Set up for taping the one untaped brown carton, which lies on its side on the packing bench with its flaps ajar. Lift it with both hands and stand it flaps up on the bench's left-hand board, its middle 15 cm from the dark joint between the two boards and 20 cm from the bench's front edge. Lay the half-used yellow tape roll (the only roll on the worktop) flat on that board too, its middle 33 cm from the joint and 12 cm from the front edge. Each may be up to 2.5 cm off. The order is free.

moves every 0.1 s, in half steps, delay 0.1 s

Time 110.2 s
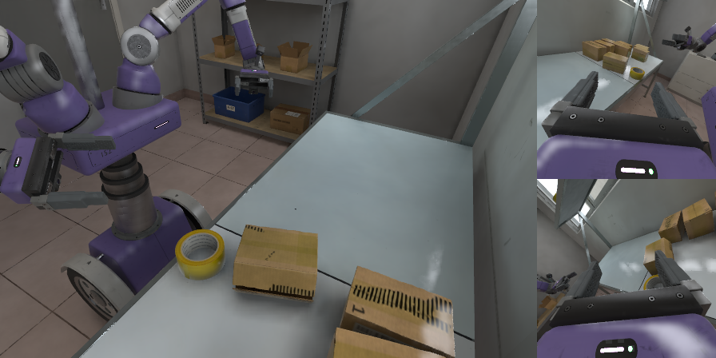C535 R437569353598507517513543411094e359500376 L492581481503507400400495496094e458509539

hold
L498504489503500501500
L495508473505498501500
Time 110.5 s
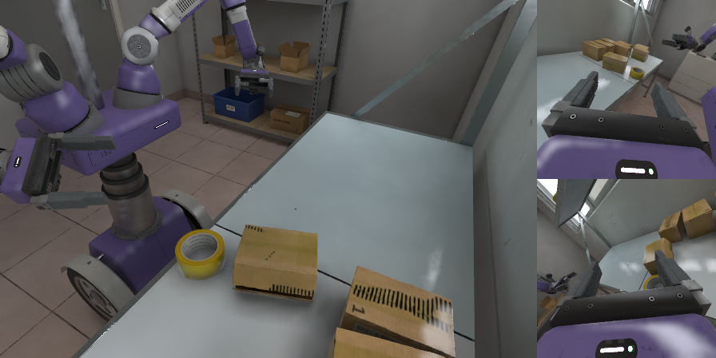C535 R437569353598507517513543411094e359500376 L492581480503507400400495496094e458509539

L493514444512496500500
L490522416517496502500
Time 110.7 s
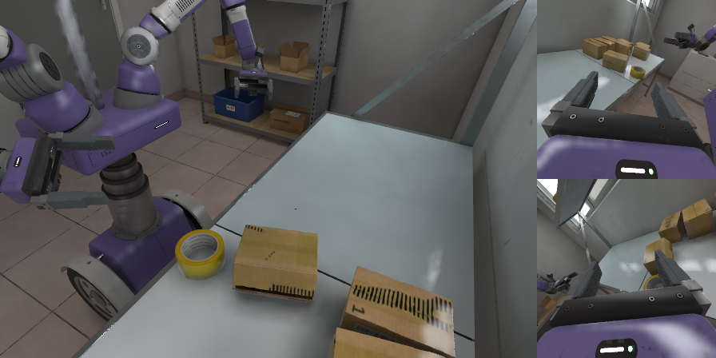C535 R437569353598507517513543411094e359500376 L491582476504510401400495495094e458508538

L486528397523496503500
L484530391525494504500
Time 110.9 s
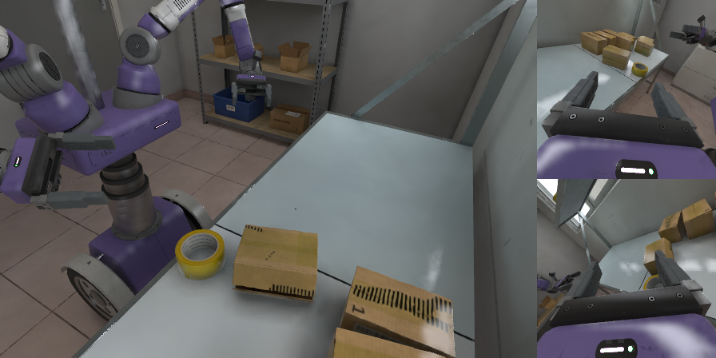C535 R437569353598507517513543411094e359500376 L490585466506517402400495493094e459507535

L485530388525492504500
L485530388524492502500
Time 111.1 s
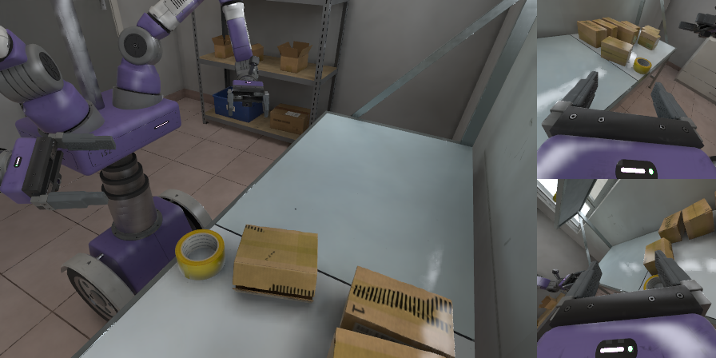C535 R437569353598507517513543411094e359500376 L488588456507524403401494491094e459505529

L485530388526494501500
L482530387527494503460
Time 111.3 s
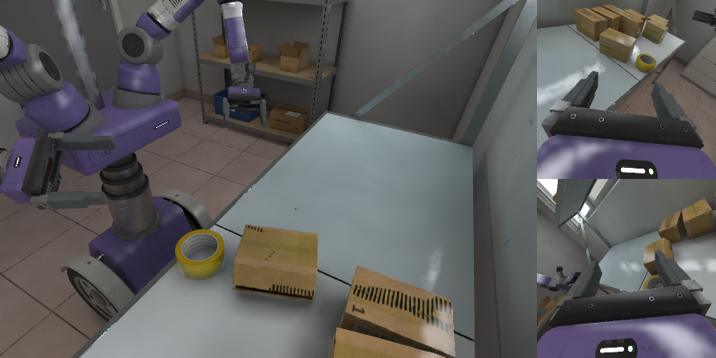C535 R437569353598507517513543411094e359500376 L486592441510536407401494487094e460504523

L483528389525494504460
L485530388525492504460
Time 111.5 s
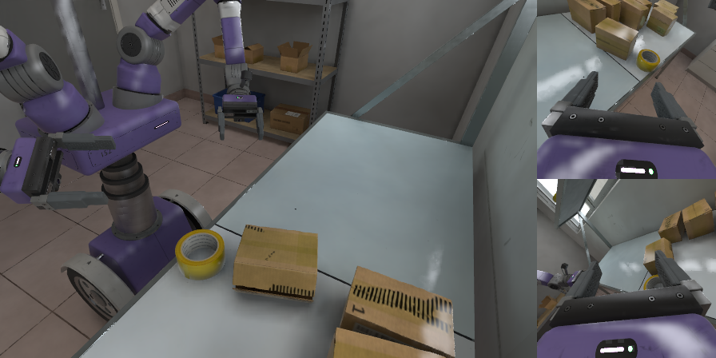C535 R437569353598507517513543411094e359500376 L484595428511545411401494485094e461504515

L487530387524492502500
L485532388524494502471
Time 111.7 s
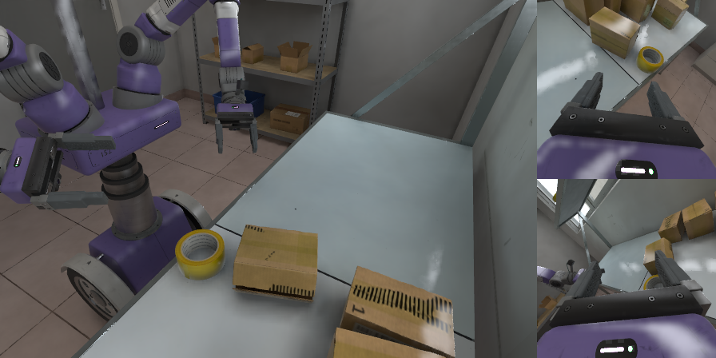C535 R437569353598507517513543411094e359500376 L483599416513553416402495482071e461504506

L486534390524494502500
L486534390524492502500
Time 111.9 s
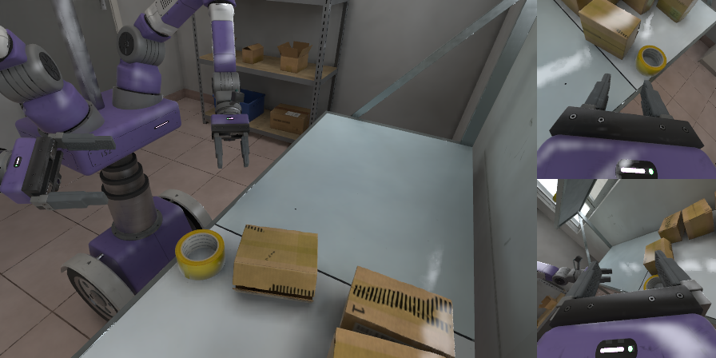C535 R437569353598507517513543411094e359500376 L481603404513561422402495480054e460505494

L487536391524492502500
L487538391524492502500e452534382
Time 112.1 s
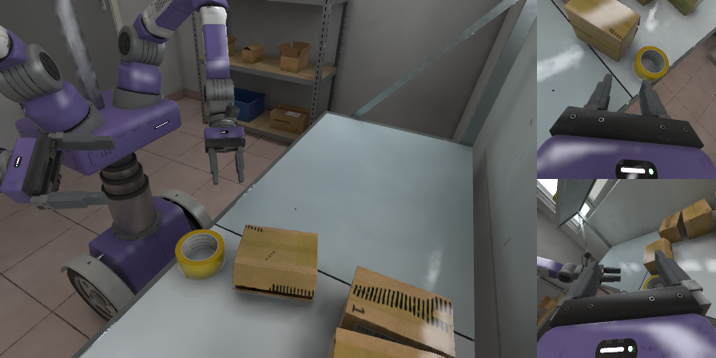C535 R437569353598507517513543411094e359500376 L479607391515568429403496477050e457507481

L488538400523492500500
L490536413521494499500
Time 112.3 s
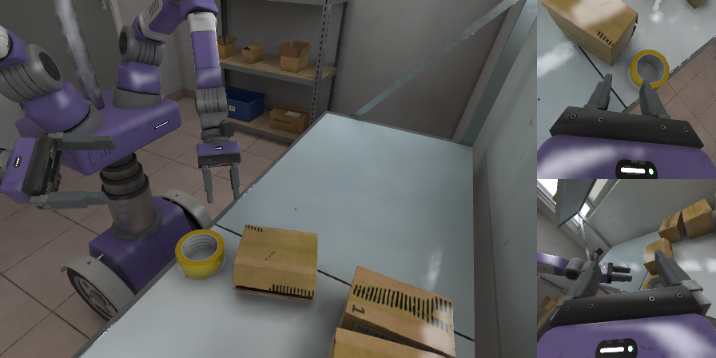C535 R437569353598507517513543411094e359500376 L477611380515575436403498474050e452511468

L496528438514496501500
L500518465507496500500e502534476
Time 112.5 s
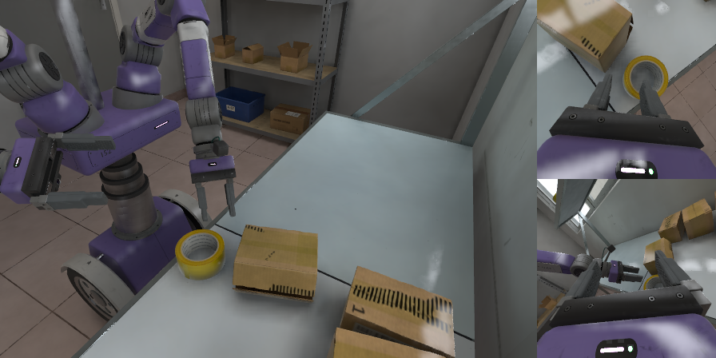C535 R437569353598507517513543411094e359500376 L475615371516580442404499472050e449516459

L502508483503498501500e504518491
Le501506497
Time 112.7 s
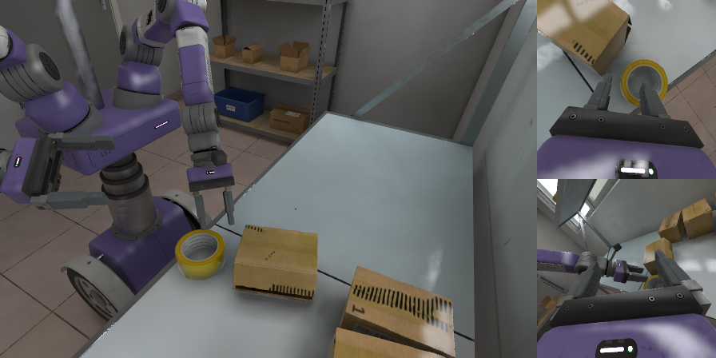C535 R437569353598507517513543411094e359500376 L475617368517581444404500471050e449520456

hold
hold
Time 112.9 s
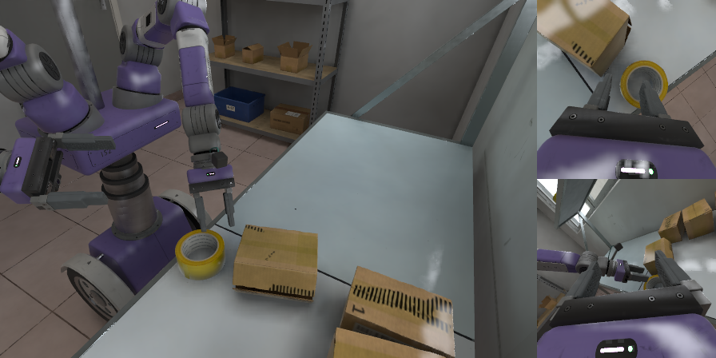C535 R437569353598507517513543411094e359500376 L476617368516581444404499471050e449521456

hold
L502502499
L501512490
L503524482
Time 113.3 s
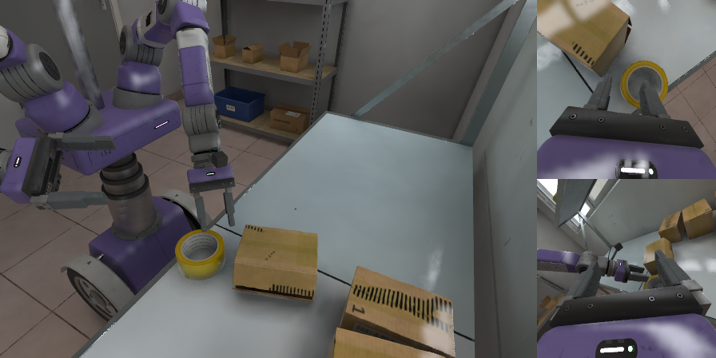C535 R437569353598507517513543411094e359500376 L476617368516581444404500471050e449521456

L505540476
L506552478
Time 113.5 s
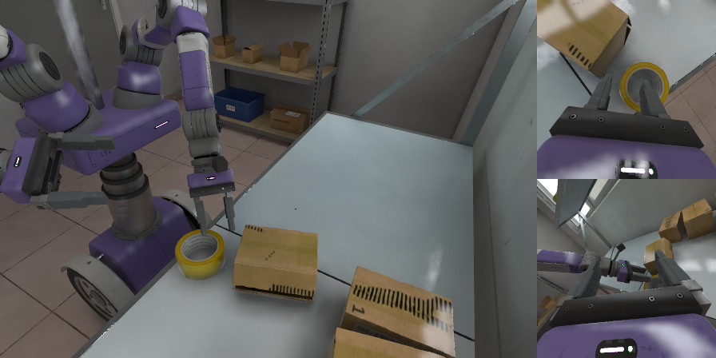C535 R437569353598507517513543411094e359500376 L476619366516581444404499471050e450524454

L504552486
L500544493
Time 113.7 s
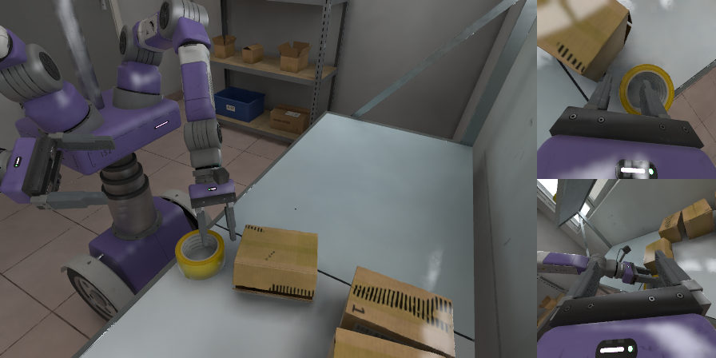C535 R437569353598507517513543411094e359500376 L476624364516581444404499471050e450530452

L501526497
L502510499
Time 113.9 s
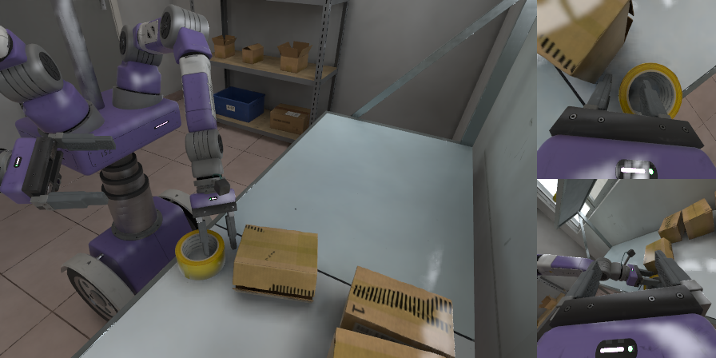C535 R437569353598507517513543411094e359500376 L477630362516581444404499471050e450534450

hold
hold
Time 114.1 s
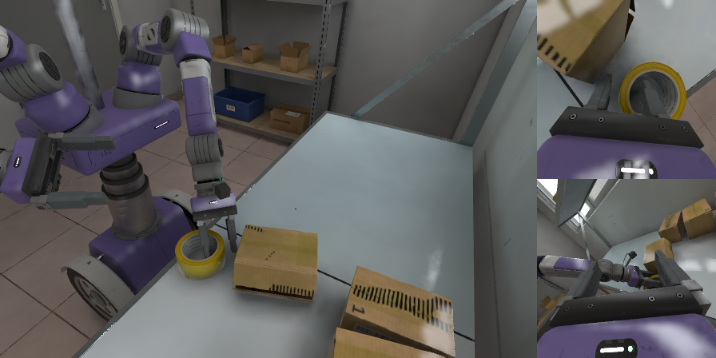C535 R437569353598507517513543411094e359500376 L477631362516581444404499471050e450535450

L498500501500500500463
hold
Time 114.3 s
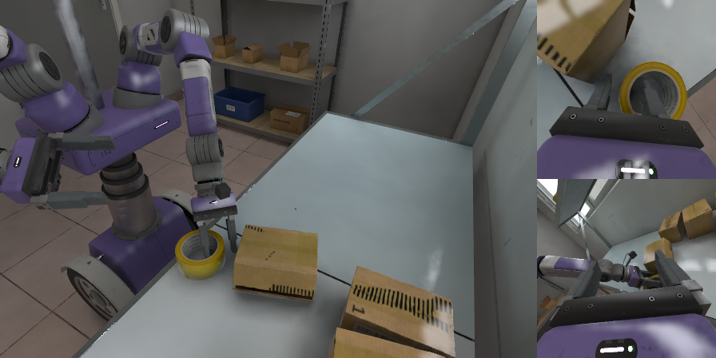C535 R437569353598507517513543411094e359500376 L477631362516581444404499471050e450535450

hold
hold
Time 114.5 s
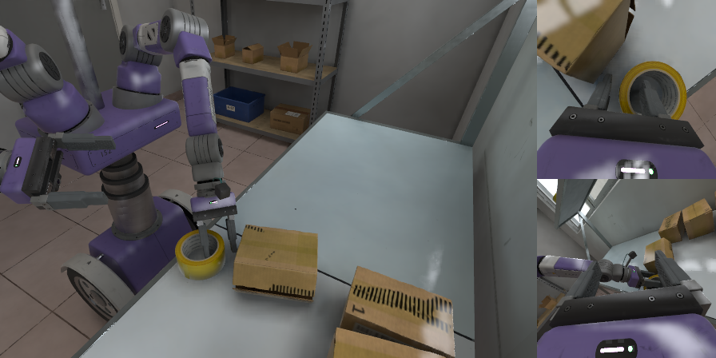C535 R437569353598507517513543411094e359500376 L477631362516581444404499471046e450535450

hold
hold
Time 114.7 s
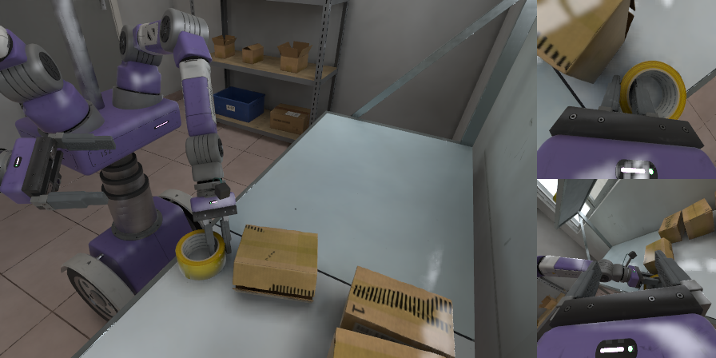C535 R437569353598507517513543411094e359500376 L477631362516581444404499471023e450535450

L500498500
L500488500
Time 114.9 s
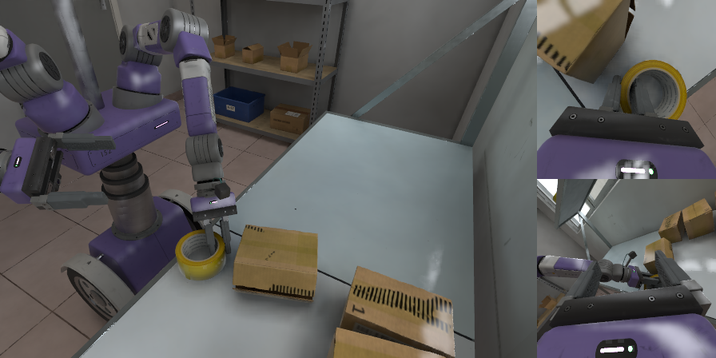C535 R437569353598507517513543411094e359500376 L477631362517581444404500471023e450535450

L502474499
L499468498
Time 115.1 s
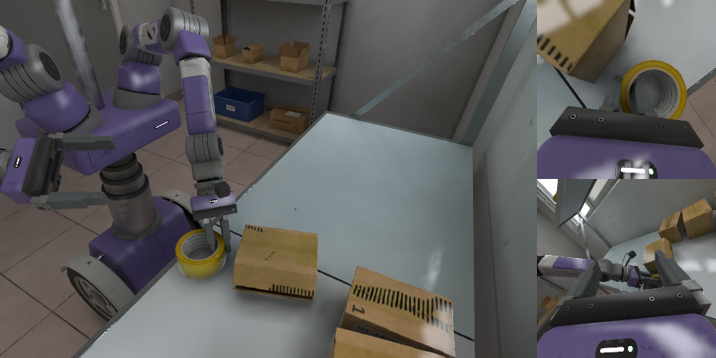C535 R437569353598507517513543411094e359500376 L477630362517581444404500471023e450535450

L500470500
L500480500
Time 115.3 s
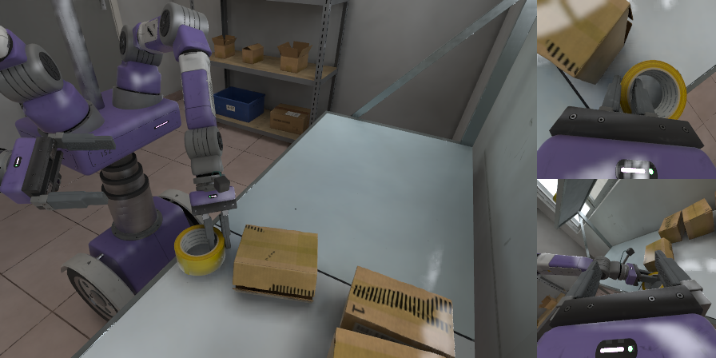C535 R437569353598507517513543411094e359500376 L477627362517581444404500471023e450532451

hold
hold
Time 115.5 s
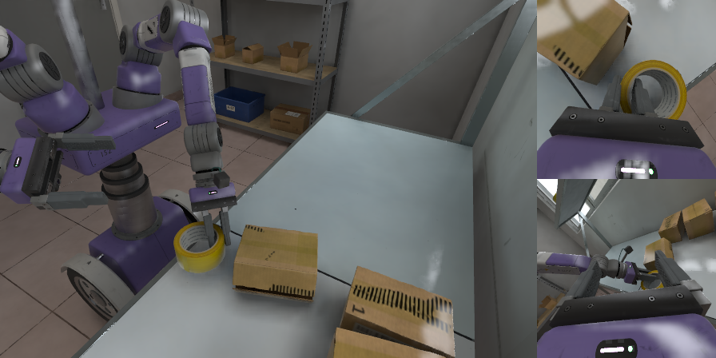C535 R437569353598507517513543411094e359500376 L477625362517581444404500471023e450531452

hold
L507498517500496500500
L518496538500492500500
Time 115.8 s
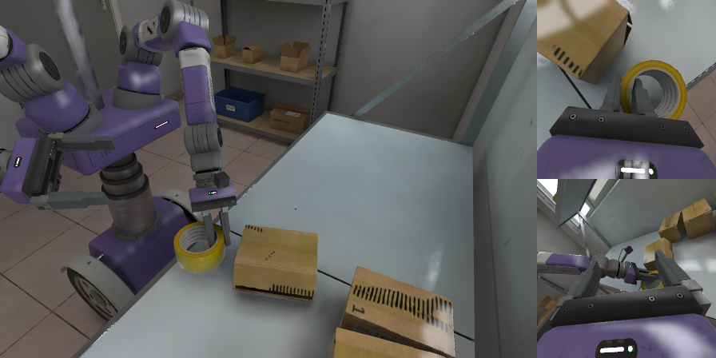C535 R437569353598507517513543411094e359500376 L477625362517581444404500471023e450531452

L533492564500488500500
L545492585500484500500
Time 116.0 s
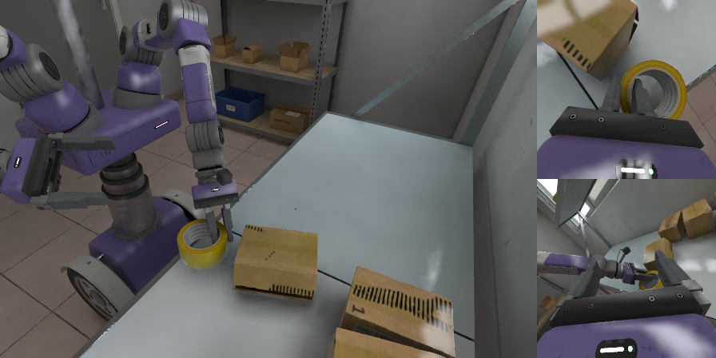C535 R437569353598507517513543411094e359500376 L479625366518581444405500468023e450528453

L555494598500480500500
L561496603501478502500
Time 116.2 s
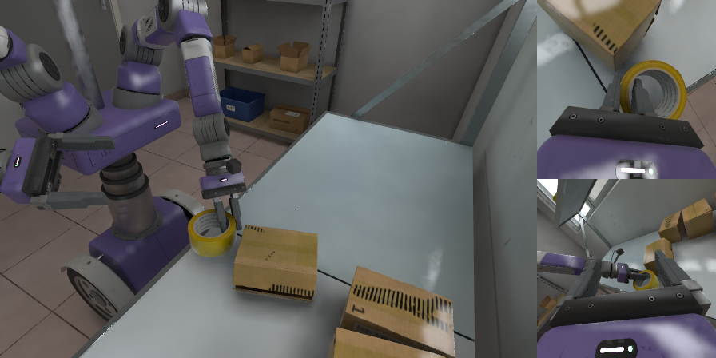C535 R437569353598507517513543411094e359500376 L484624375522581446407500463023e450523455

L565498603501478502500
L568498604500478500500
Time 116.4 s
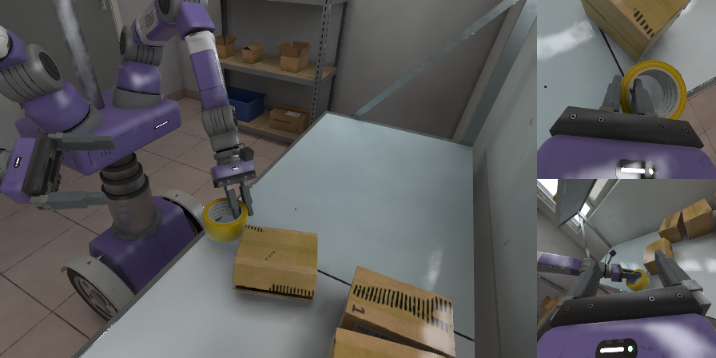C535 R437569353598507517513543411094e359500376 L490623387526581448411500455023e450518459

L569500601500478500500
L568500599500478500500
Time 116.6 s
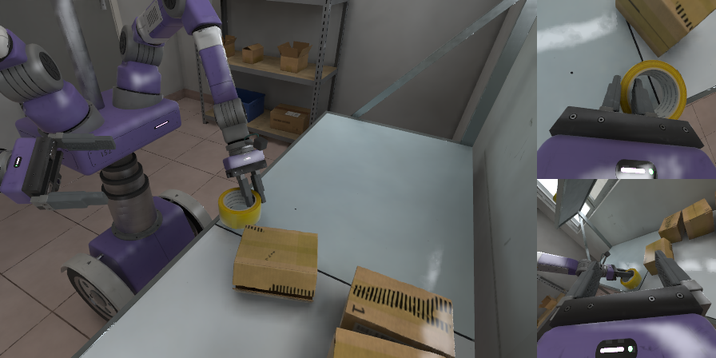C535 R437569353598507517513543411094e359500376 L496623395529581450414500450023e452516463

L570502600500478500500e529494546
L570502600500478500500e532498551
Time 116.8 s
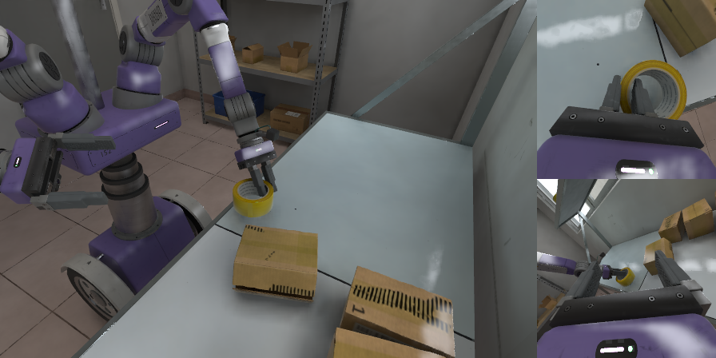C535 R437569353598507517513543411094e359500376 L506623409535581453419500441023e454514467

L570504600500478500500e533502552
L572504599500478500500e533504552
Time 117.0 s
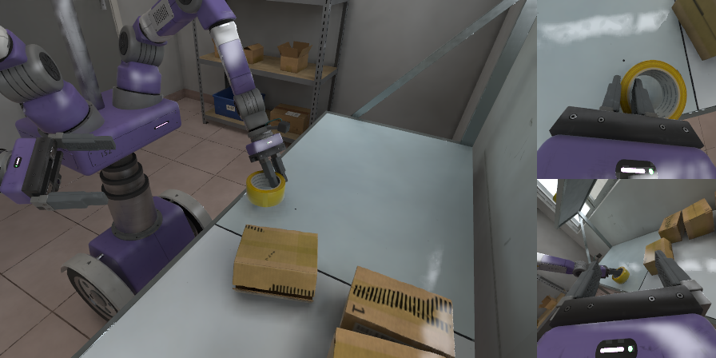C535 R437569353598507517513543411094e359500376 L513624421538581456425500434023e458514473

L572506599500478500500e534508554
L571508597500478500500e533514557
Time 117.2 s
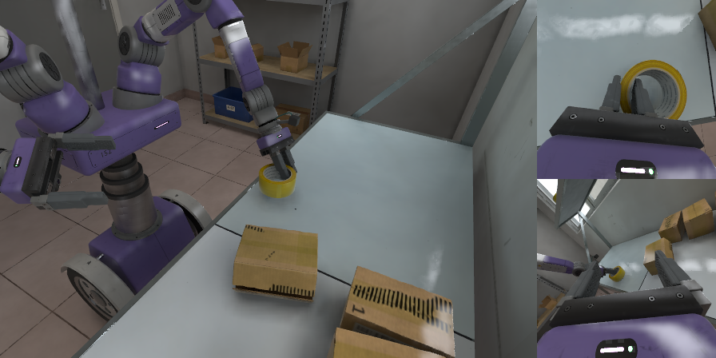C535 R437569353598507518513543411094e359500376 L521624432542581459431500428018e462514479

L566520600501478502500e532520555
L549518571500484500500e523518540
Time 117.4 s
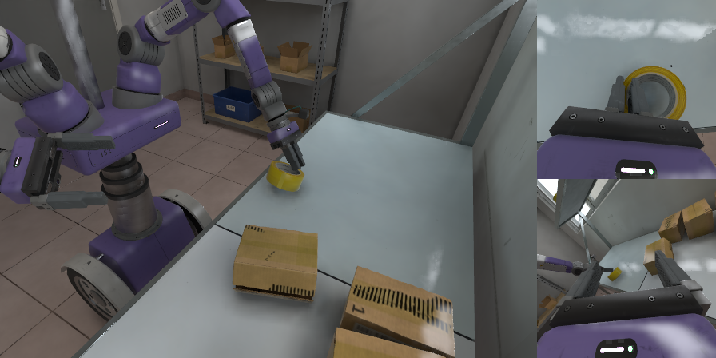C535 R437569353598507517513543411094e359500376 L529624442546581463437500422013e465516485

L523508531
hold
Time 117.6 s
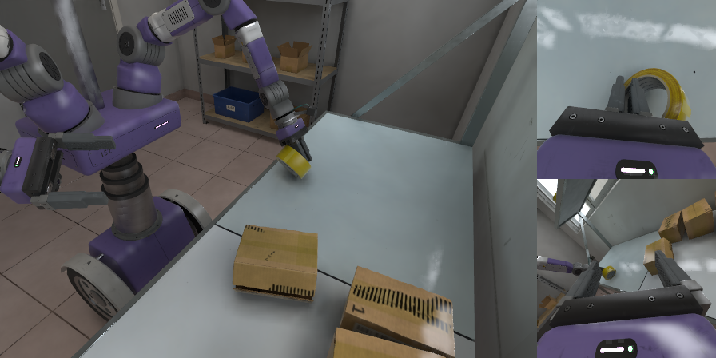C535 R437569353598507517513543411094e359500376 L535626451548581466442499418012e468518490

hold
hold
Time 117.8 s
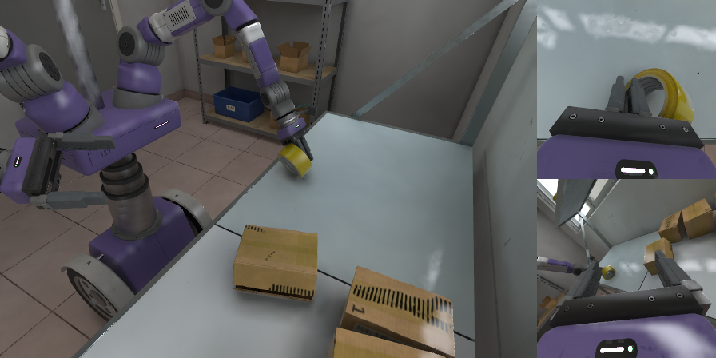C535 R437569353598507517513543411094e359500376 L536627452548581466443499418013e469518491

L496498500500502500508
L492498498500504500517
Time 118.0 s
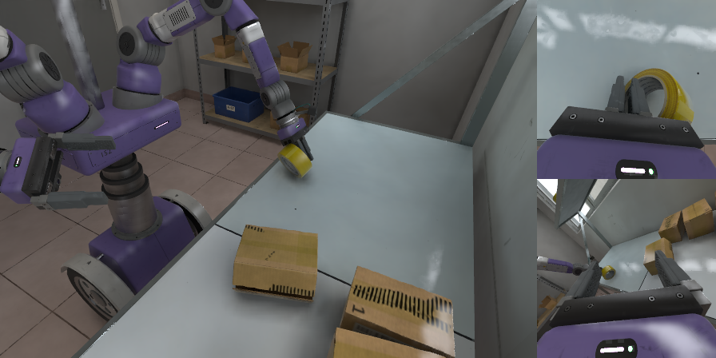C535 R437569353598507517513543411094e359500376 L536626452548581466443500418013e469518491

L491496496500504500500
L489498497500506500525
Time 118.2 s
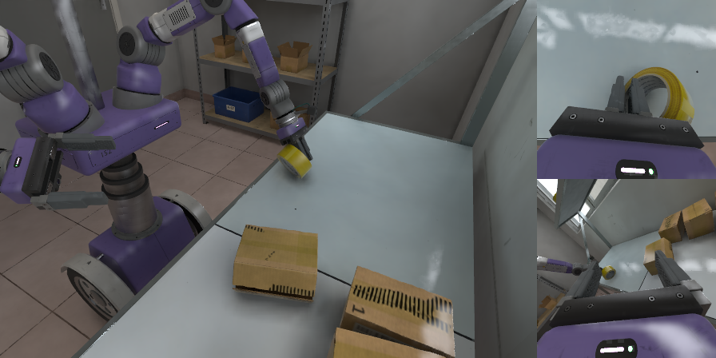C535 R437569353598507517513543411094e359500376 L535626452547581465442500419013e468517492

L486502496500506500500
L485506495500506500515
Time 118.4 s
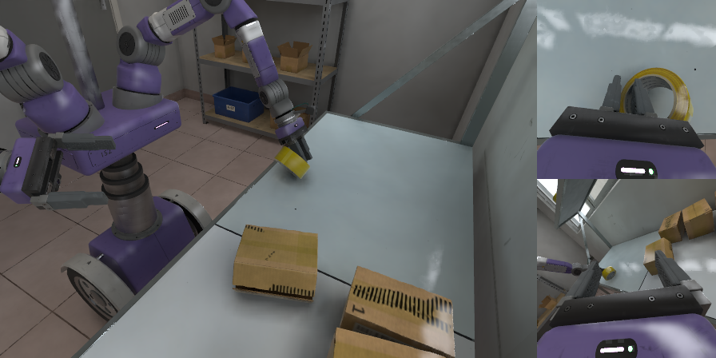C535 R437569353598507517513543411094e359500376 L534626451547581464440500420029e468517492

L486508492500506500500
L484510493500506500500
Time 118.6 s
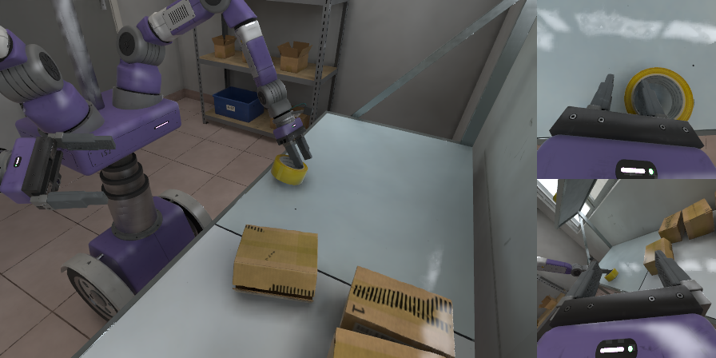C535 R437569353598507517513543411094e359500376 L532626451546581463438499422045e468517492

L481512491500506500500
L481512488500506500500
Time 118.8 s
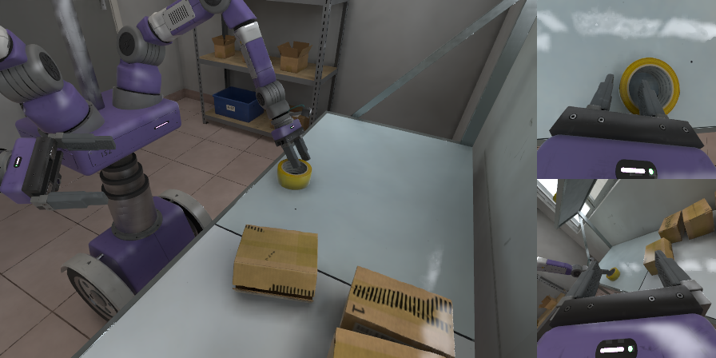C535 R437569353598507517513543411094e359500376 L530627450545581462436499423044e468517491

L481514488500506500500
L481514488500506500500
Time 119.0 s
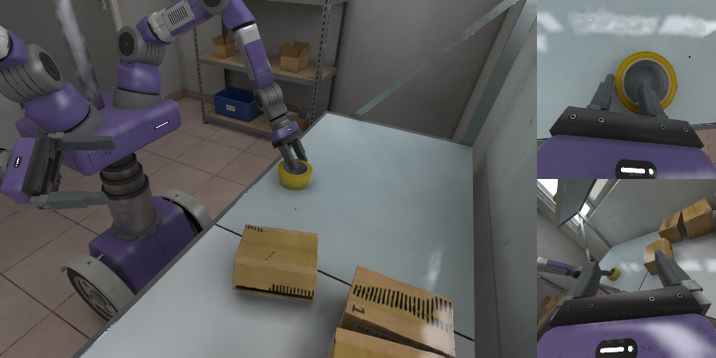C535 R437569353598507517513543411094e359500376 L528629449544581461434500424045e468517489

L482514490
L486512492501504502500
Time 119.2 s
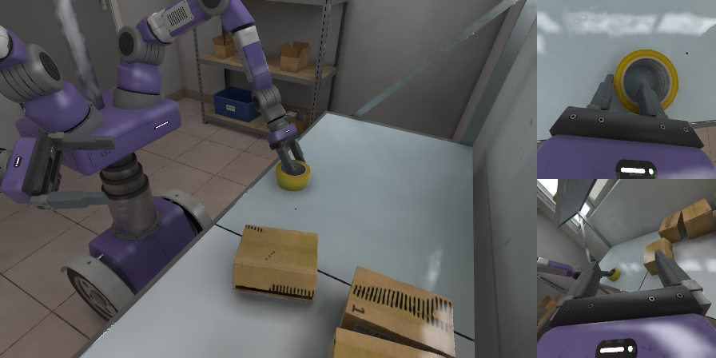C535 R437569353598507517513543411094e359500376 L526630447544581460433499426044e467517488

hold
L497506499
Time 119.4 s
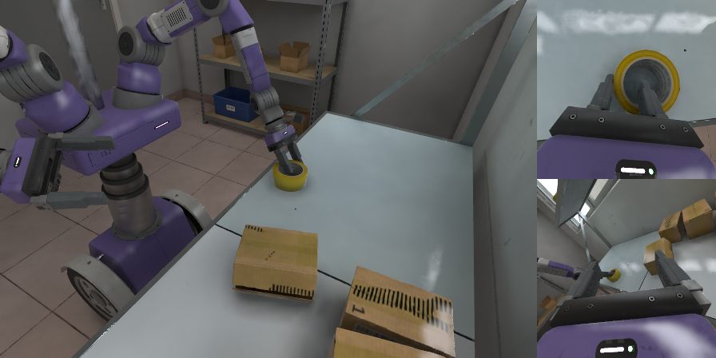C535 R437569353598507517513543411094e359500376 L525631446543581459432499427045e467518487

hold
hold
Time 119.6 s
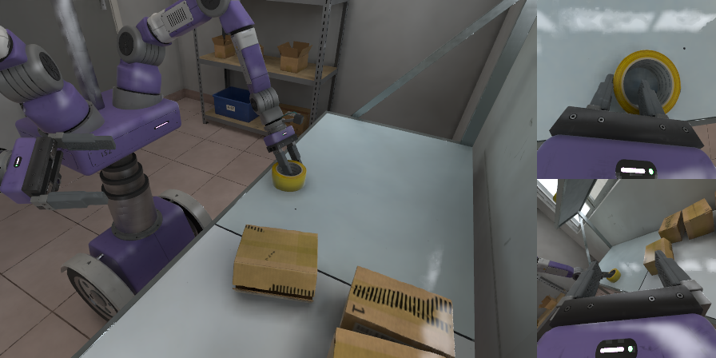C535 R437569353598507517513543411094e359500376 L525631446542581459432499427044e467518487

L508500502502492499500
L515500503502484499500
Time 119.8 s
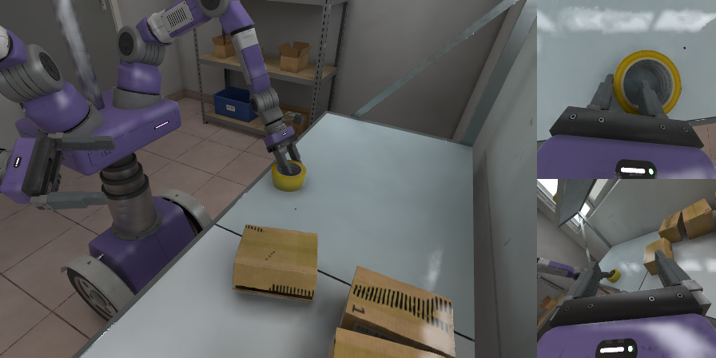C535 R437569353598507517513543411094e359500376 L524631446542581459432499427044e467518487

L519500501500482500500
L517500502500484500500
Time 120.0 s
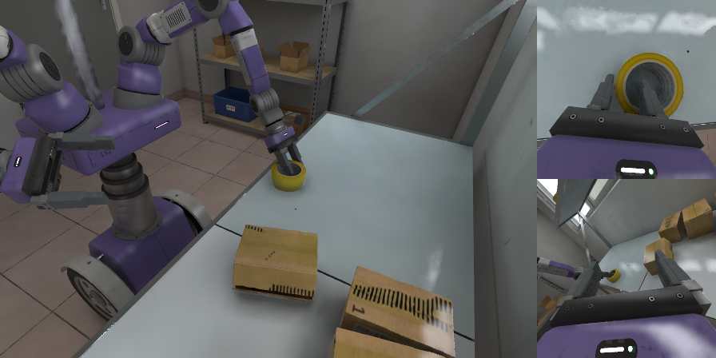C535 R437569353598507517513543411094e359500376 L526632447545581463436500423044e466518484

L510498501
L503498498
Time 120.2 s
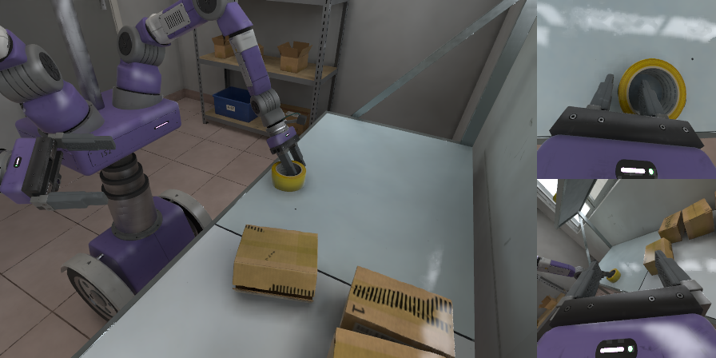C535 R437569353598507517513543411094e359500376 L528632447547581465441500419044e466519482

hold
L501500502500498500469
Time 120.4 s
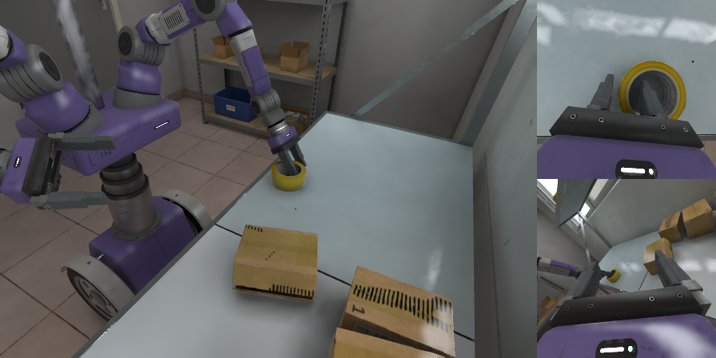C535 R437569353598507517513543411094e359500376 L528631447547581466442500419044e466519481

hold
hold
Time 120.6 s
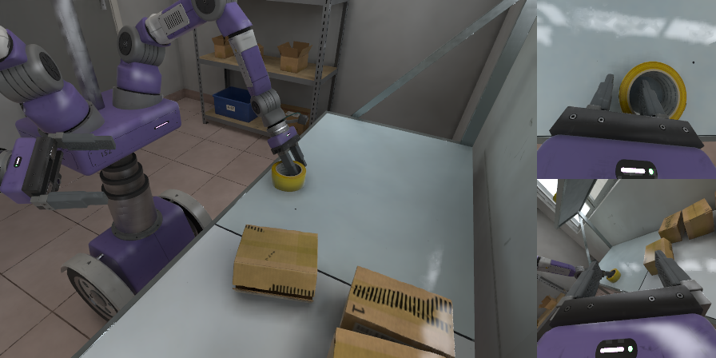C535 R437569353598507517513543411094e359500376 L528631447547581466442500418044e465519481

hold
hold
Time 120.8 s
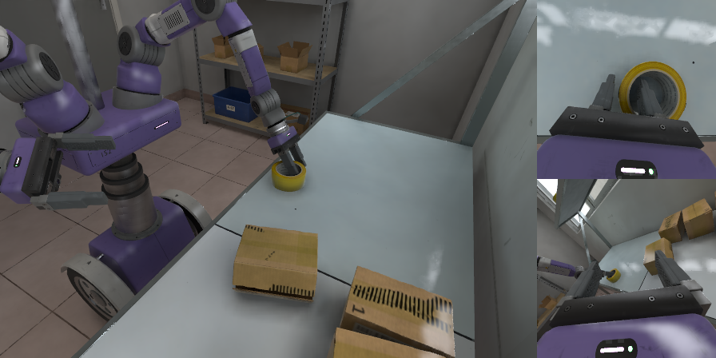C535 R437569353598507517513543411094e359500376 L528631447547581466442500418033e465519481

hold
hold
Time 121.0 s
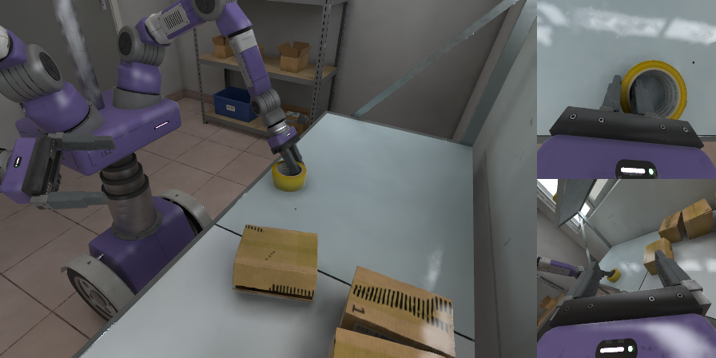C535 R437569353598507517513543411094e359500376 L528631447547581466442500418022e465519481

hold
L500498500
L500488500
L500478500
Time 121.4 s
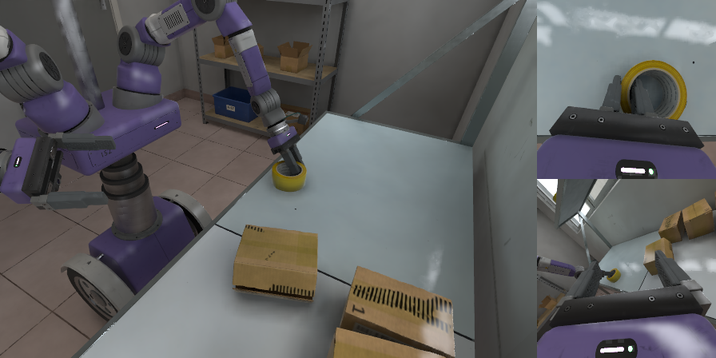C535 R437569353598507517513543411094e359500376 L528631447547581466442500418022e465519481

L499476498
L499480498
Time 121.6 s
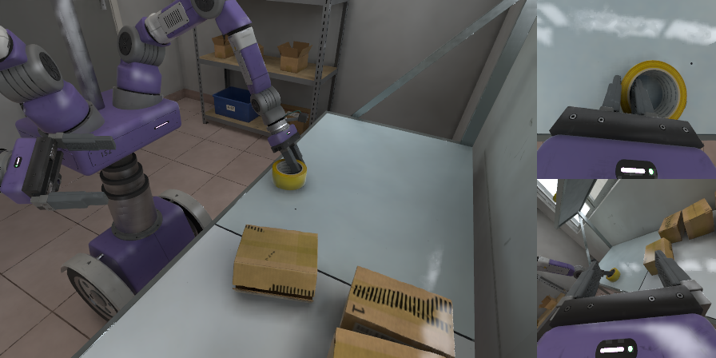C535 R437569353598507517513543411094e359500376 L528629447548581466442500418022e465517481

L500488500e495492499
L500494500
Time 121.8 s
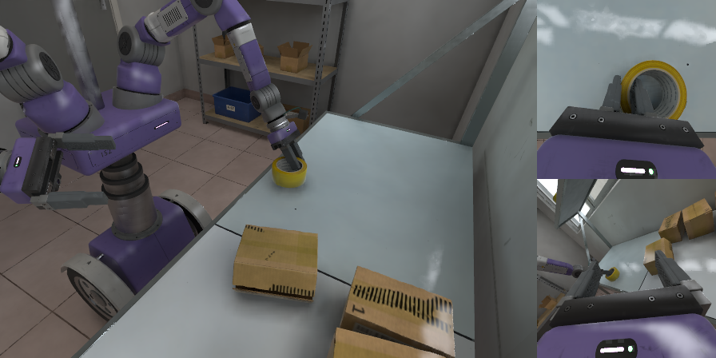C535 R437569353598507517513543411094e359500376 L528628447547581466442500418022e464516482

hold
hold
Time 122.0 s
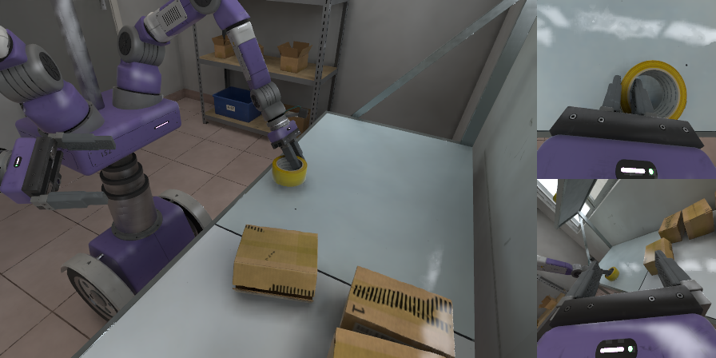C535 R437569353598507517513543411094e359500376 L528626447547581466442500418022e464515482

L513496511
L527492526500496500500
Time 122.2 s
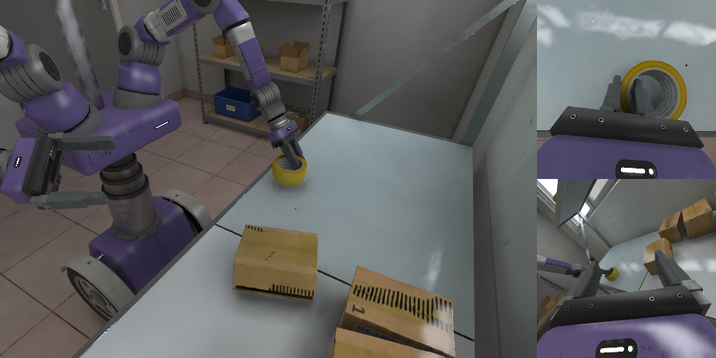C535 R437569353598507517513543411094e359500376 L528626447547581466442500418022e463515482

L543498542500494500500
L552508548499492498500
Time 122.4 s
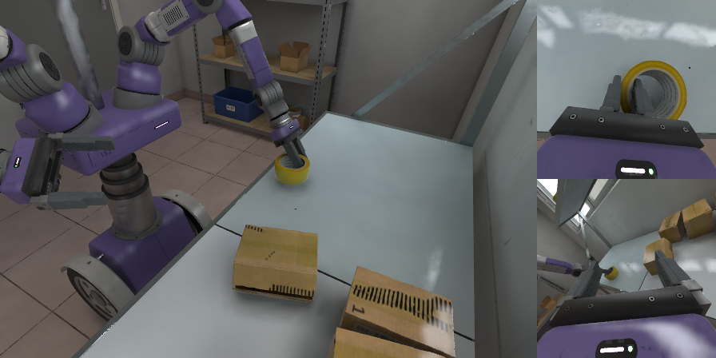C535 R437569353598507517513543411094e359500376 L530626448548581467443500418022e465515485

L544522544
L527528526498496501500
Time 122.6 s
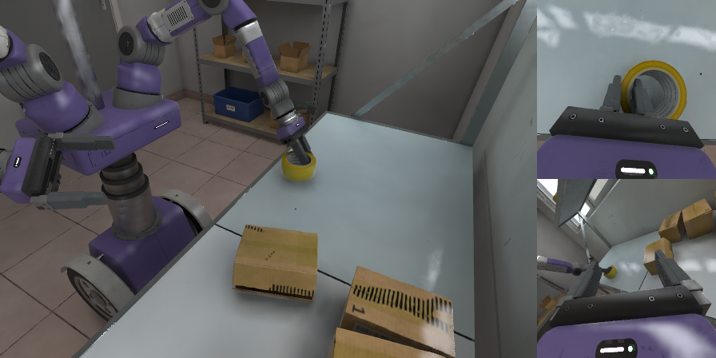C535 R437569353598507517513543411094e359500376 L537627455549581469446500416022e468518490

L512522512
L504512502500498500528
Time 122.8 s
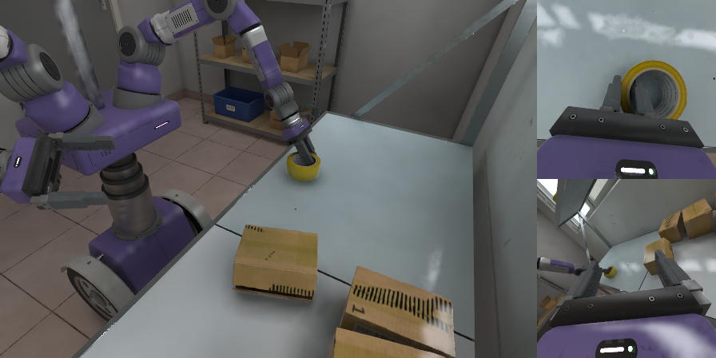C535 R437569353598507517513543411094e359500376 L540629458549581469447500415022e471521493

hold
L499502498
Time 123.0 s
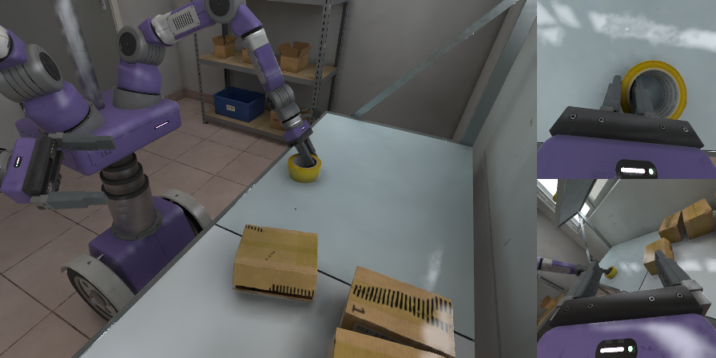C535 R437569353598507517513543411094e359500376 L541631459550581469448500415022e471523492

hold
hold
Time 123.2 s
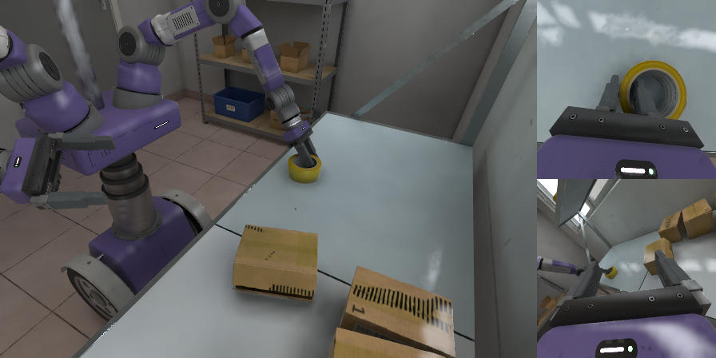C535 R437569353598507517513543411094e359500376 L541631458550581469448500415029e471523492

hold
hold
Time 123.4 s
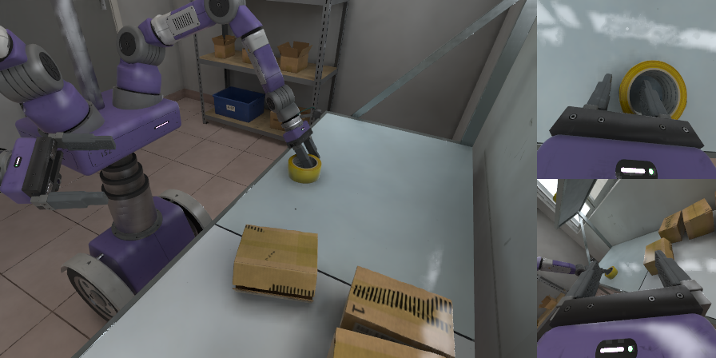C535 R437569353598507517513543411094e359500376 L541632458550581469448500415050e471523492

hold
R510506497498500504500 L498488501
R524514493495498508500 L496472500
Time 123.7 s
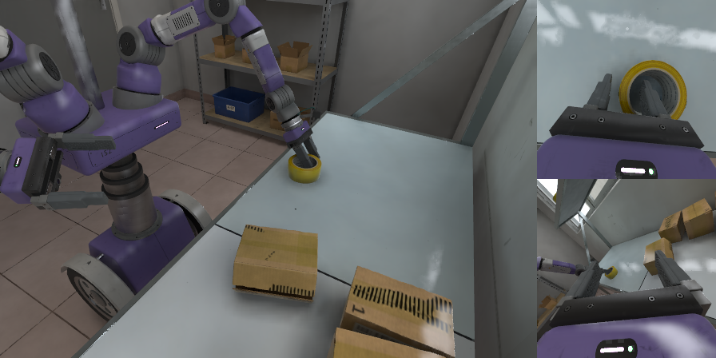C535 R437569353598507517513543411094e359500376 L541632458550581469448500415050e471523492

R543524486491498512500 L491454489500504500500
R558532480490498518460 L484444472500506500460
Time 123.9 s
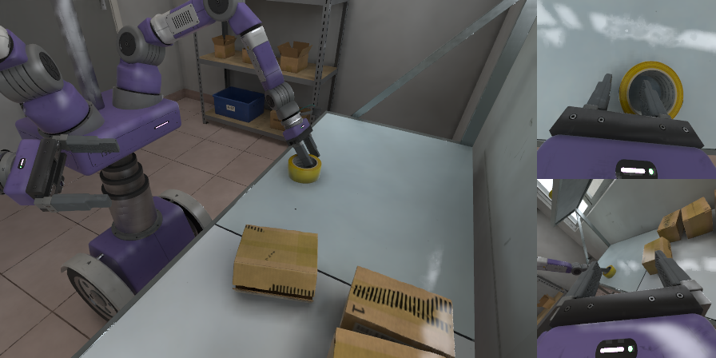C535 R439570353598510518512542410094e360501375 L541629458550581469448500415050e470520493

R566536478489496520460 L475444445498510501460
R567538477487496521460 L466452418497516502460
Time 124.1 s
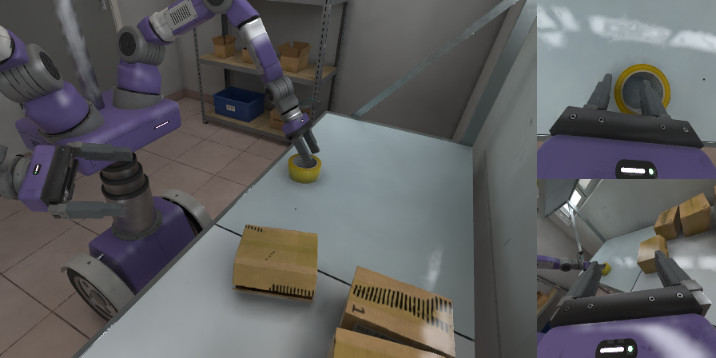C535 R446574351597517518510539409094e364502374 L539622456549581468446500416050e468516494

R568540474485498523460 L461462402497518502460
R568540474485498523460 L458470393496518500500
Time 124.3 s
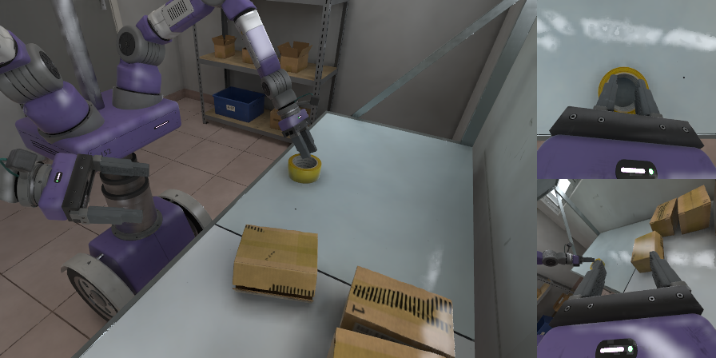C535 R453578348595526519509536407070e369504373 L535617447547581464441499419026e466513495

R569540476485496523460 L455474387496520500500
R568540474487496521460 L455478387497520502500
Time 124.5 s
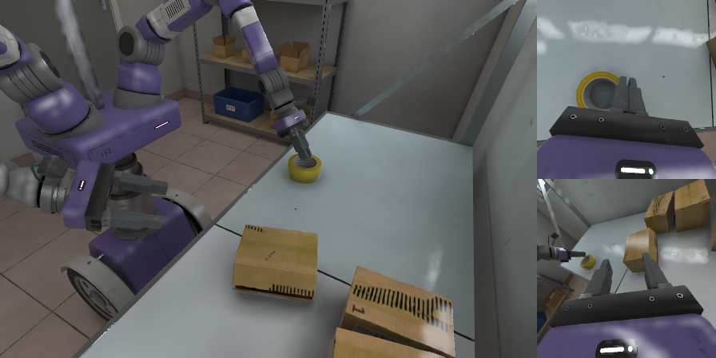C535 R459581346593532519508532406054e374507372 L532614438544581461437497422004e465512491

R567540477487498521460 L456480389497520502500
R567540477485498523460 L455482387496520500500e498516464
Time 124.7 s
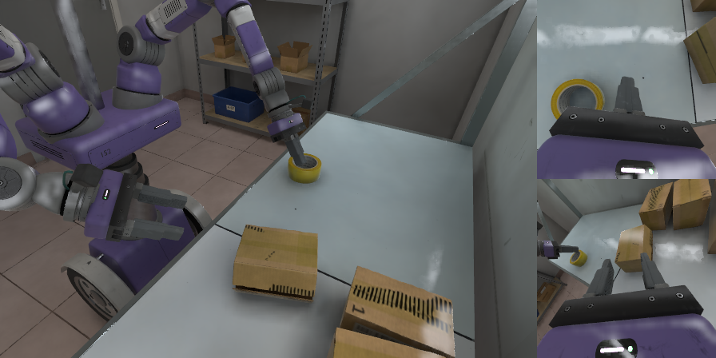C535 R469587342588543519507527404041e380510372 L525611423540580456430496429000e464512489

R566542475485496523500 L454484386496520500500e496520458
R564544474485496523500 L454486386497520502500
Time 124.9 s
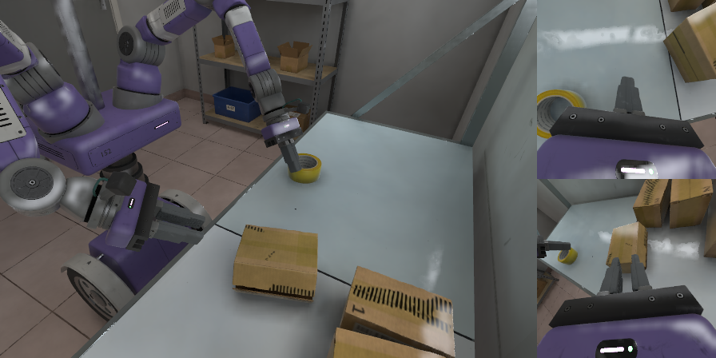C535 R476591340584551517506522403014e387514372 L520609410536580452425495435000e464514485

R562548475487498521500 L455492387497520502500
R560548476487498521500 L455496392496520500500
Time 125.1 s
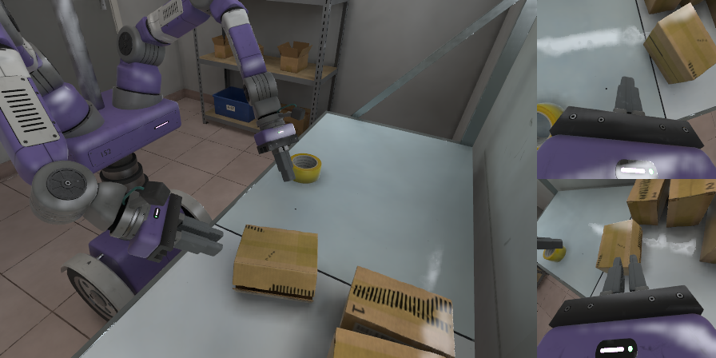C535 R483596337579559516506518402008e395519373 L515607397532579448420493441000e464518480

R551544480488498519500 L460498405496516500500
R539536484490498515500 L469502423496512500500
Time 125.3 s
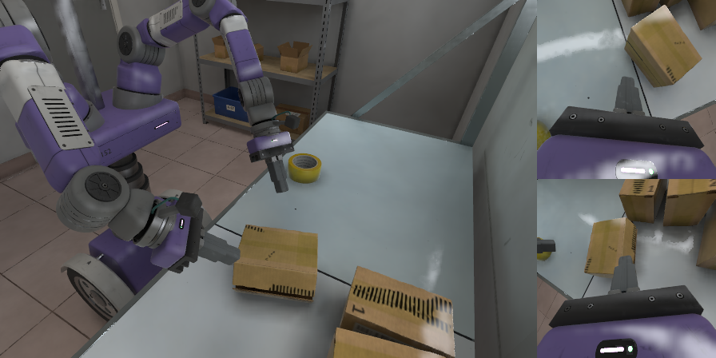C535 R490602334574566513506513401000e403526375 L510607385527579445415492447000e465523475

R524522490493498509500 L479502452497508499500
R511510496 L490500478500506500500
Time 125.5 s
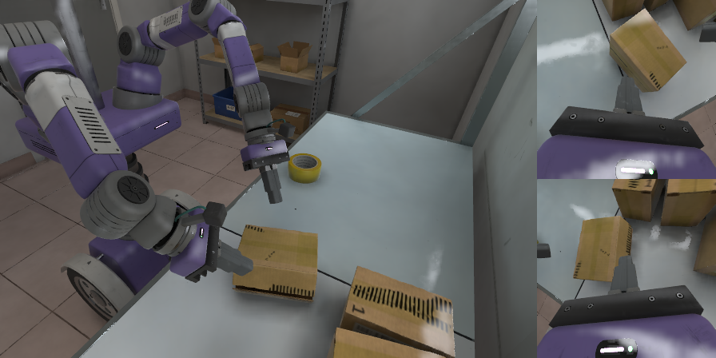C535 R495606332569571512506510401000e409533376 L506607376525578442413491451000e465527471

R502502499 L498498492
hold
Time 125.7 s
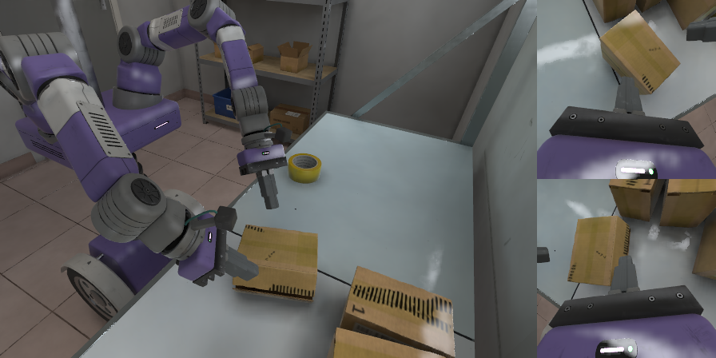C535 R496607332568572511507509401000e410535377 L505607373523578442412492453000e465529470

hold
R500500500
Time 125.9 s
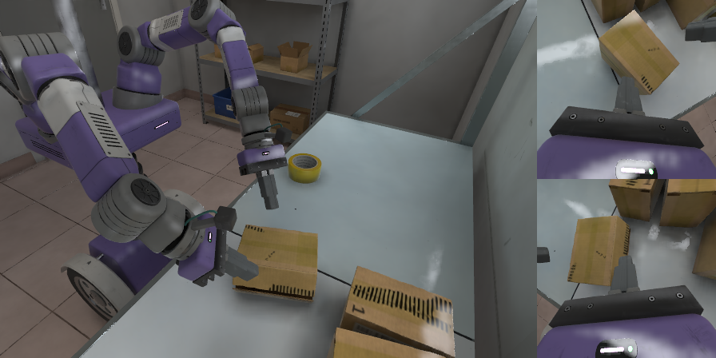C535 R496607332568572511507509401000e410535377 L505607373523578442412491454000e465529470

R500504500 L501502502
R505516501 L506516499
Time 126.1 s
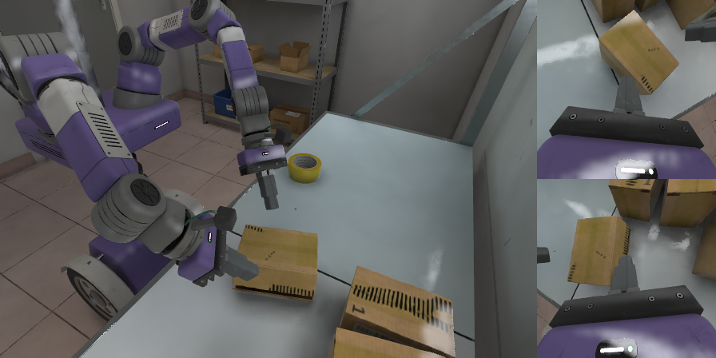C535 R496607332569572511507509401000e410535377 L505607373523578442412491454000e465529470

R512532500 L511534496
R517550502 L514550492
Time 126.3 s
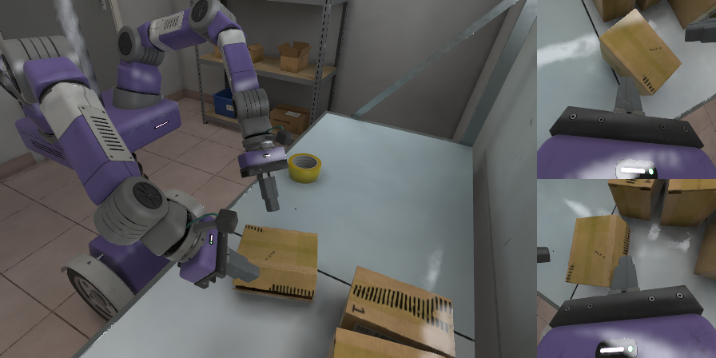C535 R497608332569572511507509401000e410536376 L506608373523578442412491454000e465530469

R519558505 L516556491
R515546514 L511546487
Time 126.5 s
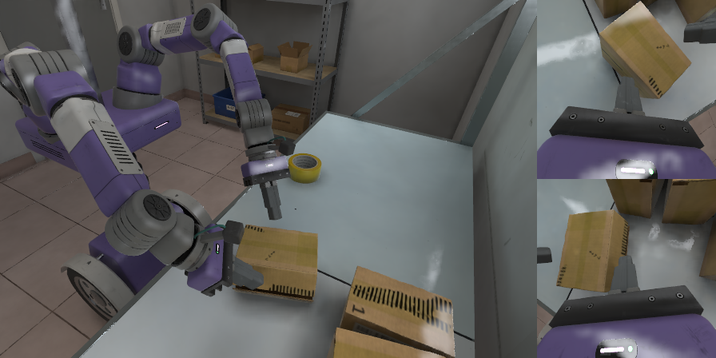C535 R499614332568572511507509401000e412541376 L507614372523578442412491454000e466535468

R510526522 L504528484
R505512525 L499512482
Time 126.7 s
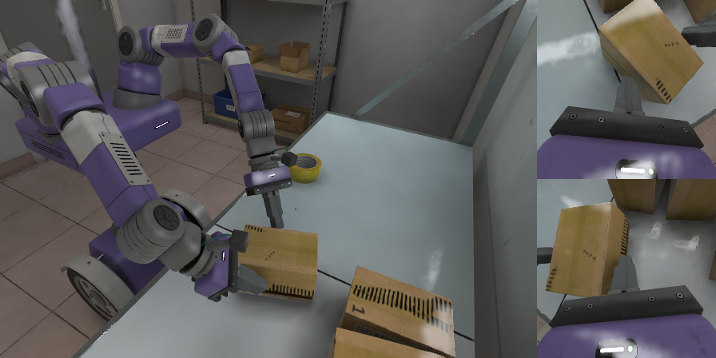C535 R501620334568572511507509401000e413546376 L509620370523578442412491454000e466541466

R503504521498500501500 L497502483
R503496517 L497494488
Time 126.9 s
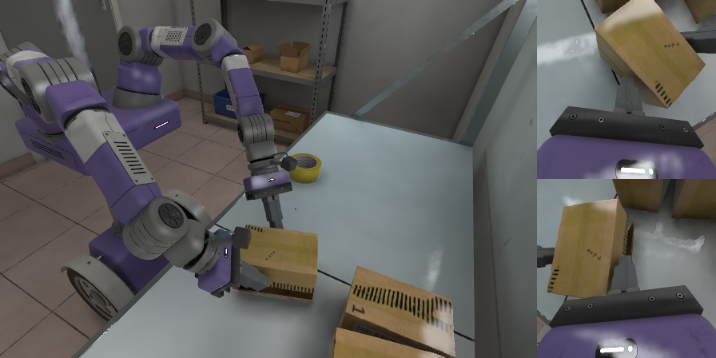C535 R501621337568572511507509401000e413545377 L508621369523578442412491454000e466543465

R503484512 L498486492
R503470510 L498468492
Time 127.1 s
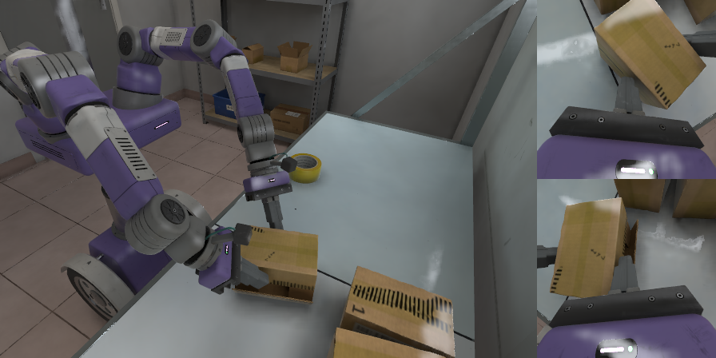C535 R501620338568573510506508400000e414543378 L508620368523578442412492453000e465544464

R503460510 L498456492
R503462510 L496460493e493474500
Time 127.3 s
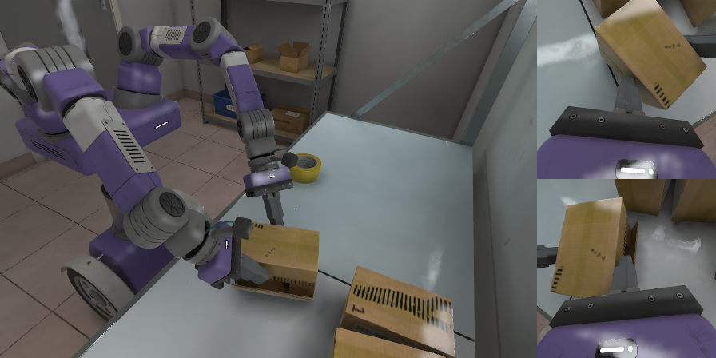C535 R501616337568572509506507400000e413540378 L509617368523578442412492453000e465542464

R503472510 L494470494
R502486508 L496484493
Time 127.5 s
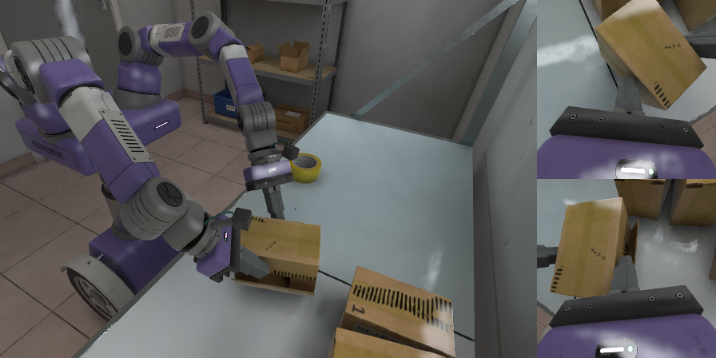C535 R501613338568572509505507400000e413537379 L509613368523578442412492453000e465539464

L497492495
R503500510
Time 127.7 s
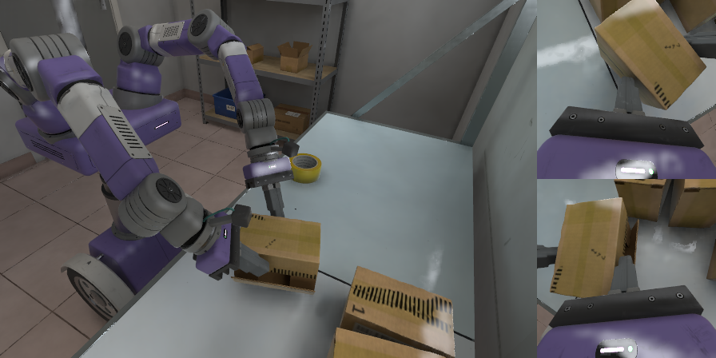C535 R501612338568573509505507400000e413536379 L509612368523578443412492453000e464538465

hold
R503500512 L495498496
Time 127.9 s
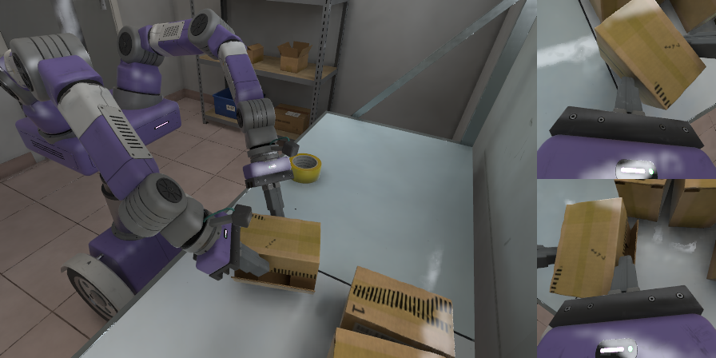C535 R501612338568573509505507400000e413536379 L509612368523578442412492453000e465538465

R503500521503492501500 L491498505500498500500
R504498535503484501500 L484498521502494499500
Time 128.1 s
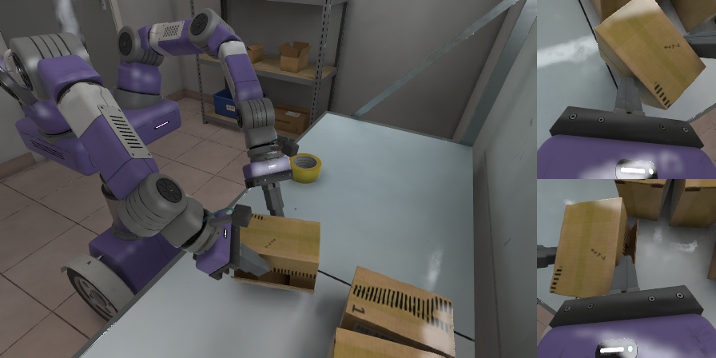C535 R501612338568573509506508400000e413536379 L508612369524579443412492453000e465538465

R502498555504476500500 L473496541504490500500
R501498573504468500500 L466496560507488500500
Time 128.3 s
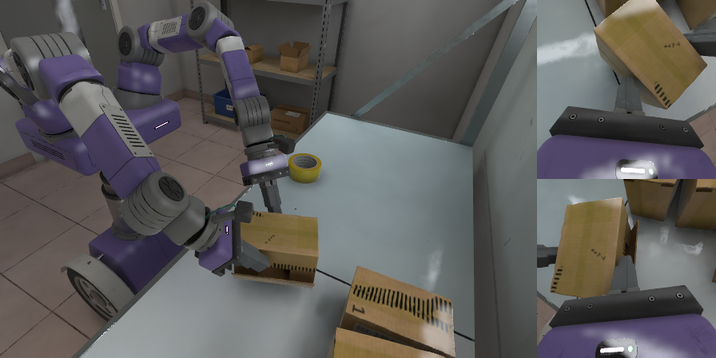C535 R501612341567573514512508401000e413536379 L507612372526579445414493450000e464534465

R502500587504462500500 L461494572509486499500
R502502594504460500500 L460496574510484501500
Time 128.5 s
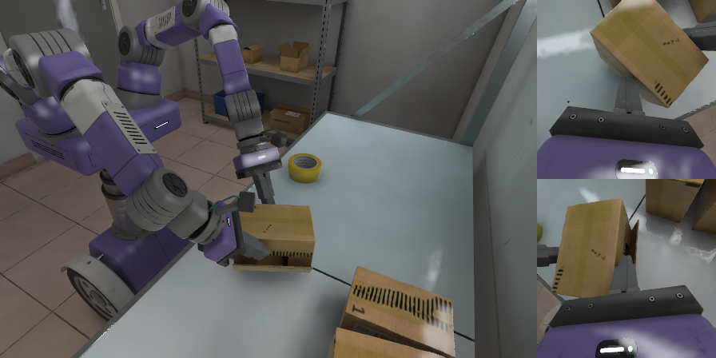C535 R501611349565573522523509403000e413535380 L503612380528581449417495445000e461525467

R500500595503458501500 L460496574508484502500
R501500597503458501500 L462496573506484503500
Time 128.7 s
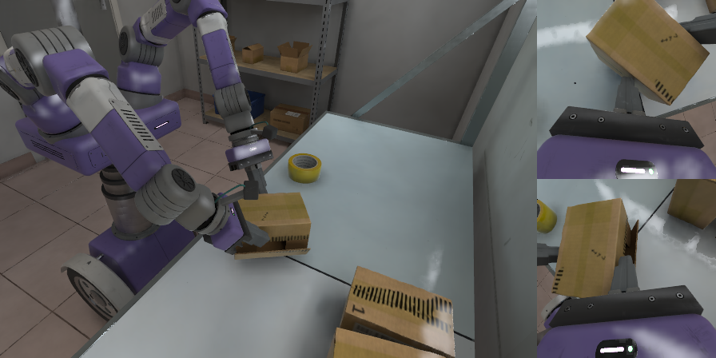C535 R501612356562572529533509406000e414534381 L500612387531583453419497441000e455516467

R501504599505458501500 L464498572506484503500
R501510599505458501500 L465502571506486503500
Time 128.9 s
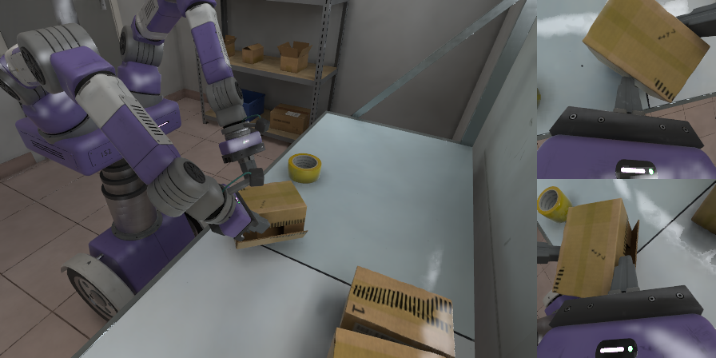C535 R501612367556573540550510414000e415533382 L495612398533585459424498435000e449509466

R499520598504460502500 L467512566505488504500
R498528592504464502500 L470524559503488505500
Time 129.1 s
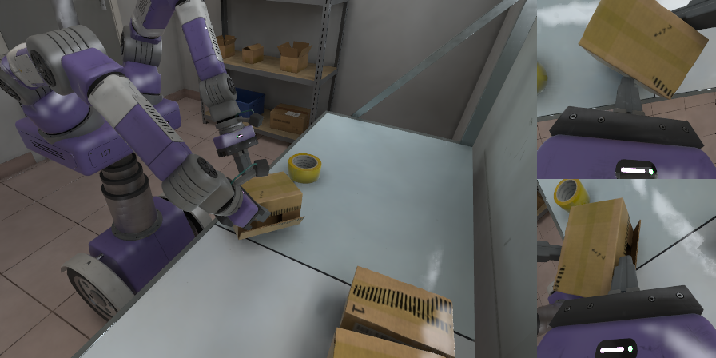C535 R501613377549572548561511422000e417535384 L491612406534587464428499431000e443504466

R497534574504470502500e522526522 L478530545502490503500
R496536553503478501500e522528517 L487532526501492502500
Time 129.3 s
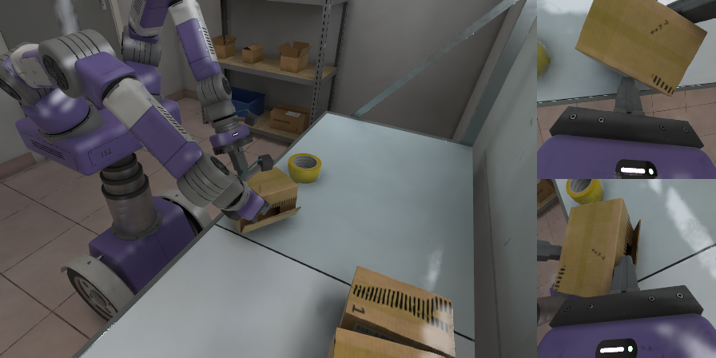C535 R502616385543572554570511429000e420537387 L487616413533588467431499428000e439502464

R496530533503488501500 L496524509
R495520519 L502514499
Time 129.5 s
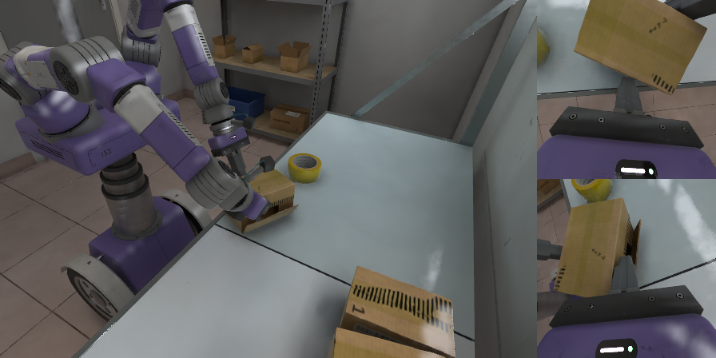C535 R502620389540572556574511433000e422539388 L486620416534589469433499426000e436503460

hold
hold
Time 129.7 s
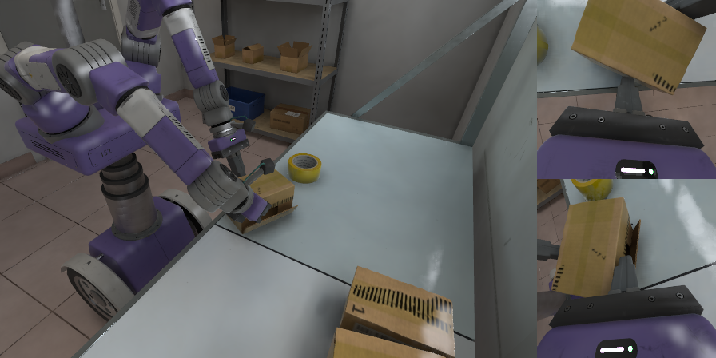C535 R502621389540572557574511434000e422541389 L486621417533589469433499426000e435504459

hold
R499502505 L501496495
R503498501 L499492498
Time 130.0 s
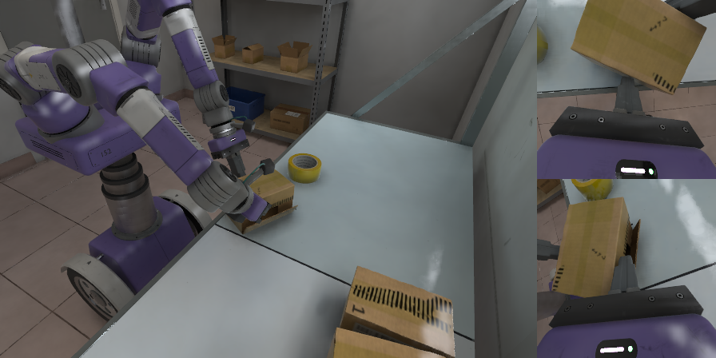C535 R502621389540572557574511434000e422541389 L486621417533589469433499426000e435505458

R508486490 L496482505
R511472480502502503500 L494472513498502501500
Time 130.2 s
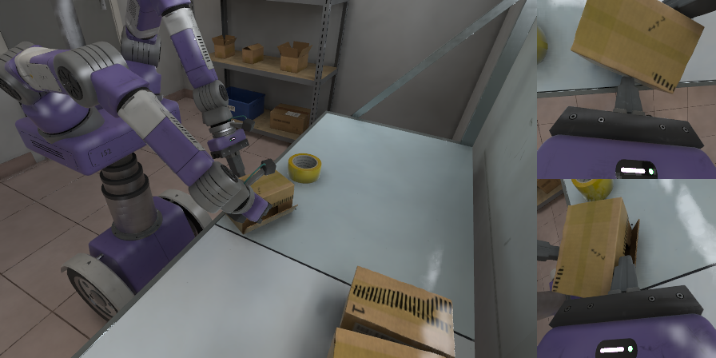C535 R502621389539572557574512434000e423542389 L485620417534589468433499426000e434504458

R506460475505514509500 L500466516500506507500
R501454478507524517500 L513464513502508511500
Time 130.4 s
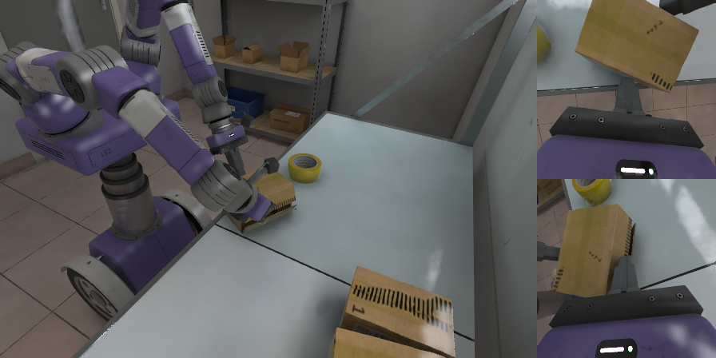C535 R503619388539572558574513434000e423543389 L485618417534588468432499426000e434501461

R489462485509532520500 L528468509502510511500e590500610
R477472493510536522500 L537476504500512512500e588522599
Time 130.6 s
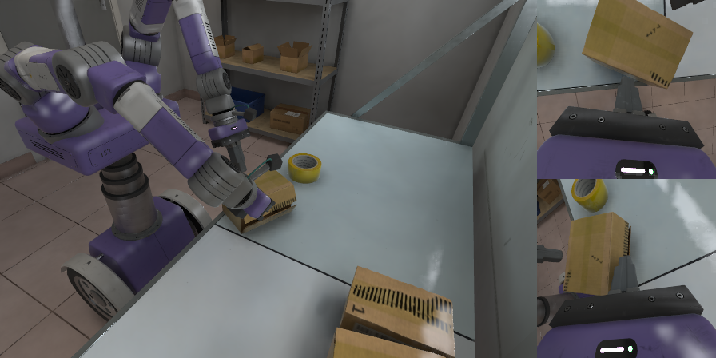C535 R503613385540573556566519428000e422540389 L486613419529590467430496429000e443499472

R469478495511542523500 L539484500502514515500
R462482502512548528500 L548486499501518518500
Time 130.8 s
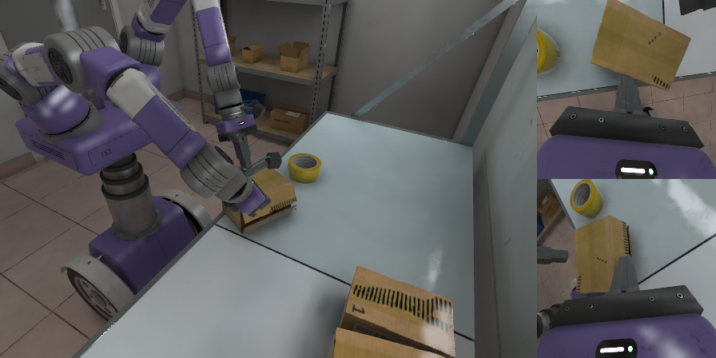C535 R502611384541574554557525422000e420533389 L489611420525591466428494431000e452501483

R453488507514550531500 L555490498501518518500
R450492509514552531500 L556492497501518518500
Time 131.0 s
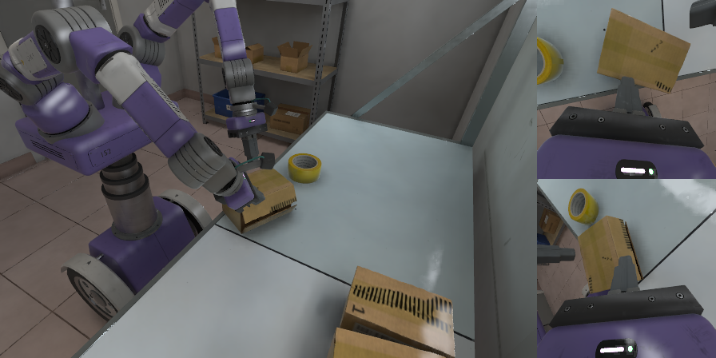C535 R497608384543576549535536414000e418525391 L495609420515593466423489437000e461507492

R448496510514552531500 L553496495502520520500
R449500512514552531500 L555498495501520521500e546584508
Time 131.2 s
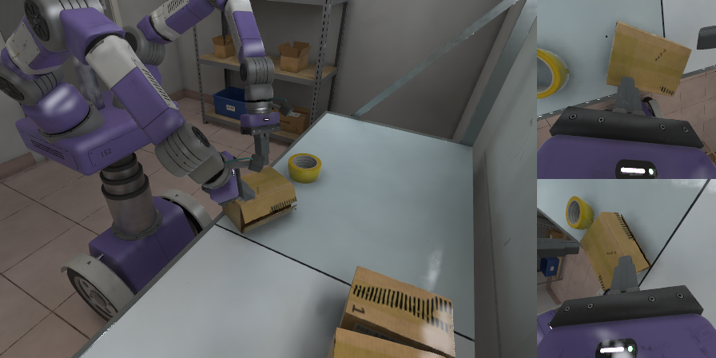C535 R491607385543578545513544411000e415518393 L501608419507594466420484442000e468514496

R450504513516552530500 L555500495501518518500e541592495
R451508515516550530500 L555504498501518518500e529590474
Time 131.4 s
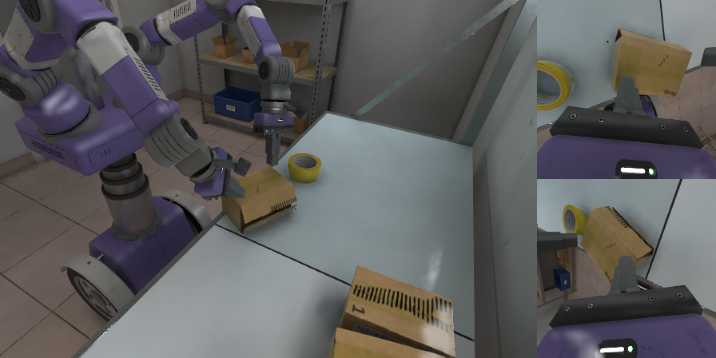C535 R486607386543581540489549413000e413512396 L507608419496594466418478448000e473523497

R454508513513546530500 L549504497502516515500e518584455
R467506510509536523500 L539502496503512512500e504574451
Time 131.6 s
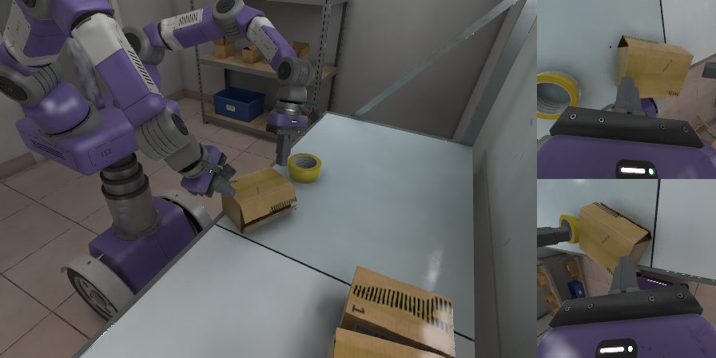C535 R481607387542583538472551419000e412508399 L512608418490594467416474452000e476534495

R478506506506522515500 L525504499502508508500
R488504503504510507500
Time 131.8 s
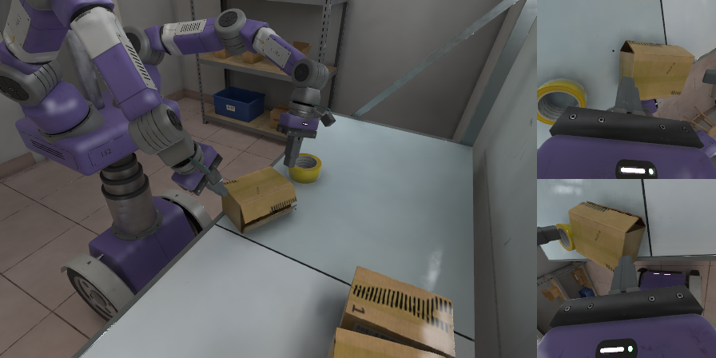C535 R477608389539585535454551427000e411506402 L517608418482593468415469457000e477542489

L504500500500500500500
hold
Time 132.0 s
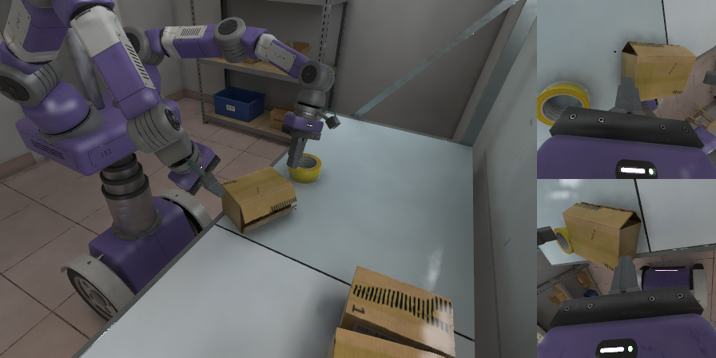C535 R474609389537586534446550432000e411505403 L519609418479593470415467459000e477545486

hold
R501516502 L498516501
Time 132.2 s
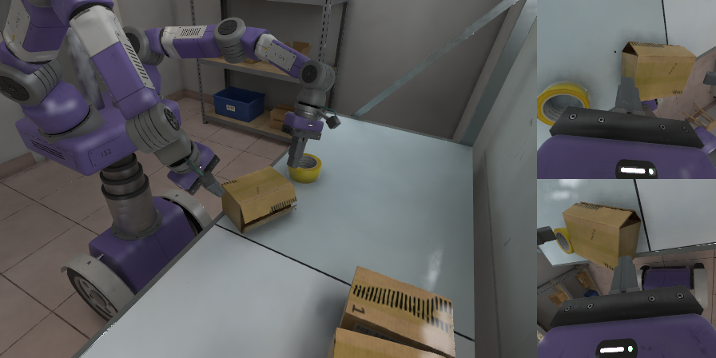C535 R474609389538586534446550432000e411505403 L519609418479593469415467459000e477545486

R501536502500498500500 L497534502500498500500
R504556502 L495556503500496500500
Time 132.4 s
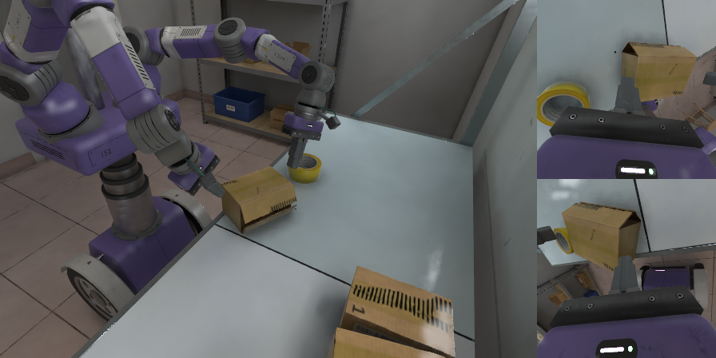C535 R474610389537586534447550432000e412506402 L519610418479593469415467459000e477546486

R505566504500496500500 L492566502
R509558507 L488560500500498500500
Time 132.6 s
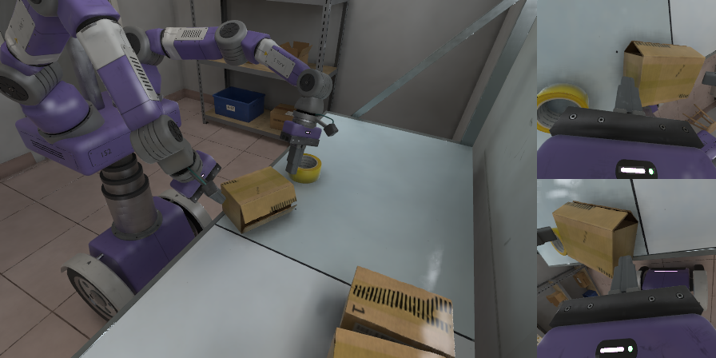C535 R475614389537586534447550432000e414510401 L518614418479593469415467458000e477548488

R515542510 L483544494500498500500
R516524511 L483524491
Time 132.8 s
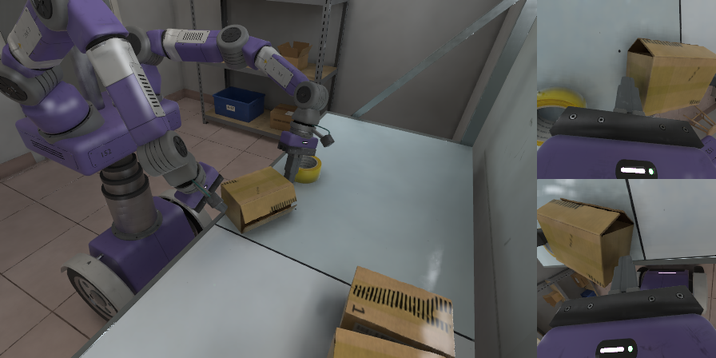C535 R476623390536586535448550431000e417514399 L517623418479593469416467457000e478551488

R516508511 L485508490
R511494507 L489494493
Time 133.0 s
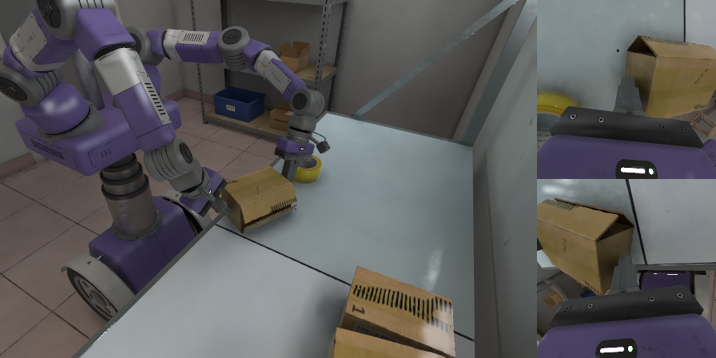C535 R478626392537586535448550431000e418517399 L515626417479593469416467457000e478551489

R506484506 L492482495
R506470506 L492470495
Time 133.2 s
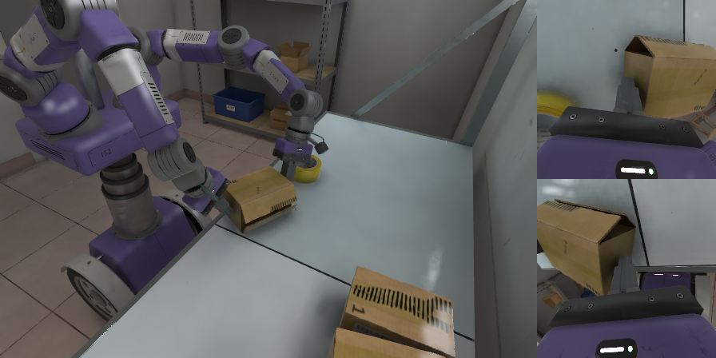C535 R478626392536587535448550431000e419517400 L514626417480593469416468456000e478550489

R503464505 L492464495
R505472504 L494474494
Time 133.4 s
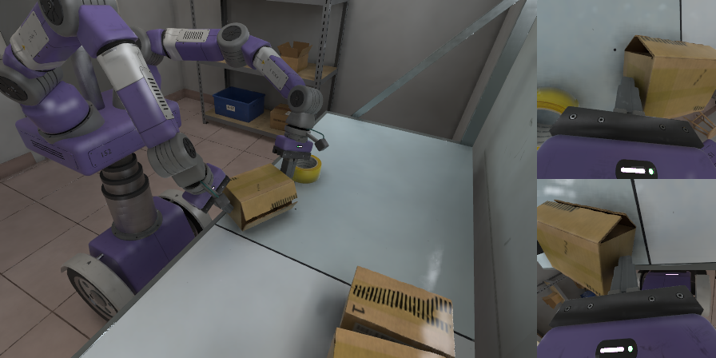C535 R479624392536587534448550431000e418515401 L514624417480593469416468456000e478548490

R505486504 L494488494
L494496494
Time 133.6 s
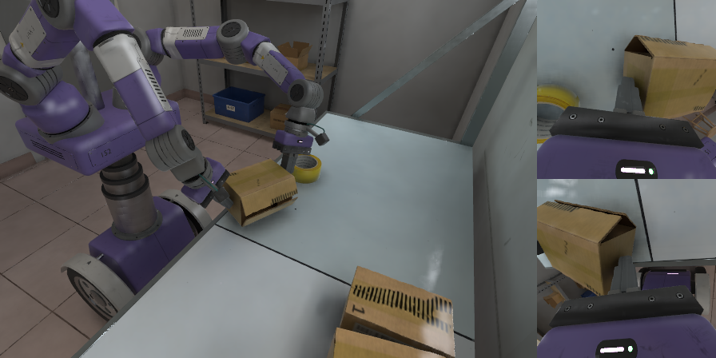C535 R479620392536587534448549431000e417513402 L514620417481593469416468456000e478547490

hold
hold
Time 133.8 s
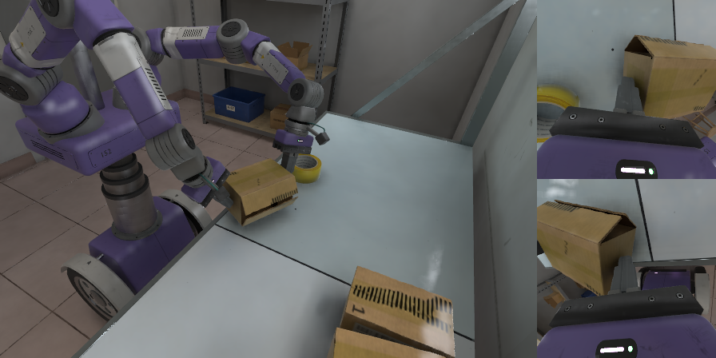C535 R479619392536587534447549431000e417513402 L514619417480593469416468456000e478547490

hold
R511492503498496497500 L500494496495504499500
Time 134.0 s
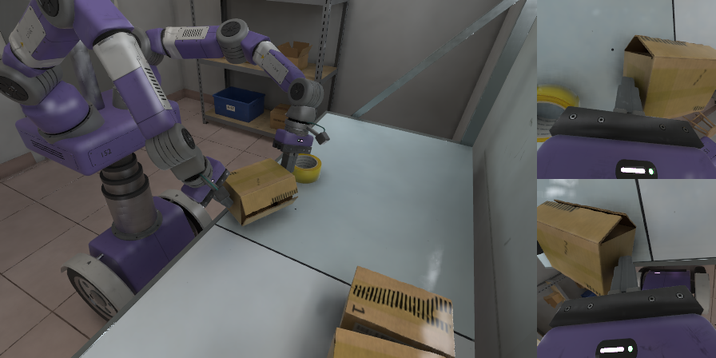C535 R479619392536587534448549431000e417513402 L514619417480593469416468456000e478547490

R518484499491490493500 L505486497492508495500
R527472495487486489500 L514474496487514489500
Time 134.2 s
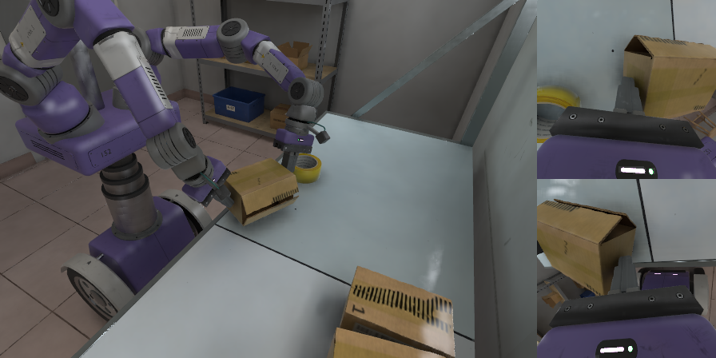C535 R480619392537587533449549429000e417513402 L515618417482593468415468458000e478546491

R537466492480482486500 L523466496484520484500
R545464490476480484500 L527464495482522481500
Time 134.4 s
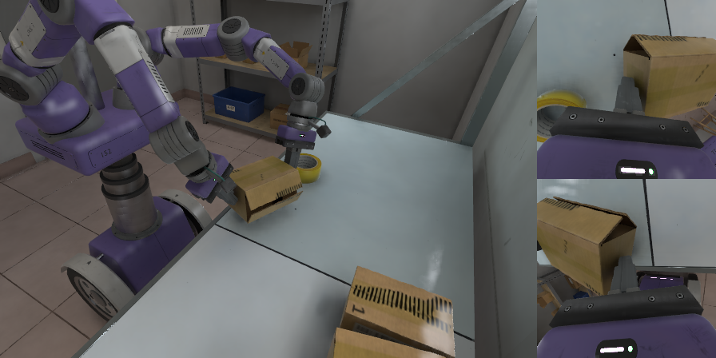C535 R483616391538587530455546423000e417512403 L517615417485592464411471464000e478545492

R547466489475478482500 L529468494481522479500
R548472490474476480500 L530472496481522476500
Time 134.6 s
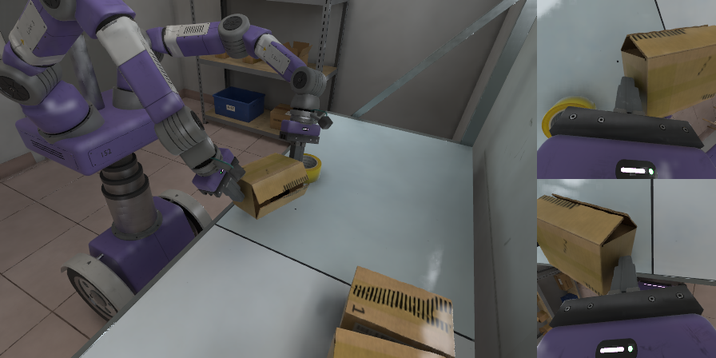C535 R487612389541588525464540416000e417510405 L521612417489591459407477473000e479544495

R548476490476478479500 L529476494482522473500
R549482489477478481500 L529480494484522472500
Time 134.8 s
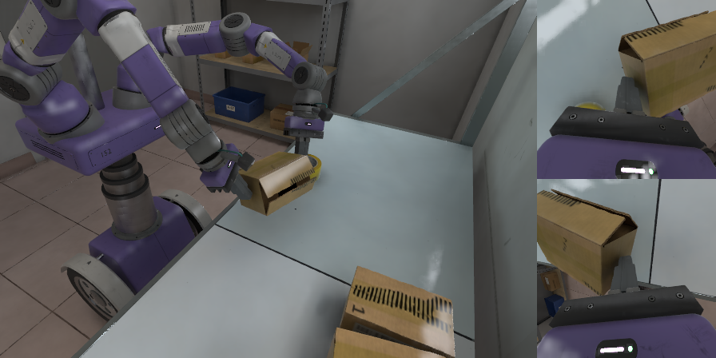C535 R491610388544587521472536411000e417510405 L524610417493589455404482480000e479543498

R549488489477478481500 L529486494487522473500
R548494490476478479500 L531492493488522472500
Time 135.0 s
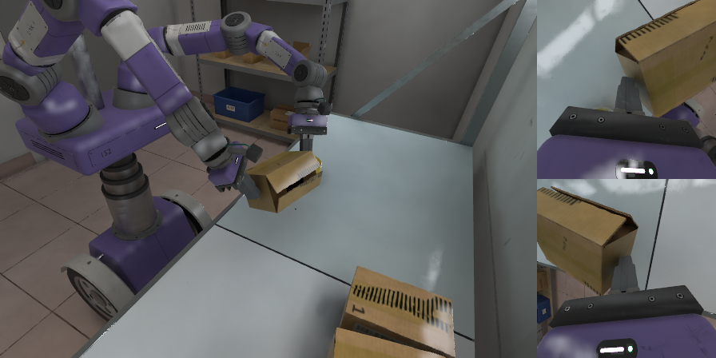C535 R497608386550585516484527405000e417510405 L529607417500587450401494490000e479543501

R548498490476478479500 L530498492487522470500
R548504490476478479500 L528502493489520469500
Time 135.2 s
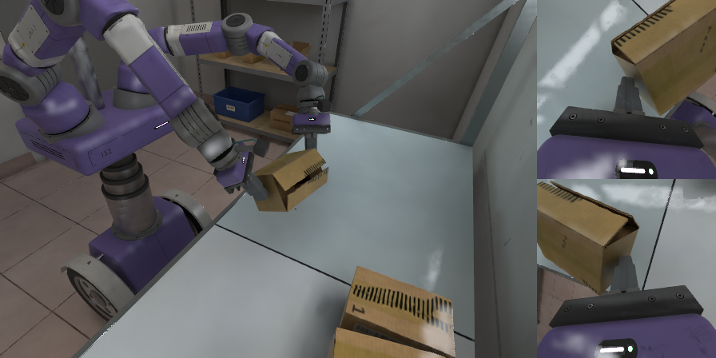C535 R502608384555583512493519402000e417512404 L532607417506584446400505498000e480544503

R549508492476480479500 L529506494491518468500
R550512494479480480500 L528510493492518467500
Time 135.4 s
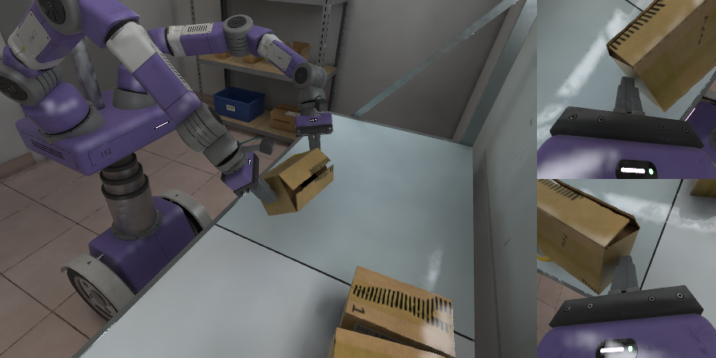C535 R507608382560580509502510401000e418514401 L536607417512581443402517504000e480545505

R550516494479480480500 L526514494495518468500
R550518494478480478500 L526516494497518467500e501514506
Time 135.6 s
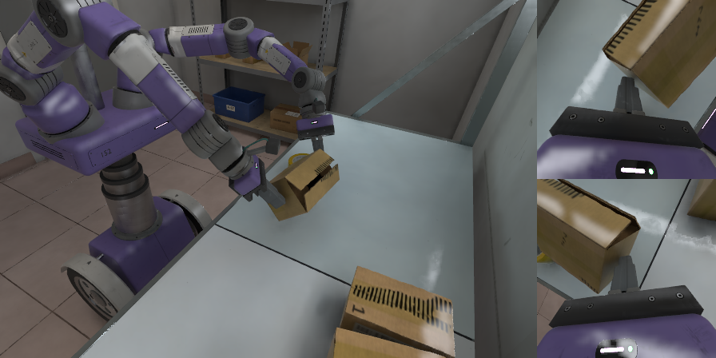C535 R512610381565576507509501400000e418518398 L540609417518578440405529510000e480547506

R548520495480480477500 L525516492496518465500e502512503
R546522496481480479500 L524520490499516466500e501518502
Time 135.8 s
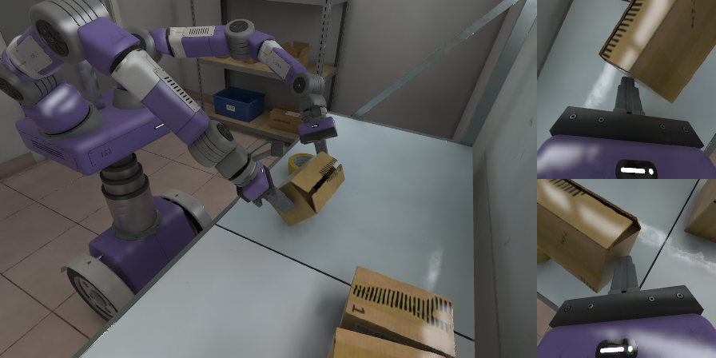C535 R515612380569572506514494401000e418523393 L542610417522576439409538514000e480549507

R544524495482482481500 L523524491500514468500e502520499
R535522500485486483500 L517524493499512475500e502520496
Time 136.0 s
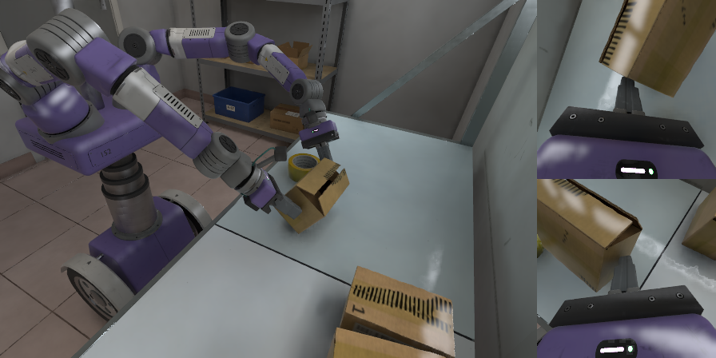C535 R521615378575566505521483404000e418530387 L546613416530572437417552520000e481550508

R521524504490490487500 L506524494500508484500e499520503
R505520509 L492520498499504491500
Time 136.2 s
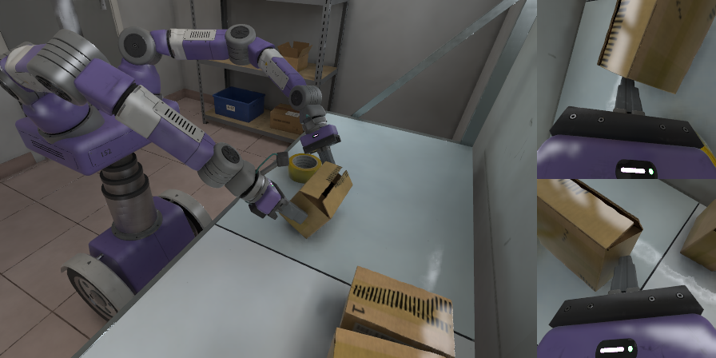C535 R524618378578563504524477406000e417538383 L548616416533569436423559523000e481552508

R490518515500496496500 L480518502
R480522521 L475516505
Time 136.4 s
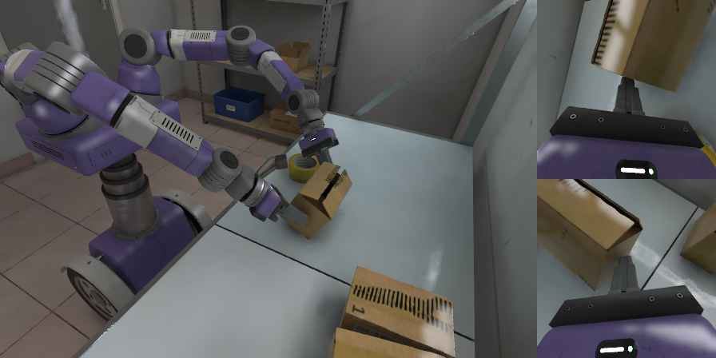C535 R524619378579561504524475406000e415542380 L547618417535568436425561524000e481553508

R478524522 L471516506
R483520522 L474514506
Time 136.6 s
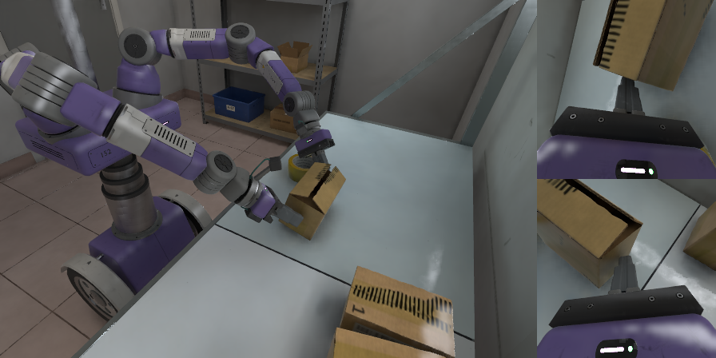C535 R521622379580560505524475406000e412545376 L544620418535568436425561524000e481552510

R484514521e482522481 L477512504
R490510515e485518486 L484510500
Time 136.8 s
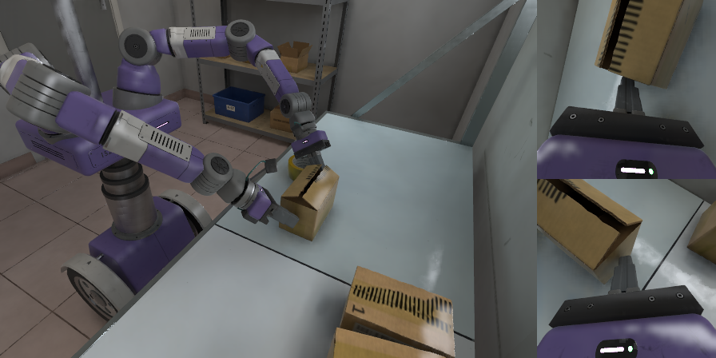C535 R519623381580560504524475406000e410547373 L542621420535568436425561524000e481550512

R495510512 L491506496
hold
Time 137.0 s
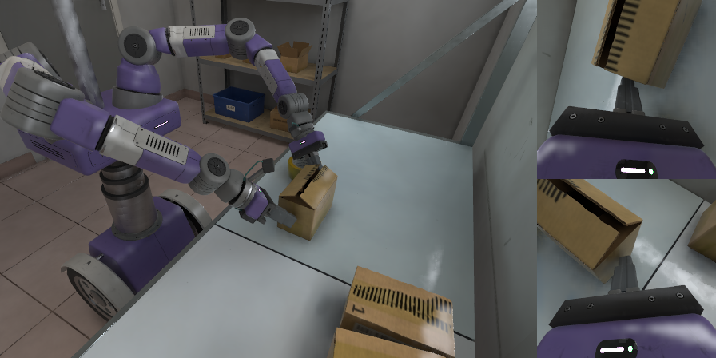C535 R518624381580560504524475406000e408549371 L541622420535568436425561524000e481549512

hold
hold
R497506506 L498498497
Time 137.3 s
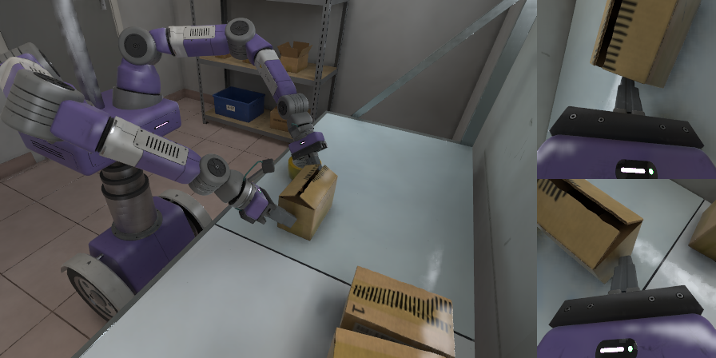C535 R518624381580560504524475406000e408550371 L541623420535568436425561524000e480549512

R495504503 L500498500
R487494494 L504490511
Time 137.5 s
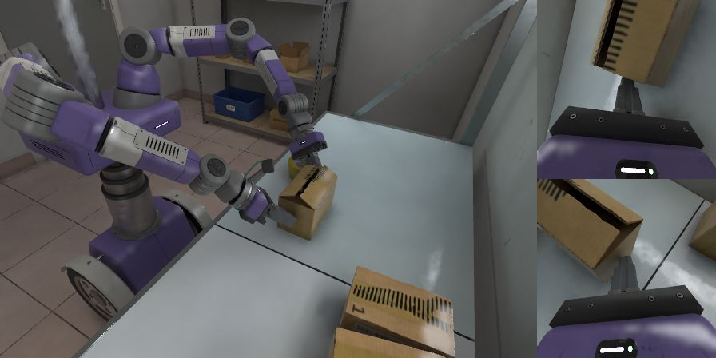C535 R518624381580560505524475406000e407550371 L541623420535568436425561524000e480549512

R479482484 L506480526
R463462480 L499462542
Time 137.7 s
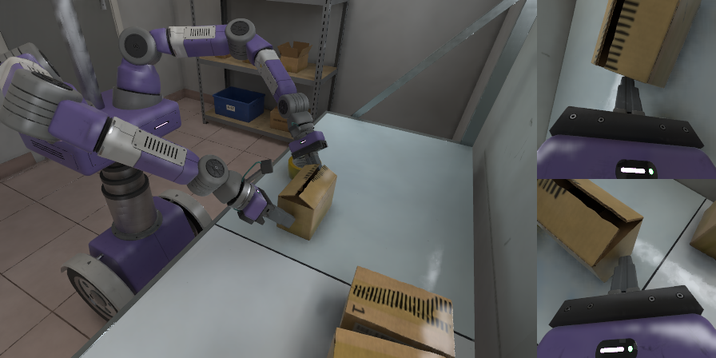C535 R517624381579560506525475406000e407549370 L541622421534568435424561524000e480549514

R447448485 L488448554
R433440488 L474438562
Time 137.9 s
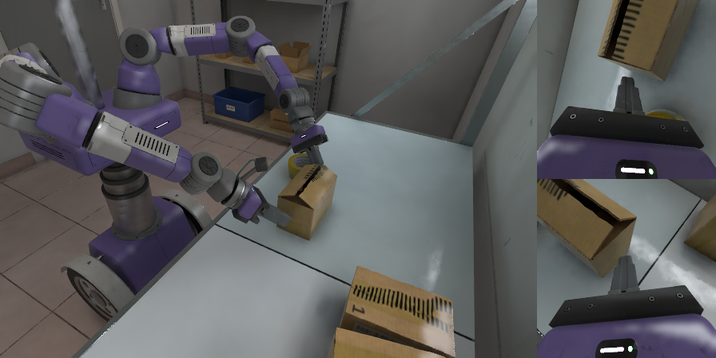C535 R515621379579560506525475406000e403545368 L542619424534568435424561524000e480547518

R424436496 L464436565
R419436501 L458436567
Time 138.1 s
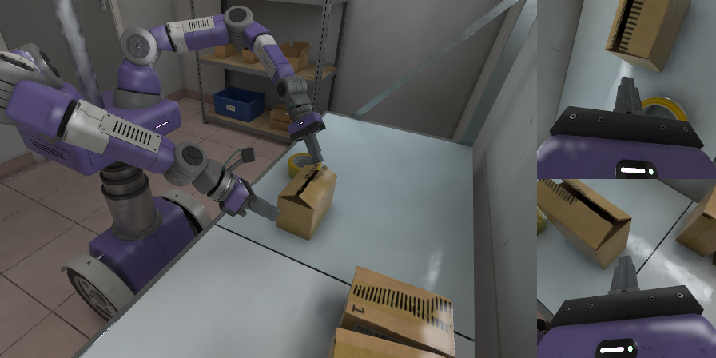C535 R508615377579560505525475407000e396539365 L540613431535568435425561524000e478540525

R420436505500500500540 L454438569500502500540
R421438504500500500540 L455438566500502500540
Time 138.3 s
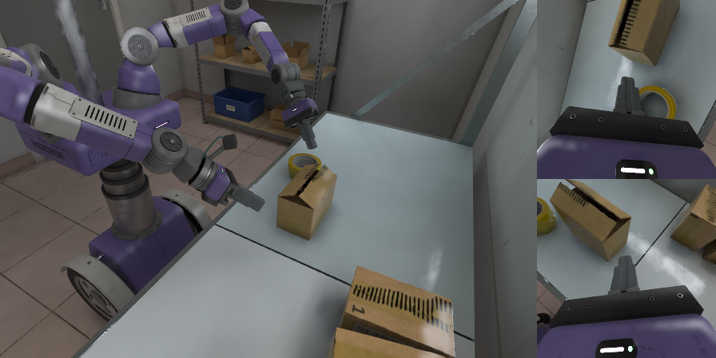C535 R497606377579560505525475406000e387532363 L534604440535568435425561524000e474532533

R426444504500500500540 L457442560500500500540
R440456505501498502540 L466456548500500500540e456460544
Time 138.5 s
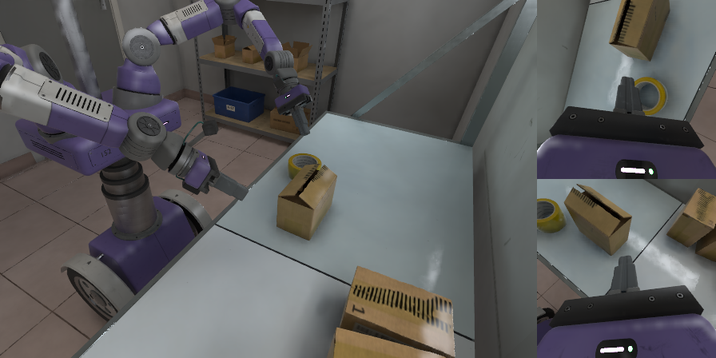C535 R488599378580560505525475406000e378526362 L529597448535568435425561524000e468526541

R461468504501498502540 L477470532500500500540
R482484501500500500540 L490484518501500502540
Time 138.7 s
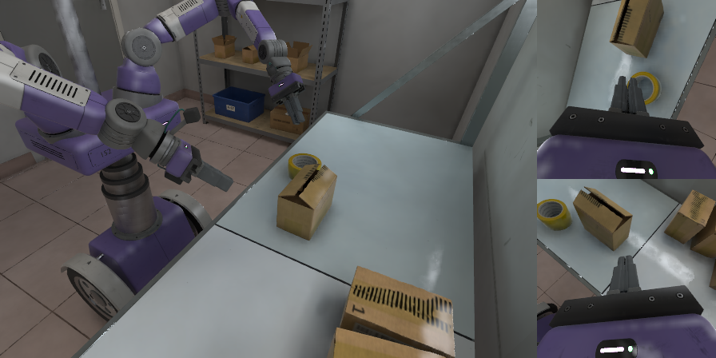C535 R481594378579561505526475407007e371519364 L525592453535568435425562524013e463521546

R493496500500500500540 L497494506501500502540
R500500500500500500540 L500500500500500500540
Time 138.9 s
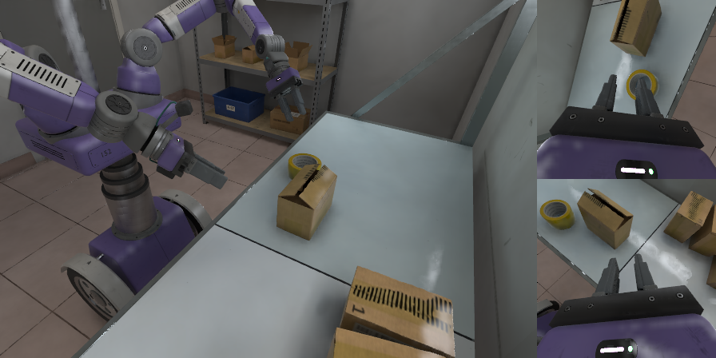C535 R478592379579561505526475407036e369517365 L524590456535568435425561524042e461519548

R502500499500500500540 L500500500500502500538
R500498500502500499529 L500500500
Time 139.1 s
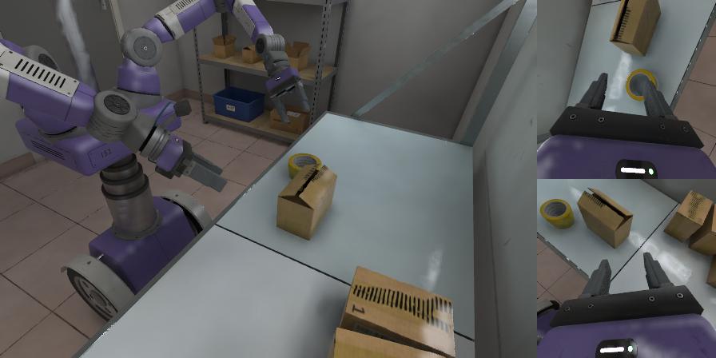C535 R478592378579561505526475407058e369517365 L524589456535568436425561524064e461519548

hold
R500500500500500500500
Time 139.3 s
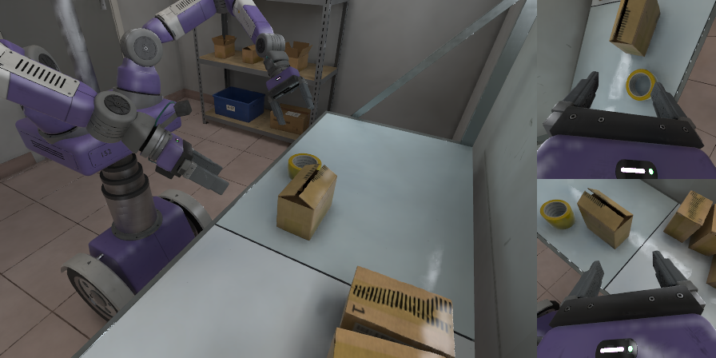C535 R478592378579561506526475407086e368517365 L524589456534568435425561525092e461520548

hold
hold
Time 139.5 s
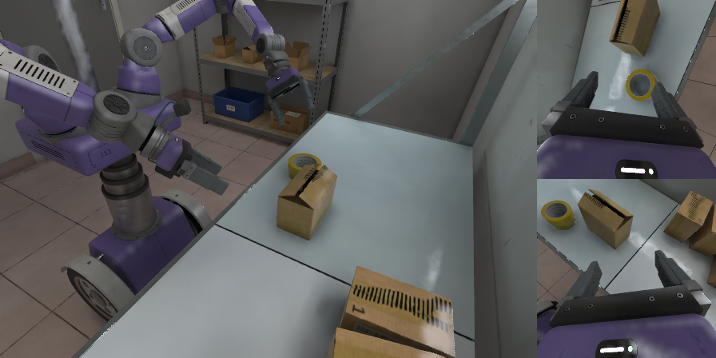C535 R478592379579561506526476406094e368517364 L524589456534568435425561525094e461520548

hold
hold
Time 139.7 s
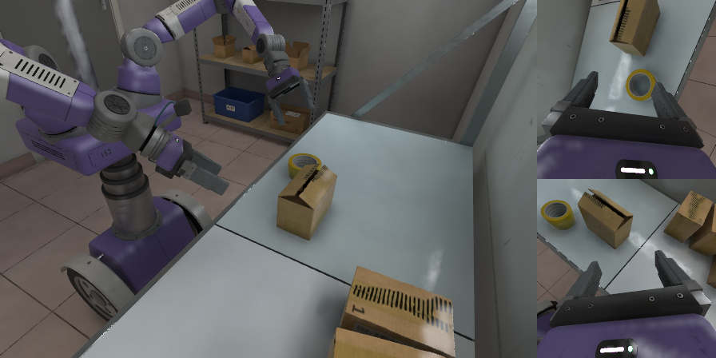C535 R478592379579561506526475406094e368517365 L524589456534568435425561525094e461520548

hold
hold
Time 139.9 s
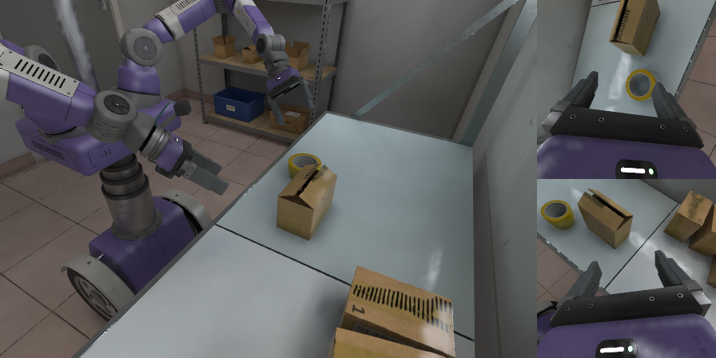C535 R478592378579561506525475406094e368517365 L524589456534568435425561525094e461520548

hold
hold
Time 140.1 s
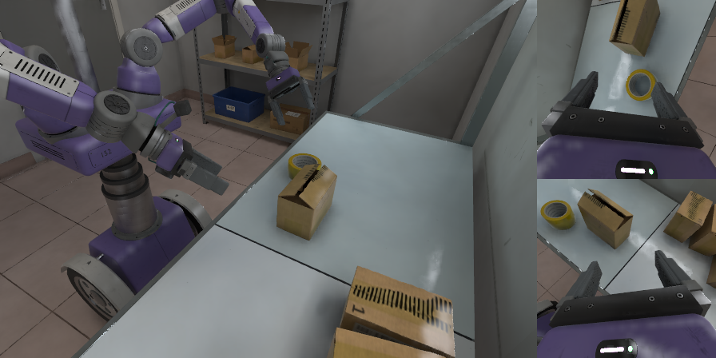C535 R478592378579561506525475406094e368517365 L524589456534568435425561525094e461520548

hold
hold
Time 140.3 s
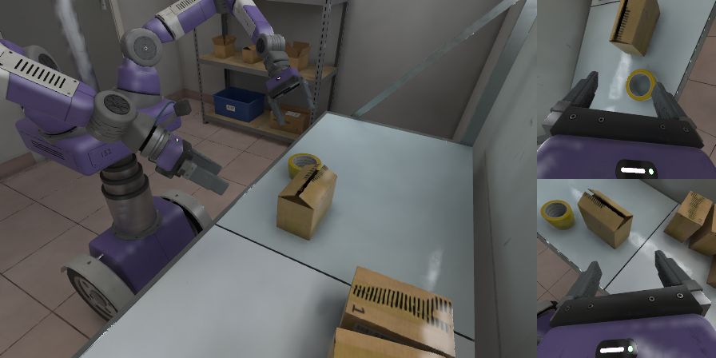C535 R478592378579561506525475406094e368517365 L524589456534568435425561525094e461520548

done
